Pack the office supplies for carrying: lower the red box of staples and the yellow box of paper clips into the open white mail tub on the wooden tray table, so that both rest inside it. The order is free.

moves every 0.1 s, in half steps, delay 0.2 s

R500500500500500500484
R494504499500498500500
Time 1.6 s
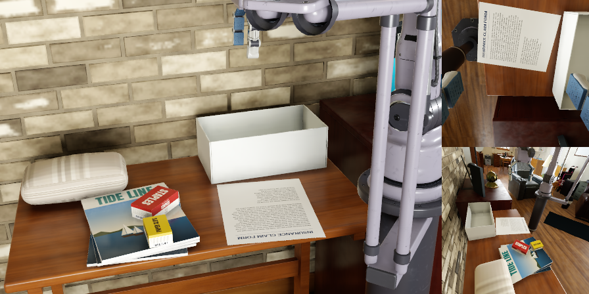C524 R511580549494600497478501598106

R486512497500496500500
R471528493497490503500
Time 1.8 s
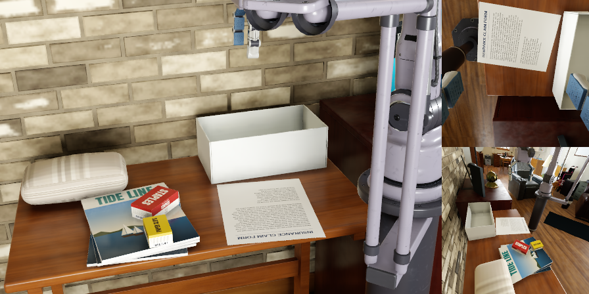C524 R511580549494600497478501598106

R453544489492484506500
R442558484487480509500
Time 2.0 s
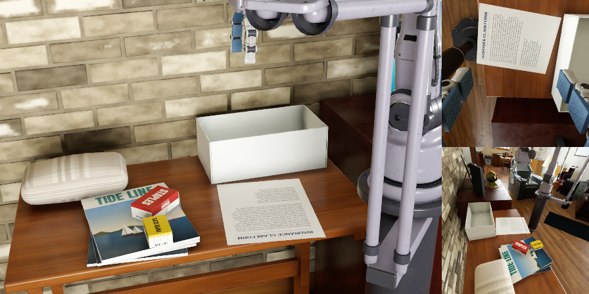C524 R509582548493600497476501597090

R434568482485474513500
R432574482484472517500
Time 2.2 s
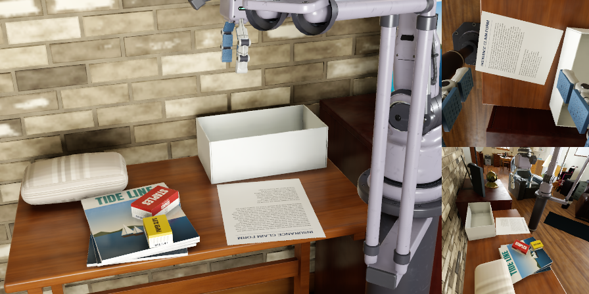C524 R503588547491599493469504595090

R432578482483472519500
R436580483481472520500
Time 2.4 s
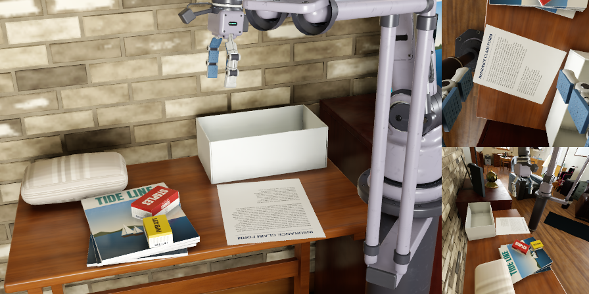C524 R496595545487598486459508591090

R438580483483472521500
R440582484485474521500
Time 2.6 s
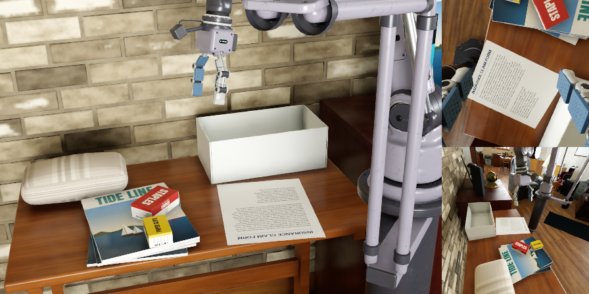C524 R490602544483596480452510587090

R442584484485474521500
R446584487484474523500
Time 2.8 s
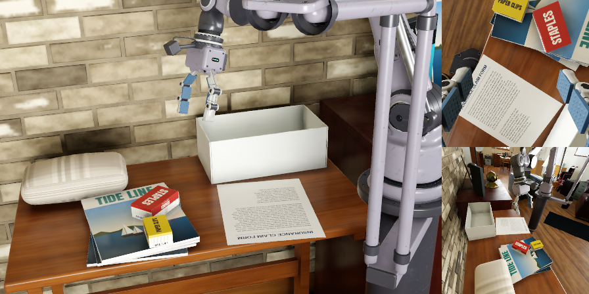C524 R481613541478593469440511579090

R446586487484476523500
R450586486486476523500
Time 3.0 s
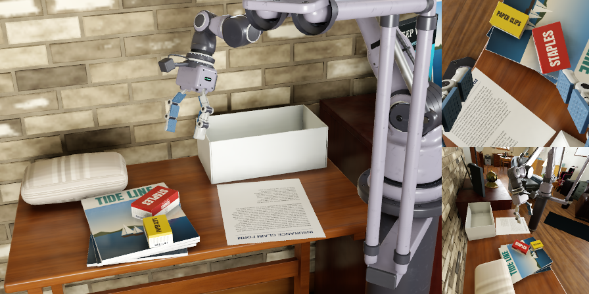C524 R475623540474588461431511572090

R454584487488476524500
R460576488489480522500
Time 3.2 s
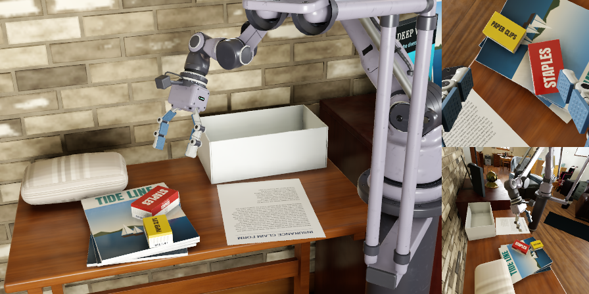C524 R471630538471585456426509566090

R467564490492486517500
R477548494496490509500
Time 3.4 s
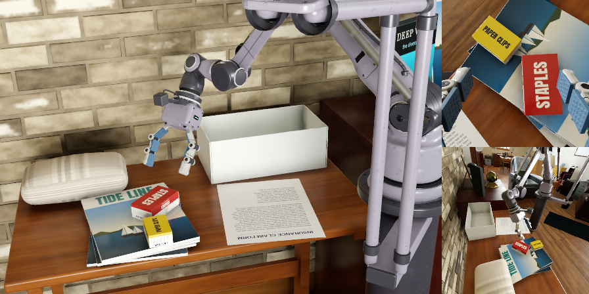C524 R464641537467578447418504557090

R486530497
R492516498500498502500
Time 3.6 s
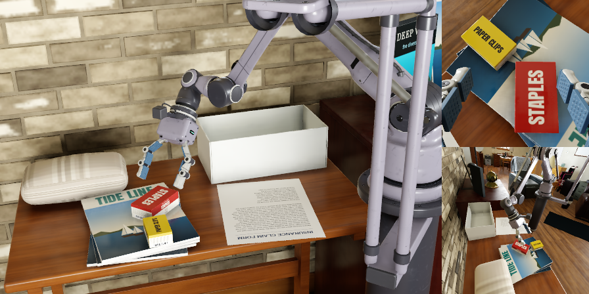C524 R461648536466575443415501553090

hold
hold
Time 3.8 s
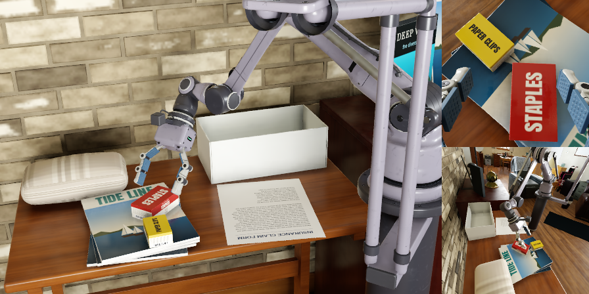C524 R460651535466574443414500552090

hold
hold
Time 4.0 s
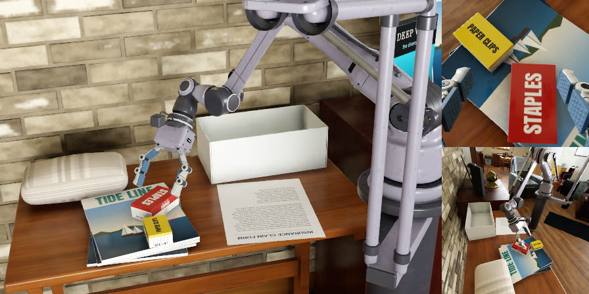C524 R459651535466574442414500551090

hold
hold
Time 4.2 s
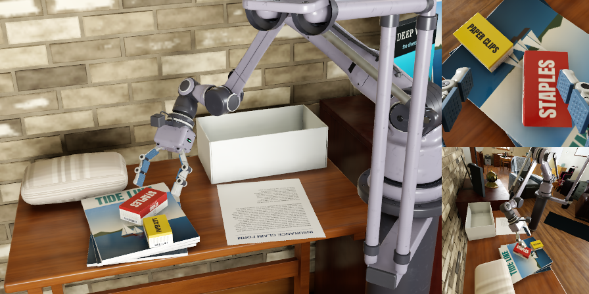C524 R459651535466574442414500551090

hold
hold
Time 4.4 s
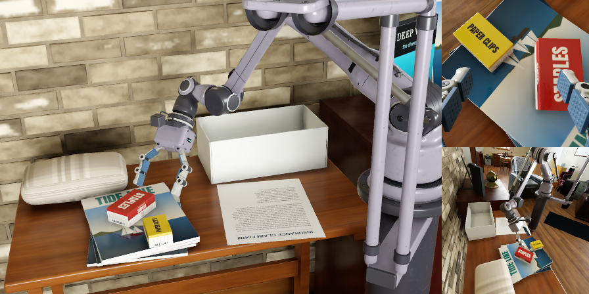C524 R459651535466574442414500551090

R489500502
R474500504
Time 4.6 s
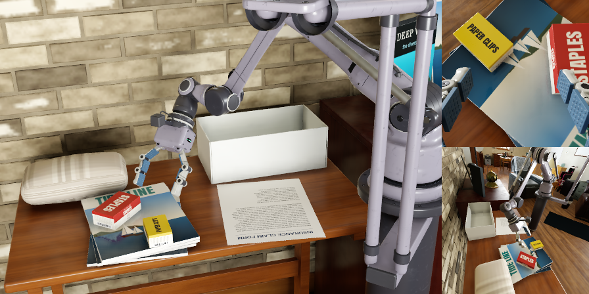C524 R459651535466574442414500551090

R452502505498498501500
R435508507495498503500
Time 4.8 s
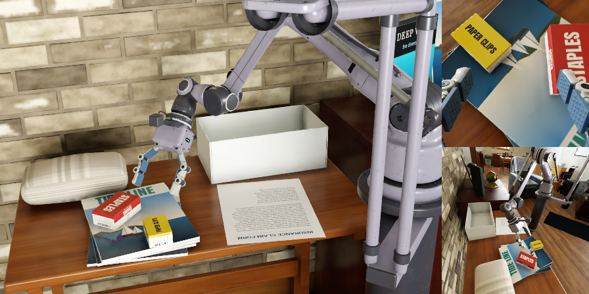C524 R458651536466574442414500551090

R433522506495498503500
R443538505495498503500
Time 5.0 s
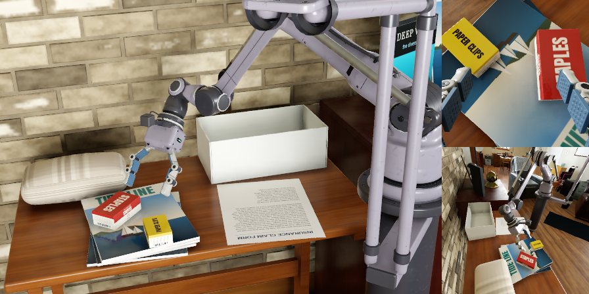C524 R452651536466573441414500551090

R465546502
R485546501500500502500
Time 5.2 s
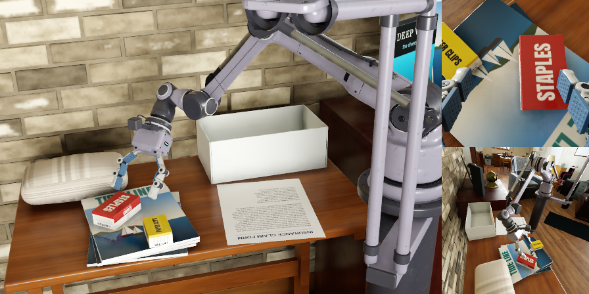C524 R445654537466572439413500550090

R498536501
R504534501
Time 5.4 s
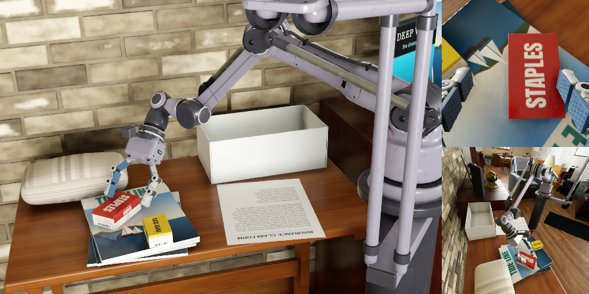C524 R441658537465571438413500549091

R508530502
R500500500500500500500
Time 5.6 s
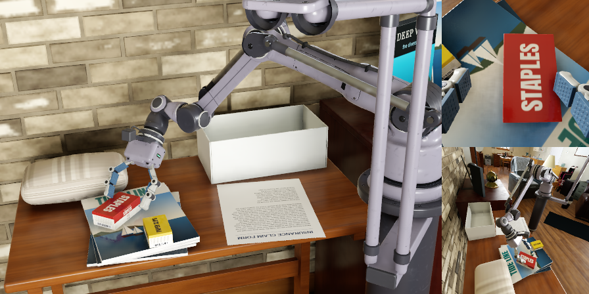C524 R440660537463570438413497549094

hold
R502500499497502495503
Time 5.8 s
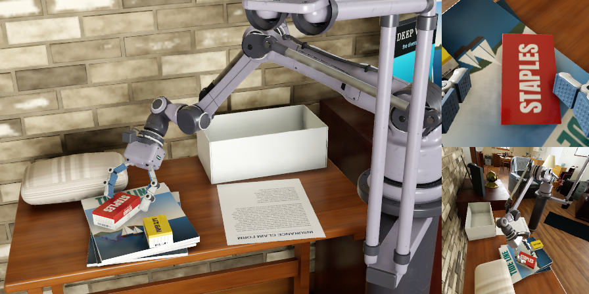C524 R440660537462570439413495549093

hold
R502504500499500496500
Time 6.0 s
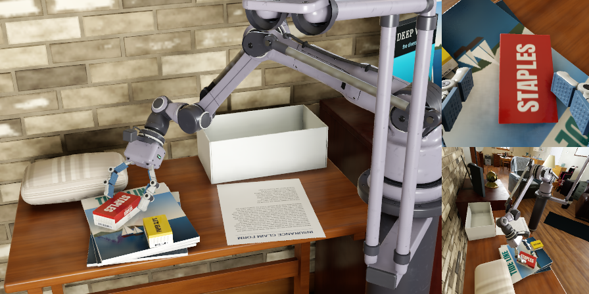C524 R440660537461569439413494549090

hold
hold
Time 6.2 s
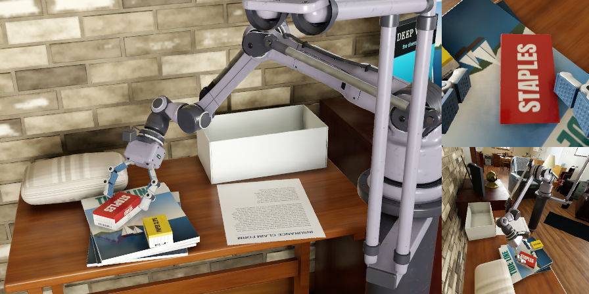C524 R440660537462569439413496549094

R502498500
R498492500
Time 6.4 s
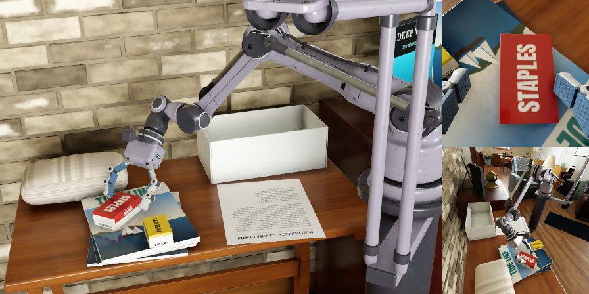C524 R440660537462569438413496549095

R490490498499498494500
R482490496500494492500
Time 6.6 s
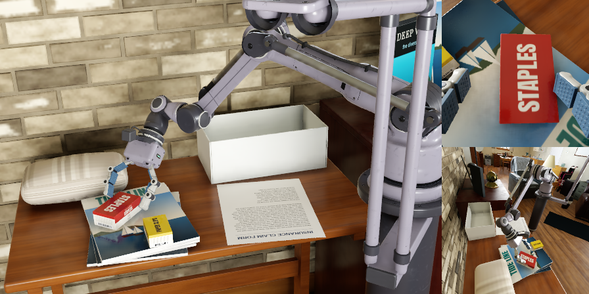C524 R440659537463569439413496549094

R482504496499494494500
R487520495499498496500
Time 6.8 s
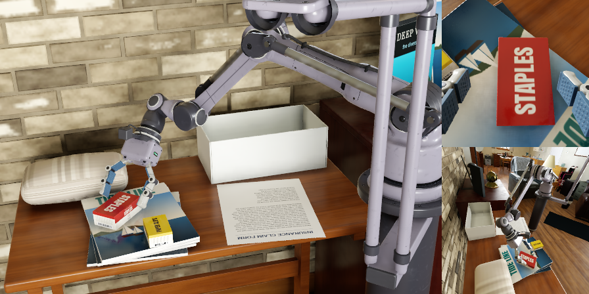C524 R439658537464570438412498548095

R493526496
R498522500
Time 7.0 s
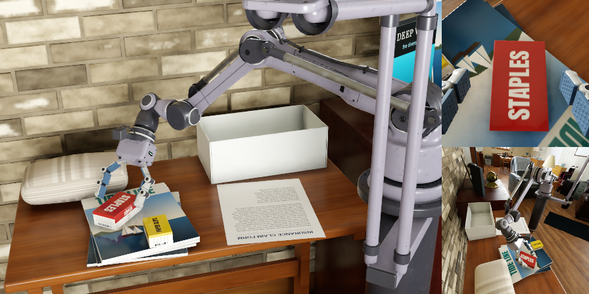C524 R437658536468571437411500546095

R500516500
R500510500
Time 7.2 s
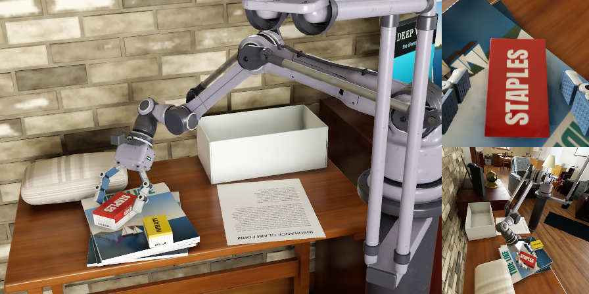C524 R436662536468571437411501546095

hold
hold
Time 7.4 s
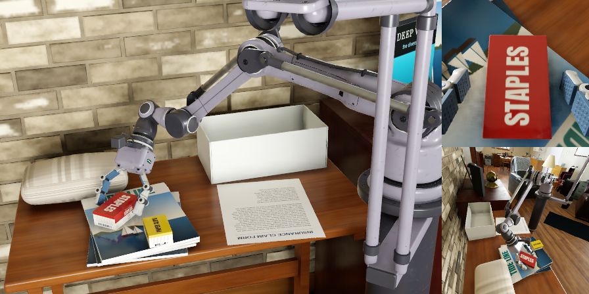C524 R436663536468571437411501546095

hold
R500500500500500500460
hold
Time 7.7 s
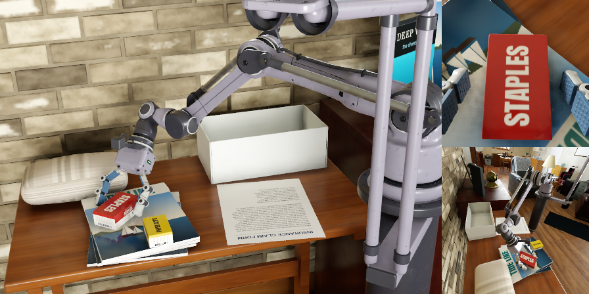C524 R436664536468571437411501546095

hold
hold
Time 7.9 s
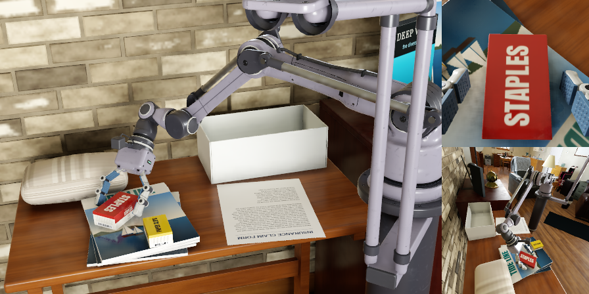C524 R436664536468571437411501546092

hold
hold
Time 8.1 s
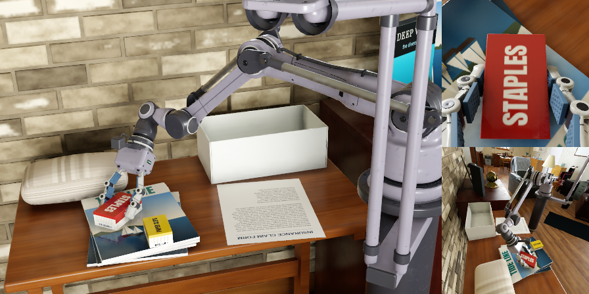C524 R436664536468571437411501546060

R502494500500500500494
R502484500
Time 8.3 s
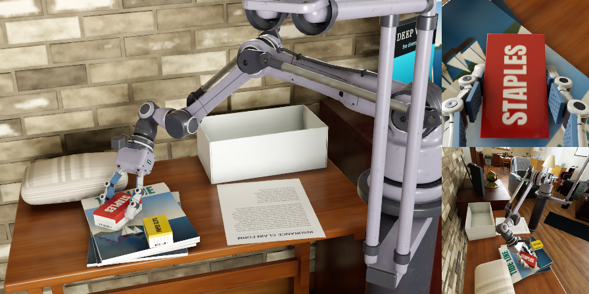C524 R436664536468571437411501546059

R503464505
R506442510500504500500
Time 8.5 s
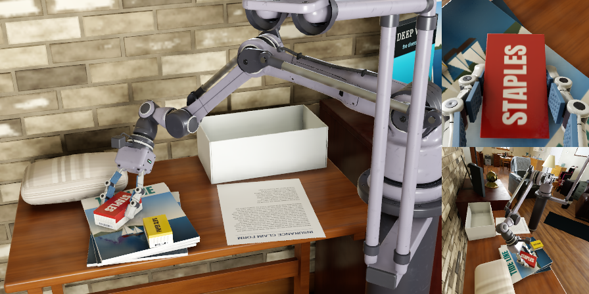C524 R436663536468571437411501546059

R519430525500512500500
R535426543500524500500
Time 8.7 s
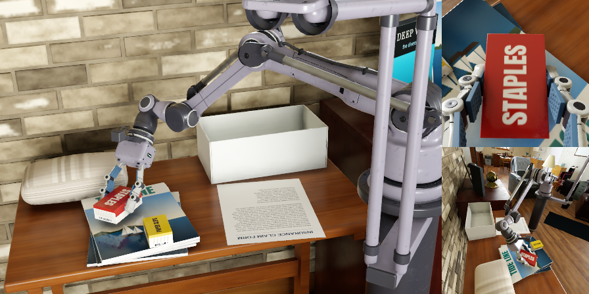C524 R436658537468571437411501547059

R550432559500532500500
R558446567500534500500
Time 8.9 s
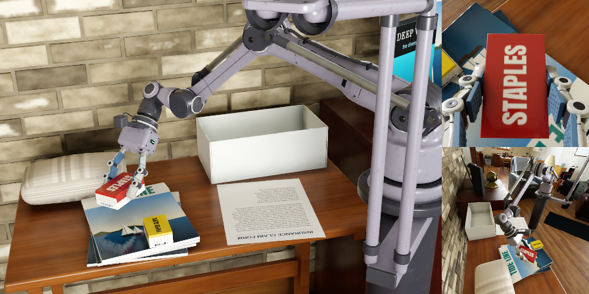C524 R439650540464571440415501552058

R562456575498534500500
R564464577498534500500
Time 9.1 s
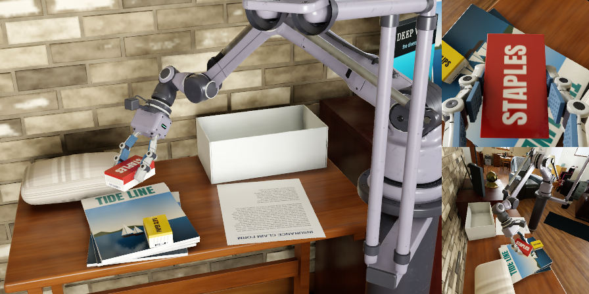C524 R445643547457571445422501563058

R565472579500534500500
R567478580502534500500
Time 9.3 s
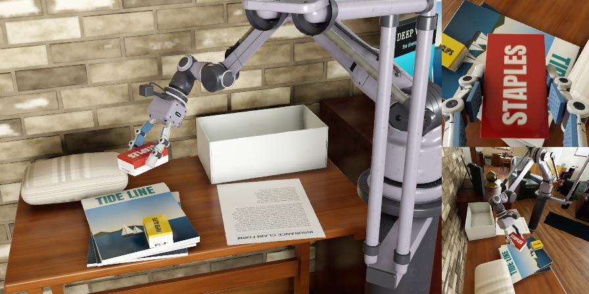C524 R452639555450571450431502572058

R569480582500534500500
R569482582500534500500
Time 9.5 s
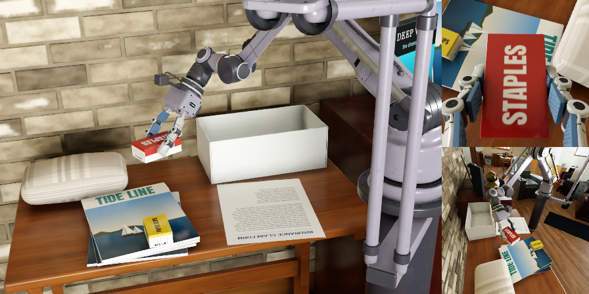C524 R459636564444571457441501581058

R567486582500534500500
R569490580500534500500
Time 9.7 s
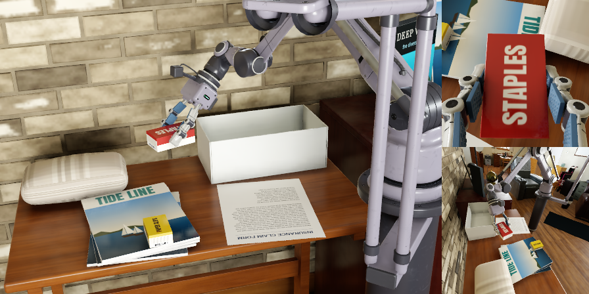C524 R467634573439571465452501588058

R571492583500534500500
R569492582500536500500
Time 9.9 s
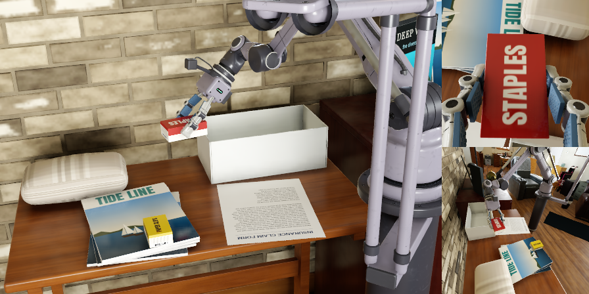C524 R474632582435571473464501593058

R569494580500534498500
R568496578502532499500
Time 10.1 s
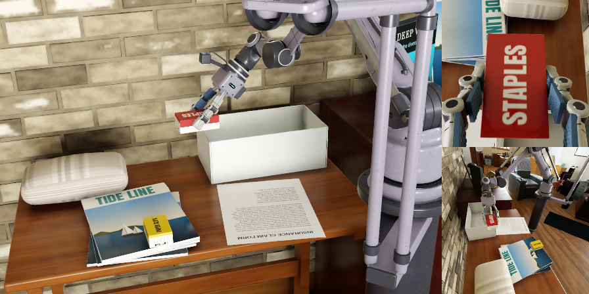C524 R482631591431571482476502597058

R561498570502528500500
R550498557500520500500
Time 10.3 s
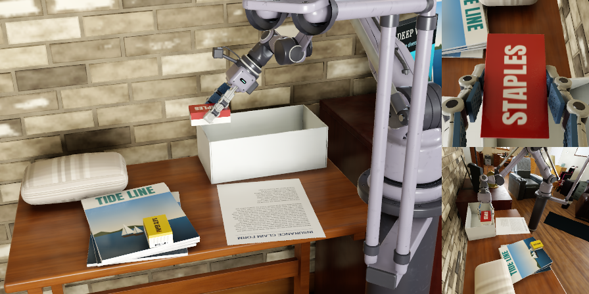C524 R488631598430571489486502599058

R535500543500512500500
R522500528500506500500
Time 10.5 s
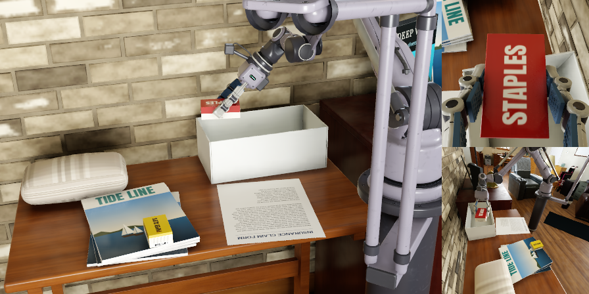C524 R496630607429571498498501600058

R513500515
hold
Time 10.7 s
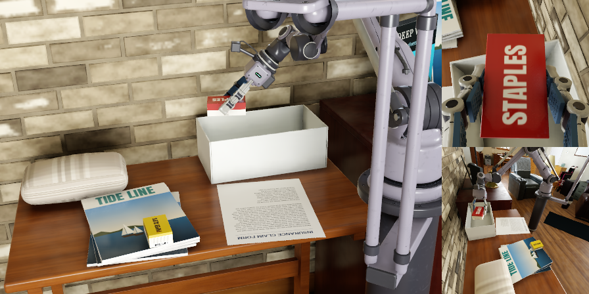C524 R500630611429571500502501600058

hold
hold
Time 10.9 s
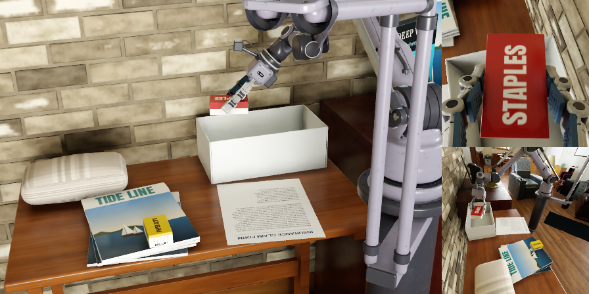C524 R501630613429571501502501600058

R500510498
R500522500
R500540500500502500500
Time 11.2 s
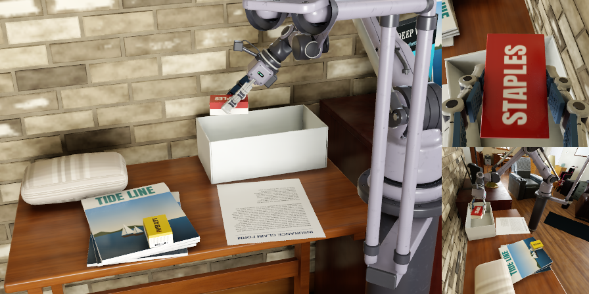C524 R501630613429571501502501600058

R500560500
R500576500
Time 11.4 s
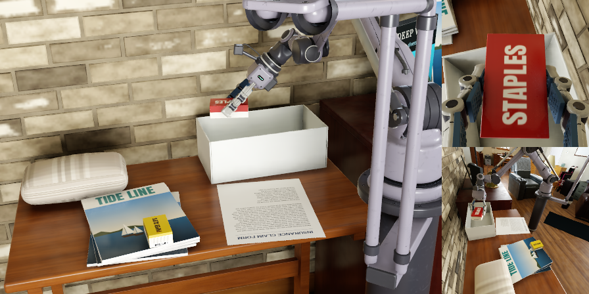C524 R501634612429571501503501600058

R500584500500502498500
R502584499
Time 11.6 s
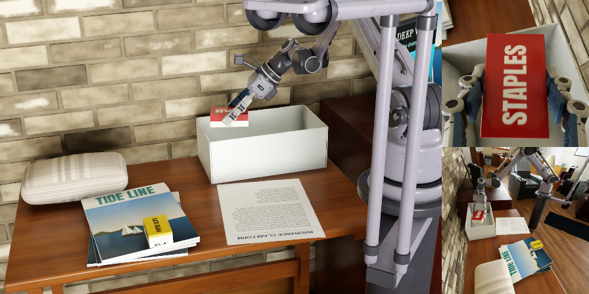C524 R501639612429571502503501600058

R500578498
R500568500
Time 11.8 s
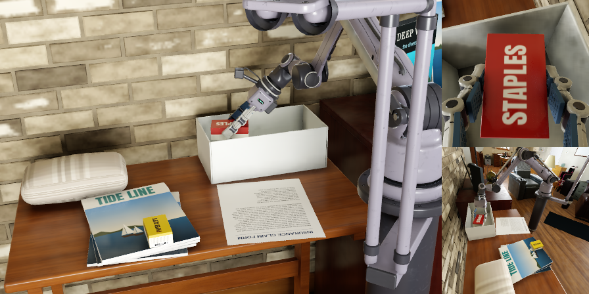C524 R501651613429571502504501600058

R500558500
R502546500
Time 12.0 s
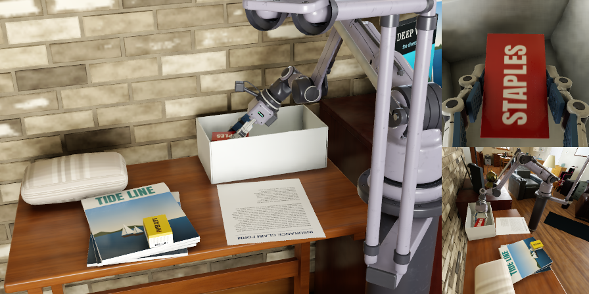C524 R501659612430571502504501600058

R502536500
R500524500
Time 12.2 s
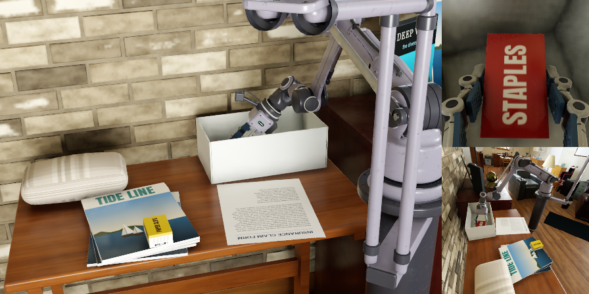C524 R501665613430571502504501600058

R500514500
hold
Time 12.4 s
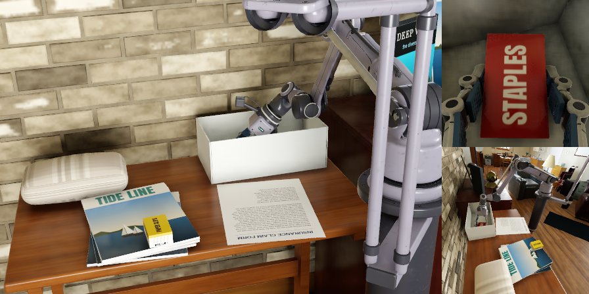C524 R501669613430571502504501600058

hold
R500500500500500500525
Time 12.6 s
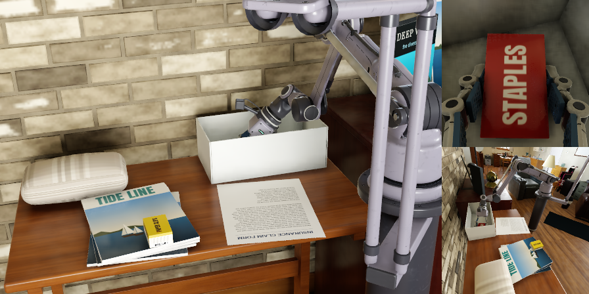C524 R501670613430571502504501600058

hold
hold
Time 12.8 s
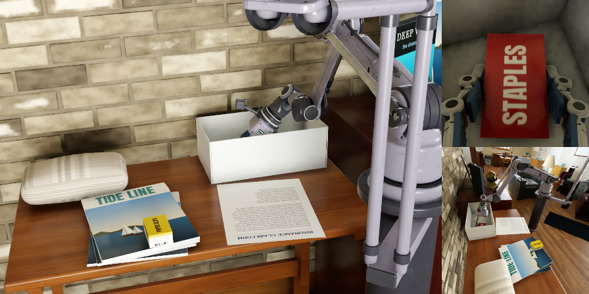C524 R501670613430571502504501600059

hold
hold
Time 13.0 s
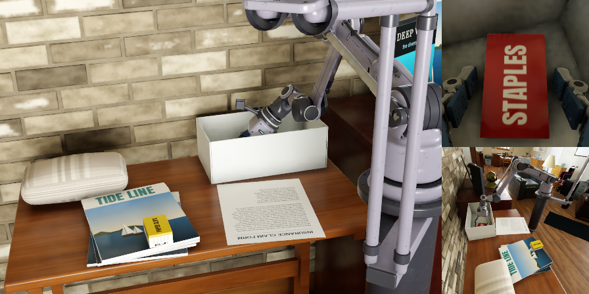C524 R501670613430571502504501600084

hold
R500492500
R500480500
R500460500
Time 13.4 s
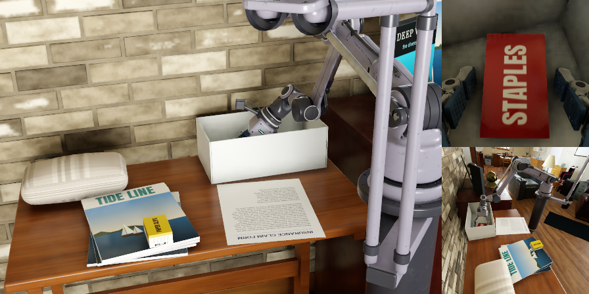C524 R501670613430571502504501600084

R500440500
R500418500500498500500
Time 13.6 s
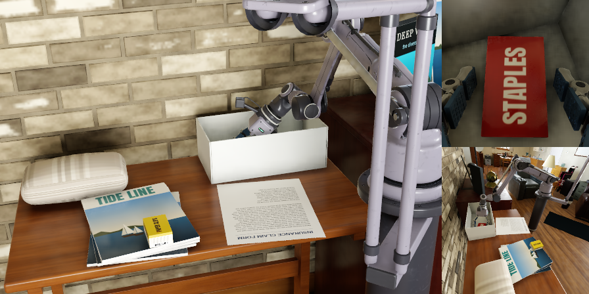C524 R501668613430571502504501600084

R498404500504494499500
R496398491519478490500
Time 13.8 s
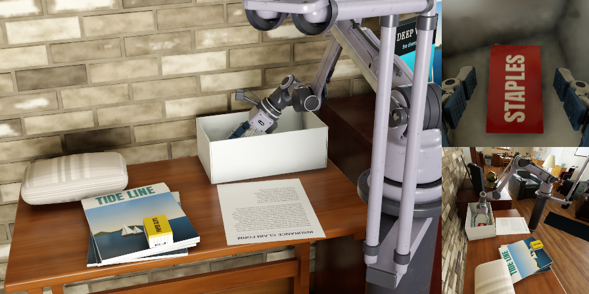C524 R501661613430571502504501600084

R491404479535458484500
R486424466544442478500
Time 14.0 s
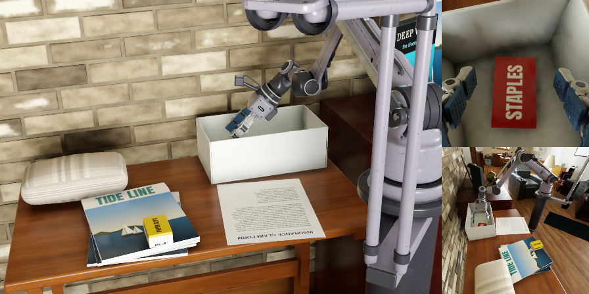C524 R501651613430571502502500600084

R483446453549434477500
R477464443549428477500
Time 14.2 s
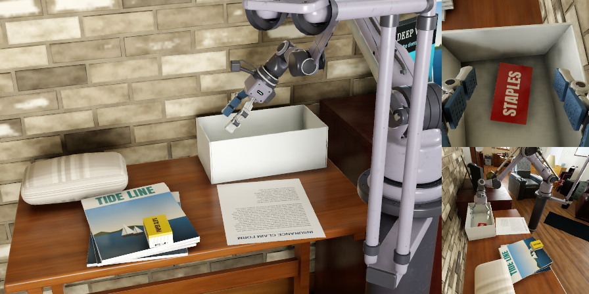C524 R500640610435576501487488598084

R474476438546426478500
R475484434542424479500
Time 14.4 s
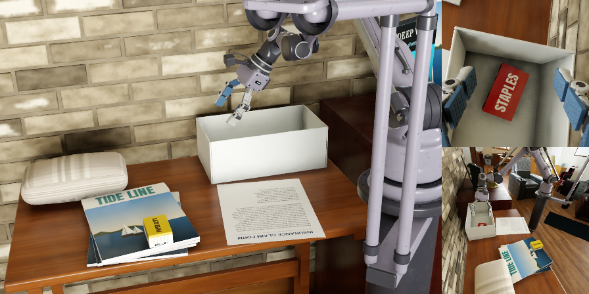C524 R498634605442581500461473588084

R475492434540424479500
R475498434538422478500
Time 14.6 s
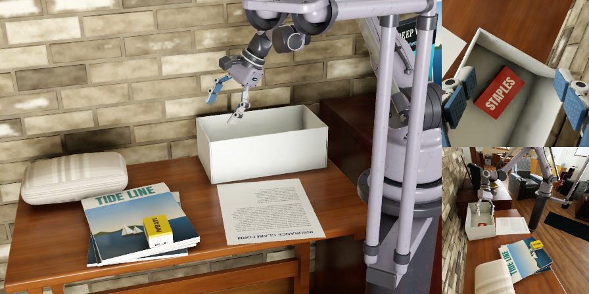C524 R495631598449586499436463568084

R475502434536420478500
R476504437534420479500
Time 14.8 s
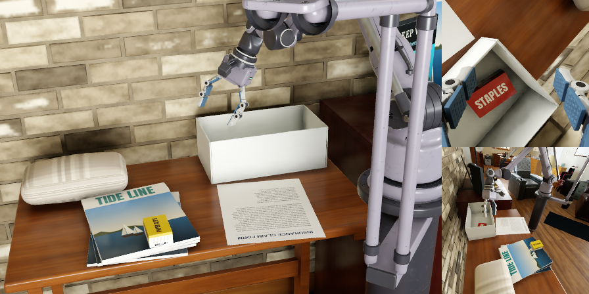C524 R493630591457590499417461540084

R476508437534418479500
R476510439532418479500
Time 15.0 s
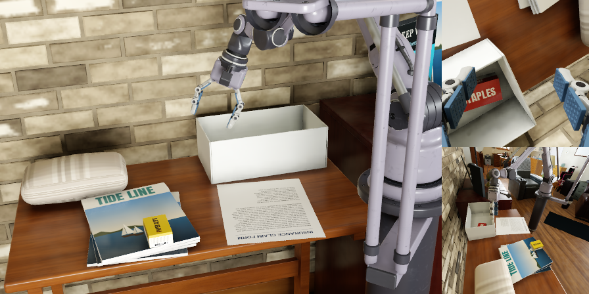C524 R490630584465593500407465508084

R476510439530418478500
R476512439527418480500
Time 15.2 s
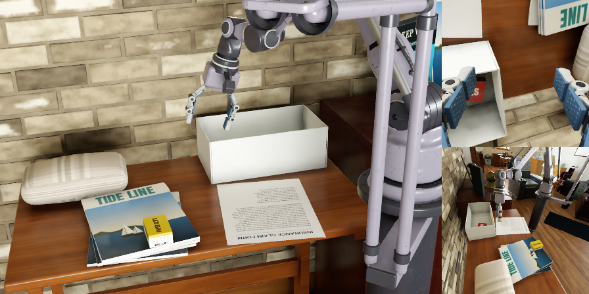C524 R487631577471596503407473474084

R476514439526418479500
R477516441524418477500
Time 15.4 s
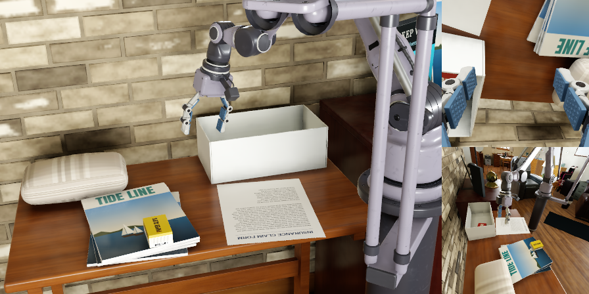C524 R485632570478597506418485444084

R477516443525416475500
R477516443525416475500
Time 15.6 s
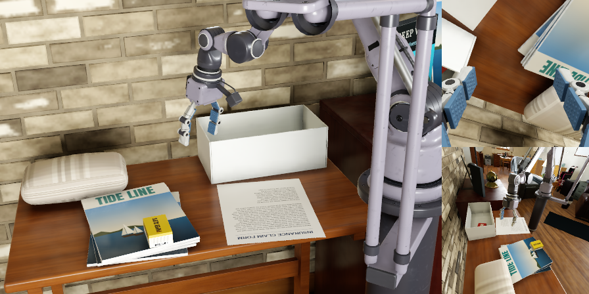C524 R482634563483598510439498421084

R475516441524418477500
R477518443523418475500
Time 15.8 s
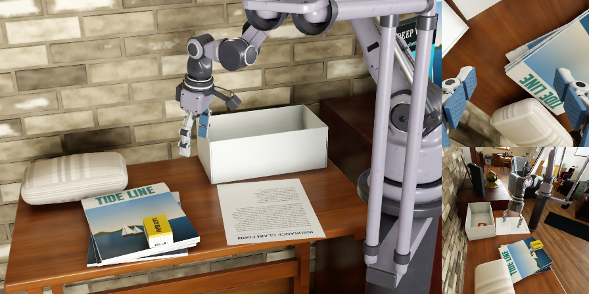C524 R480635557489598515467511406084

R477520443523418473500
R477520443523418473500
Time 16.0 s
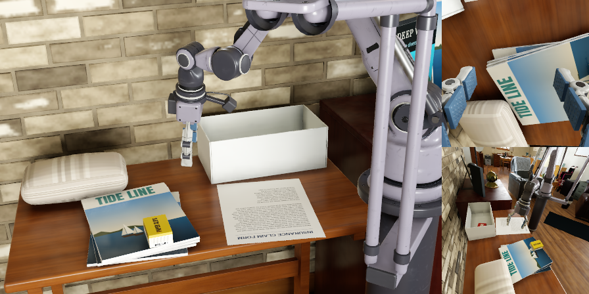C524 R477637551492597521499521402084

R477520443523418473500
R476522445523420471500
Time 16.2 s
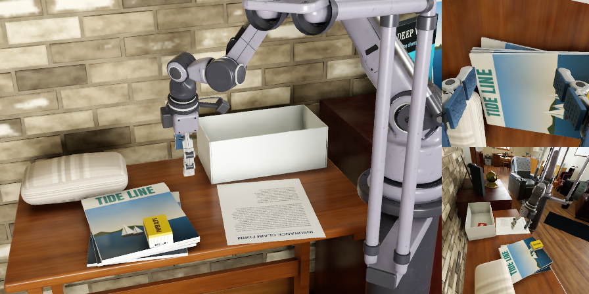C524 R474639545494596528532528409084

R477522443524420469500
R477522443524420467500
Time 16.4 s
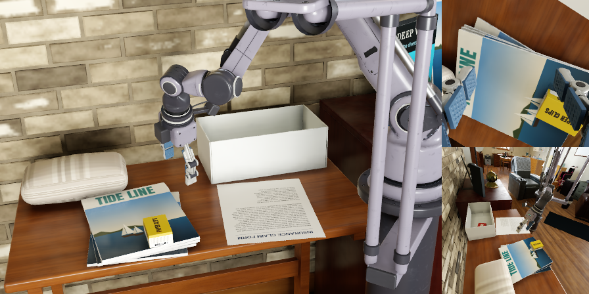C524 R472642538494594535561531427084

R476522445527422465500
R476522447524428467500
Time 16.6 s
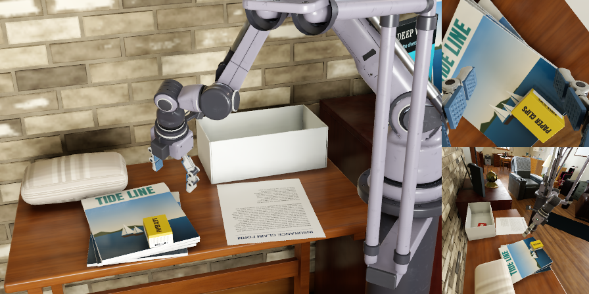C524 R469644532494591542583528452084

R477522449522436470500
R480522454518450478500
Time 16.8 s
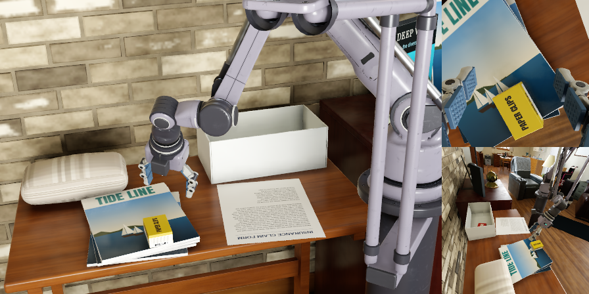C524 R467646528492588547594522474084

R481520458514464485500
R487514468506480491500
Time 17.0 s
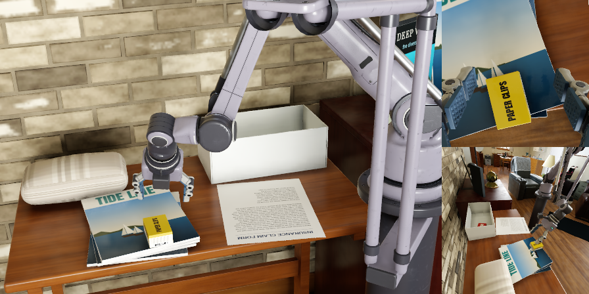C524 R465648522490584553599511501084

R493510480501490496500
R496504491500496500500
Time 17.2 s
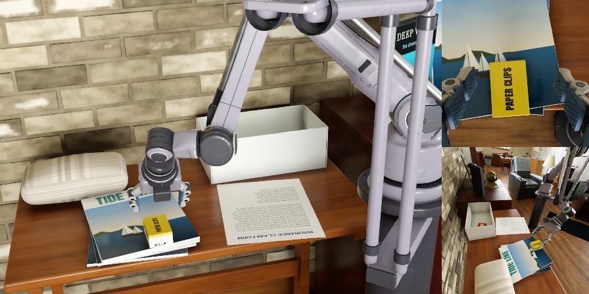C524 R462651516486581557598501522084

hold
R500500500
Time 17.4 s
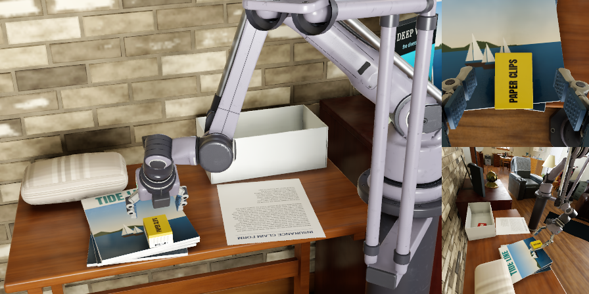C524 R461652513485581557597499526084

hold
R501502502
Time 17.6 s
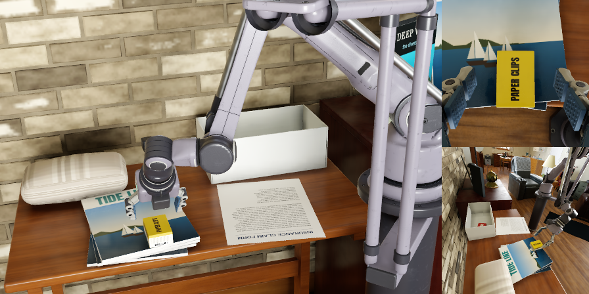C524 R461652513485581557596500526084

R501512504
R501524506500502500500
R502536507500504500500
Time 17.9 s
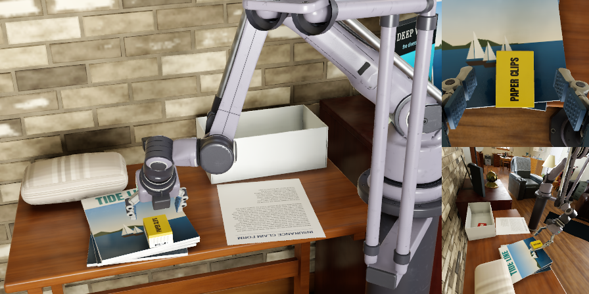C524 R461653513485581557596500526084

R502544507
R501536504
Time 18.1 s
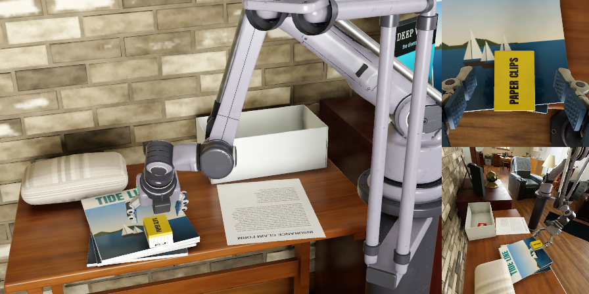C524 R461656514485581557597500525084

R502522500
R500510498
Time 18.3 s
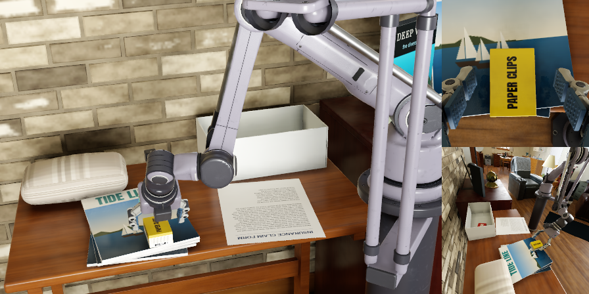C524 R461661515485581557597500525084

hold
R500500500
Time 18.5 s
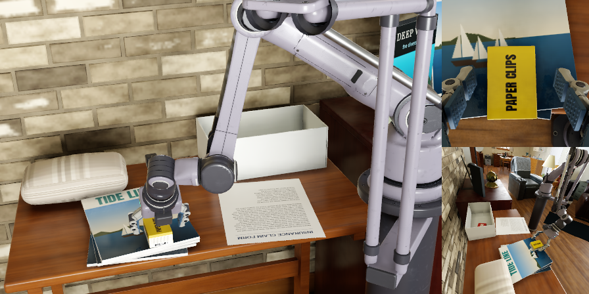C524 R462663515485581557597500525084

hold
R500500500500500500462
R500500500
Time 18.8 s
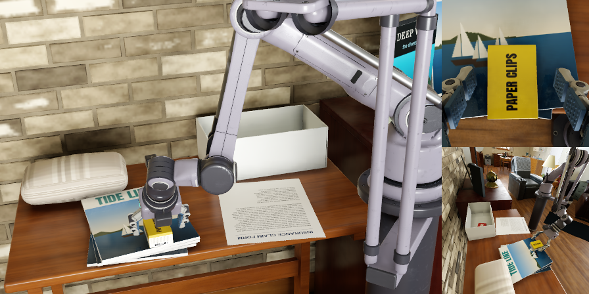C524 R461663515486581557597500525084

hold
hold
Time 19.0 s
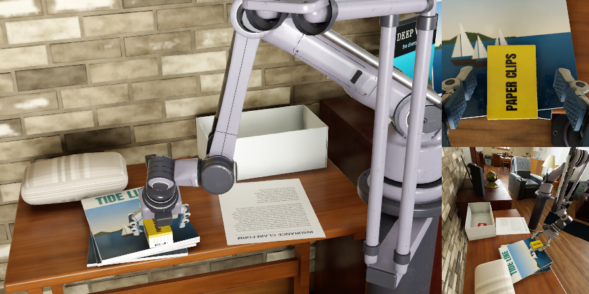C524 R461663515486581557597500525081

R500500500500500500493
hold
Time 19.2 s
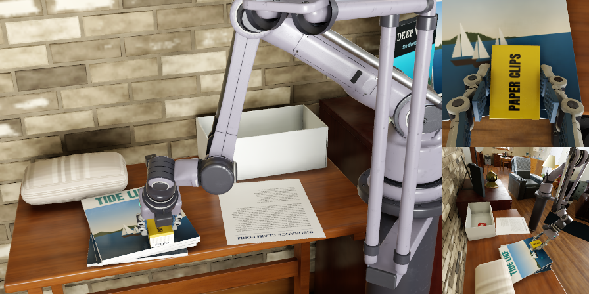C524 R461663515486581557597500525049

R500498500
R500490500
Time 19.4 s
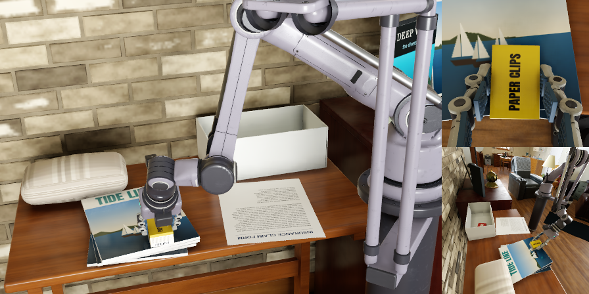C524 R461663515486581557597500525049

R500476502
R506454508500502500500
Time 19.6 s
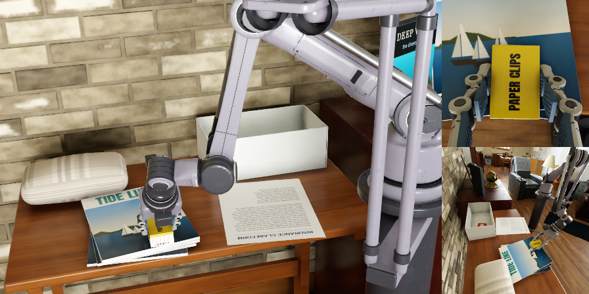C524 R461663515486581557597500525048

R514436520500506500500
R529432540500512500500
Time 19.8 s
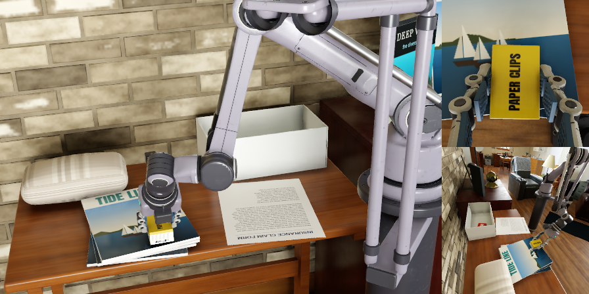C524 R461660515486581557597500525048

R545436560500520500500
R555446573500524500500
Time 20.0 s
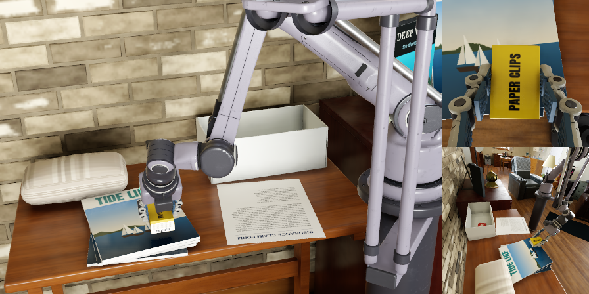C524 R463653517487581557597500523048

R559458580502526500500
R562466583502528500500
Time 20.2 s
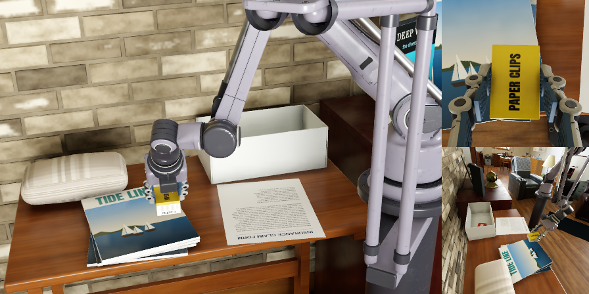C524 R468646523491581558599500516048

R564470583500530500500
R564476583500528500500
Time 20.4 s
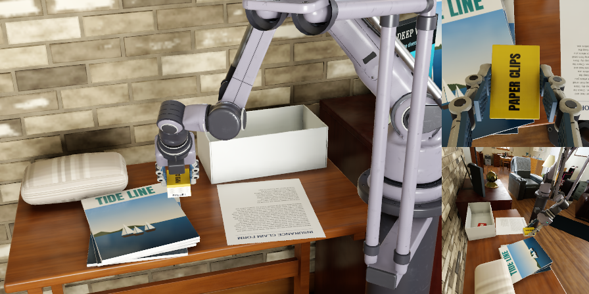C524 R474641532497581558600500506048

R564480583502528499500
R564482585502528499500
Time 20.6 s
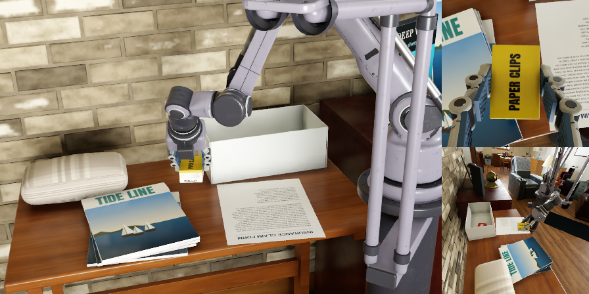C524 R481638541503582558600500495048

R566484586502528500500
R566486586500528500500
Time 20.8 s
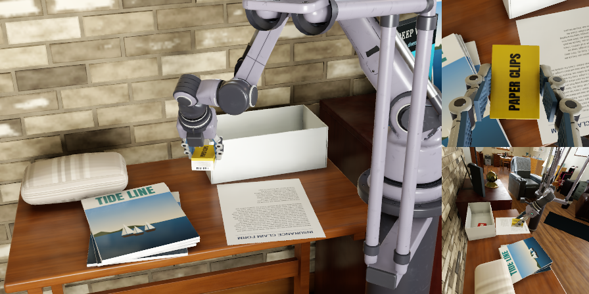C524 R488636550509581557599500484048

R566488586500528498500
R566490586502528499500
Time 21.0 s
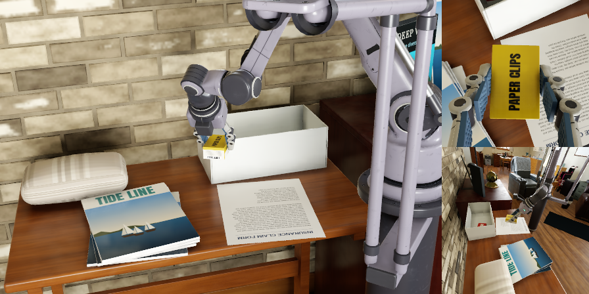C524 R496634559515581556596500474048

R564490585502528500500
R564492585500528500500
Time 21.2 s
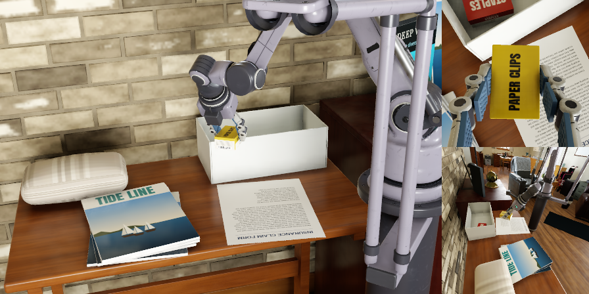C524 R501633567520582554594500466048

R566494584500528498500
R566494584502528499500
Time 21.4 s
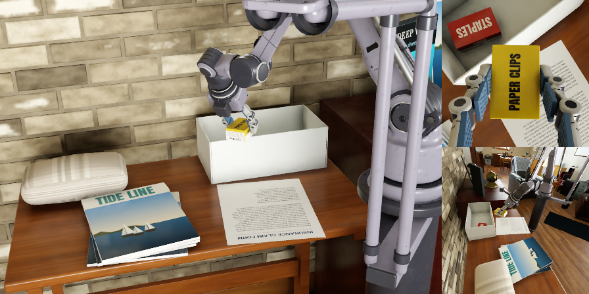C524 R510632578527581552589500454048

R566494586502528500500
R566496586500528500500
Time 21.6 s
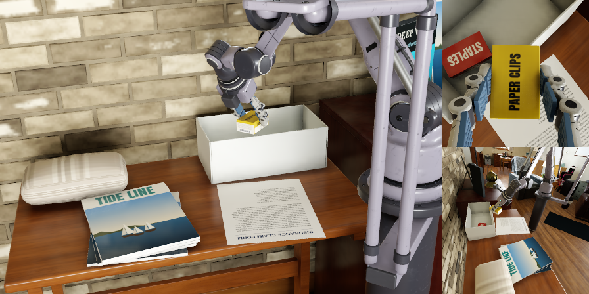C524 R515631586531582549585500447048

R564498583500528498500
R562498583502526499500
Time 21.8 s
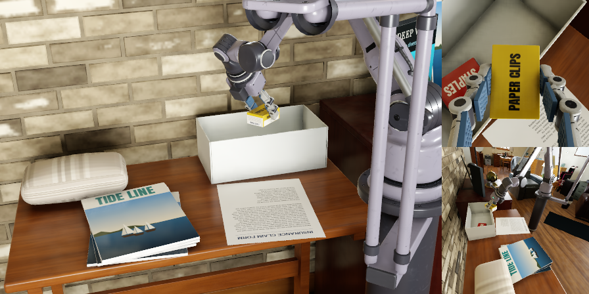C524 R524630597538581544577500436048

R559498578502524500500
R552500566502516500500
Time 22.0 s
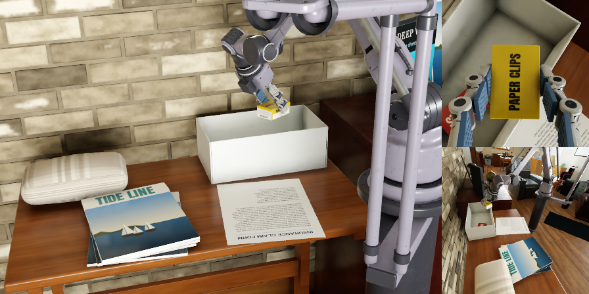C524 R532630606542581540569499428048

R539500553500510498500
R527500535
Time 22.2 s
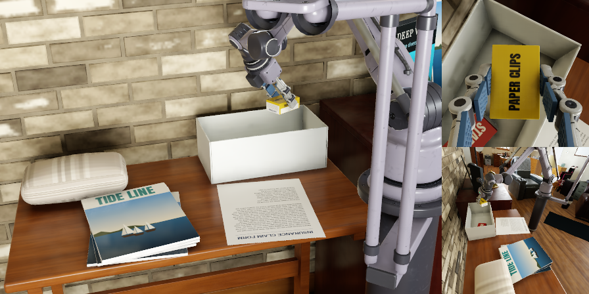C524 R538630615546581536562500421048

R516500520
R506500510502500500500
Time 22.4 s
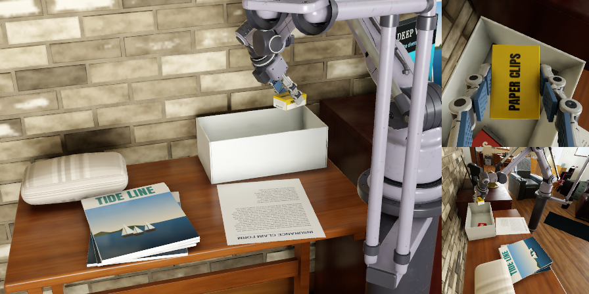C524 R542630620547581534559500419048

hold
R500500500
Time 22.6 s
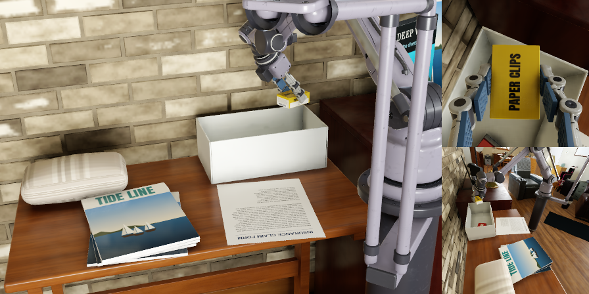C524 R545630623548581533558499419048

hold
R500502500
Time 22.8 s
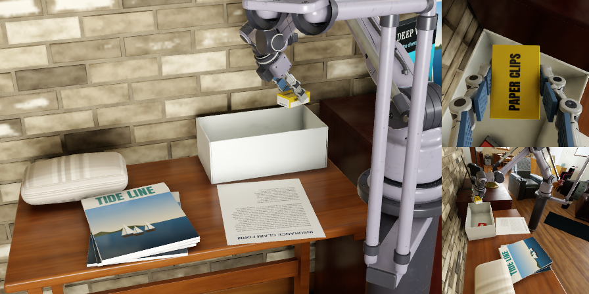C524 R545630624548581534558500419048

R498508500
R496520499
R494540499
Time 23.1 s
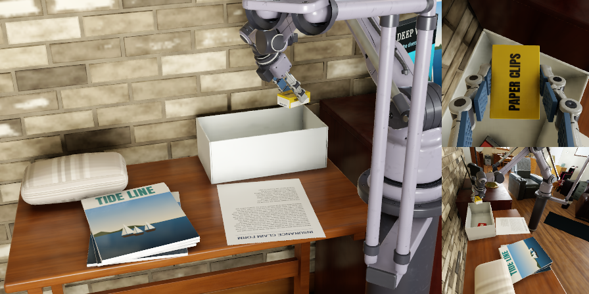C524 R545630624548581534558500419048

R494558499
R494574499
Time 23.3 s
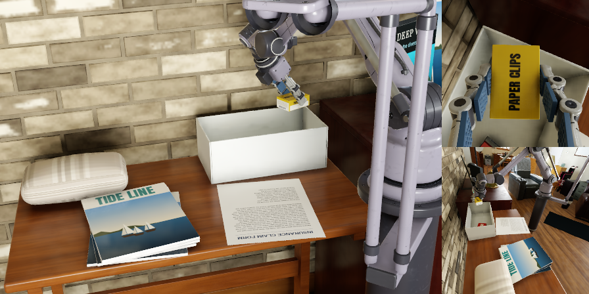C524 R545632624548581534558500419048

R497584497
R499584498
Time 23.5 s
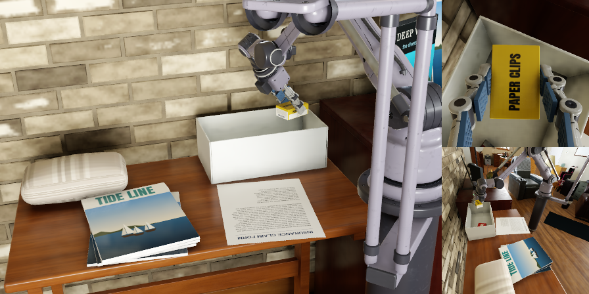C524 R544640624548581534558500419048

R500578500
R500568500
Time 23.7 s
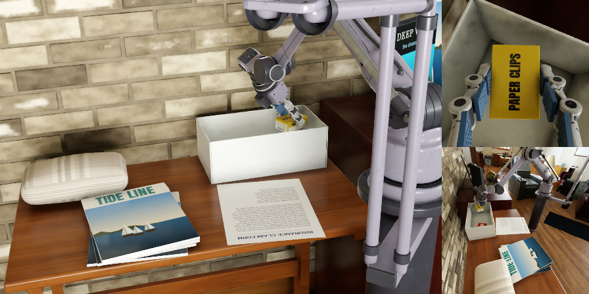C524 R544650624548581534558500419048

R500556498
R500544498
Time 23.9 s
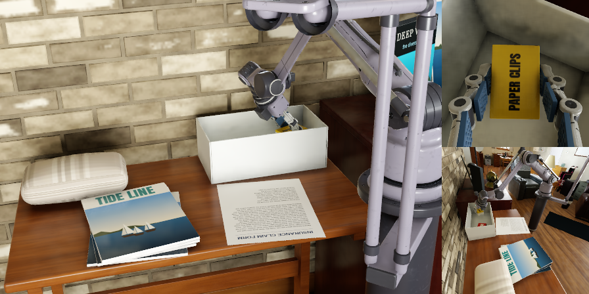C524 R544658624548581534558500419048

R500534500
R500524500
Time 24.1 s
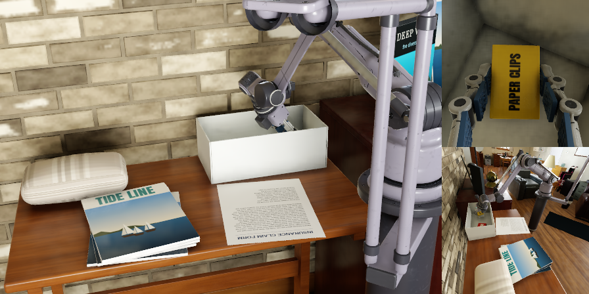C524 R544664624548581534558500419048

R500514500
R500506500
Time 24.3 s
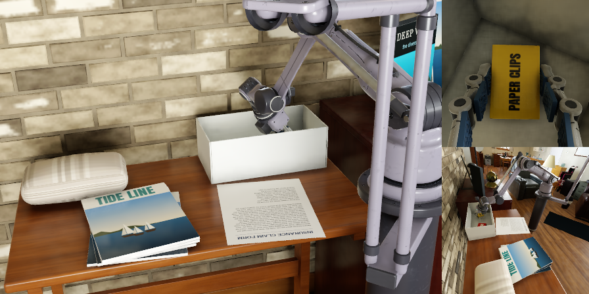C524 R544667624548581534558500419048

hold
hold
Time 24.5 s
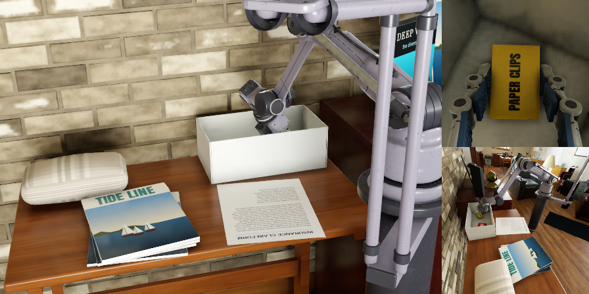C524 R544669624548581534558500419048

R500500500500500500525
hold
hold
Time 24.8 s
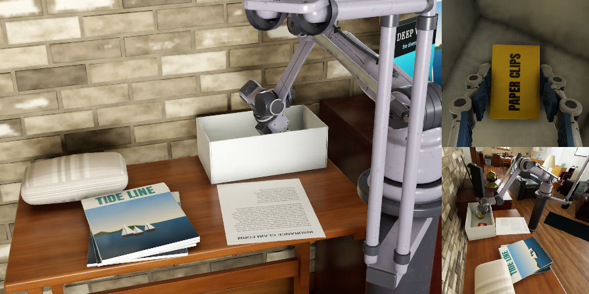C524 R544669624548581534558500419048

hold
hold
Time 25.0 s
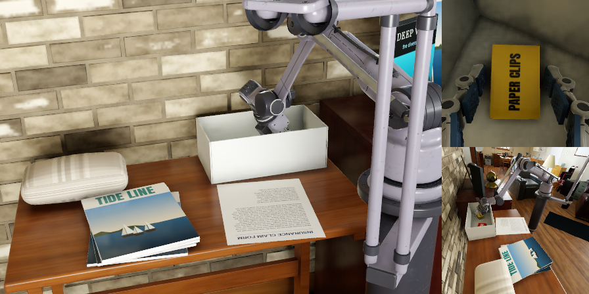C524 R544669624548581534558500419072

hold
R500494500
R500484500
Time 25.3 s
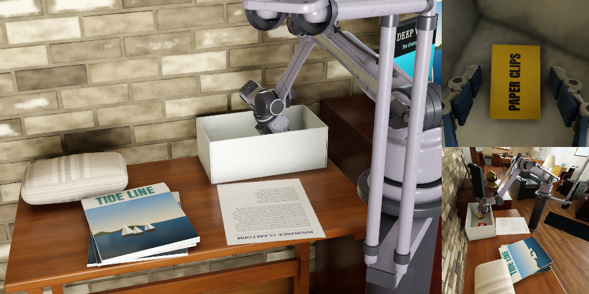C524 R544669624548581534558500419074

R500462500
R500438500
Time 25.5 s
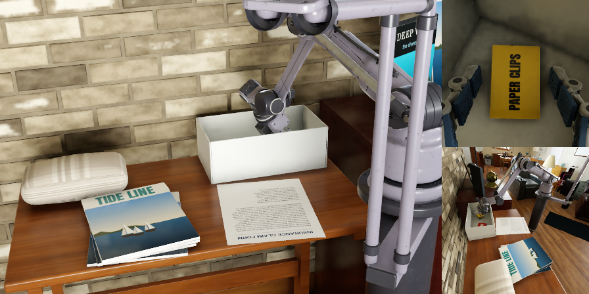C524 R544668624548581534558500419074

R500416502
R500400502
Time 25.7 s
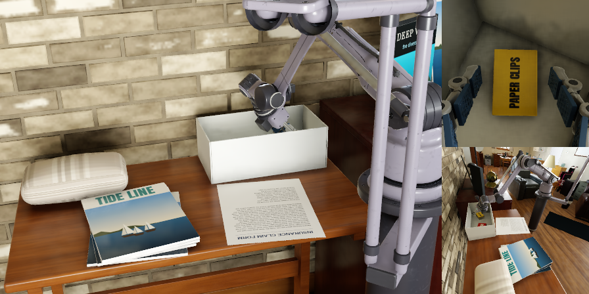C524 R544663624548581534558500419074

R497392497
R489392493
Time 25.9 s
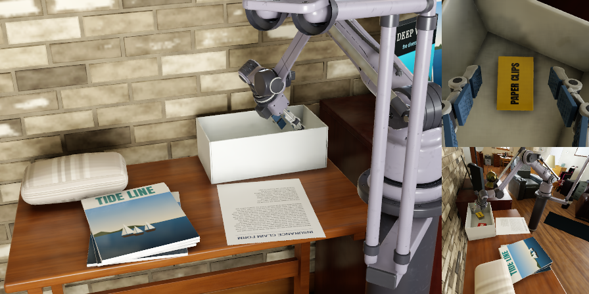C524 R543652624548581534558500419074

R479396487
R468402480
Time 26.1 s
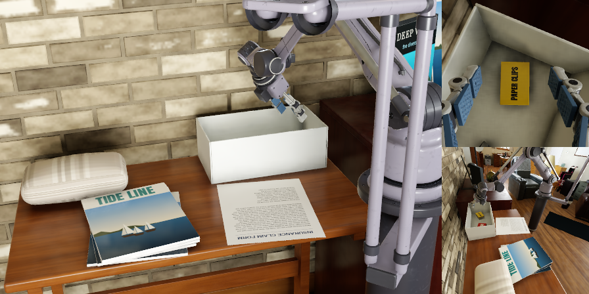C524 R543640623548581534558500419074

R462416477
R463434475
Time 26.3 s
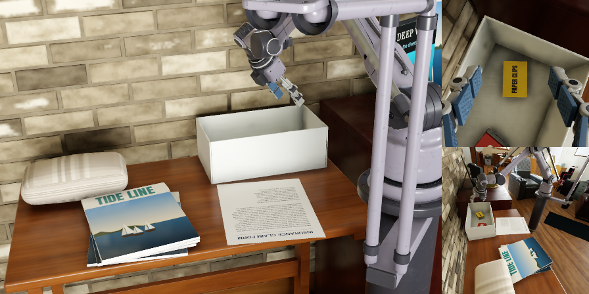C524 R540629621548581534558500418074

R470454478
R477474486
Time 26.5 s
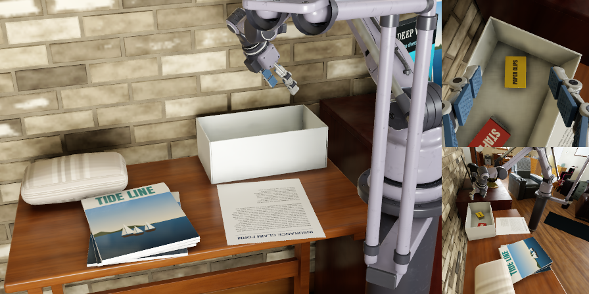C524 R536621619548581534558500418074

R487488493
hold
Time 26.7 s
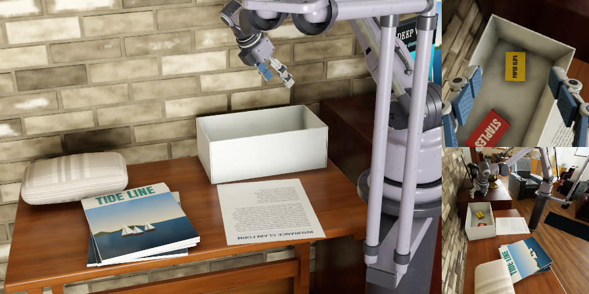C524 R533616617548581534558500419074

R500498500
hold
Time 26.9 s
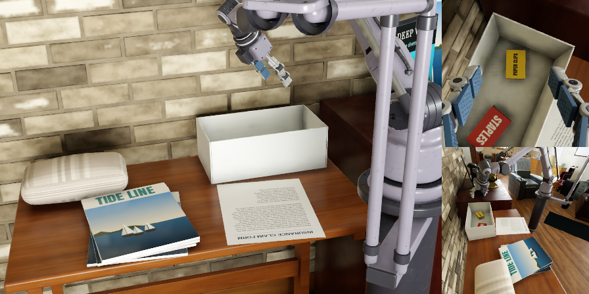C524 R532615616548581534558500419074

hold
hold
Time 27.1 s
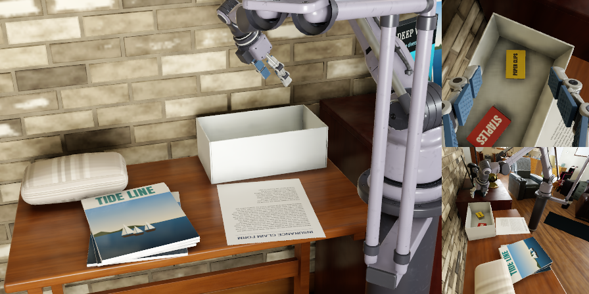C524 R532615616548581534558500419074

hold
hold
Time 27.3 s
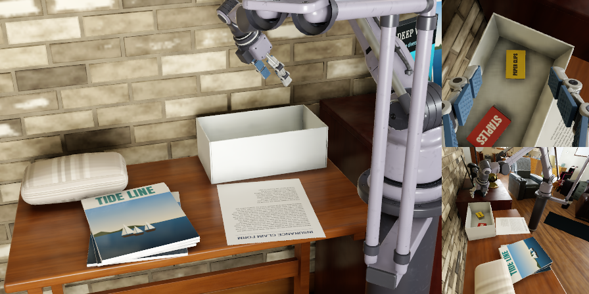C524 R532615616548581534558500419074

hold
hold
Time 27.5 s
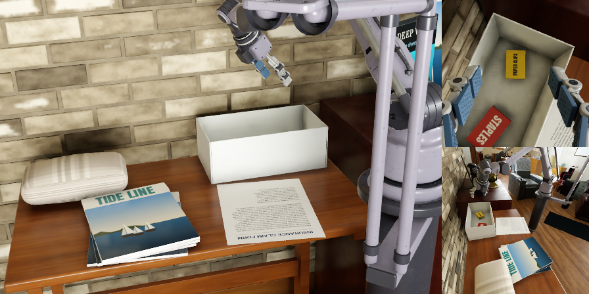C524 R532615616548581534558500419074

hold
hold
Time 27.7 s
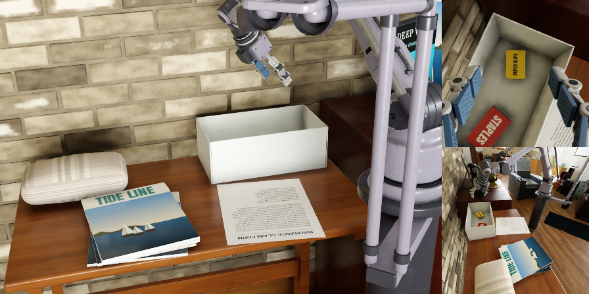C524 R532615616548581534558500419074

done
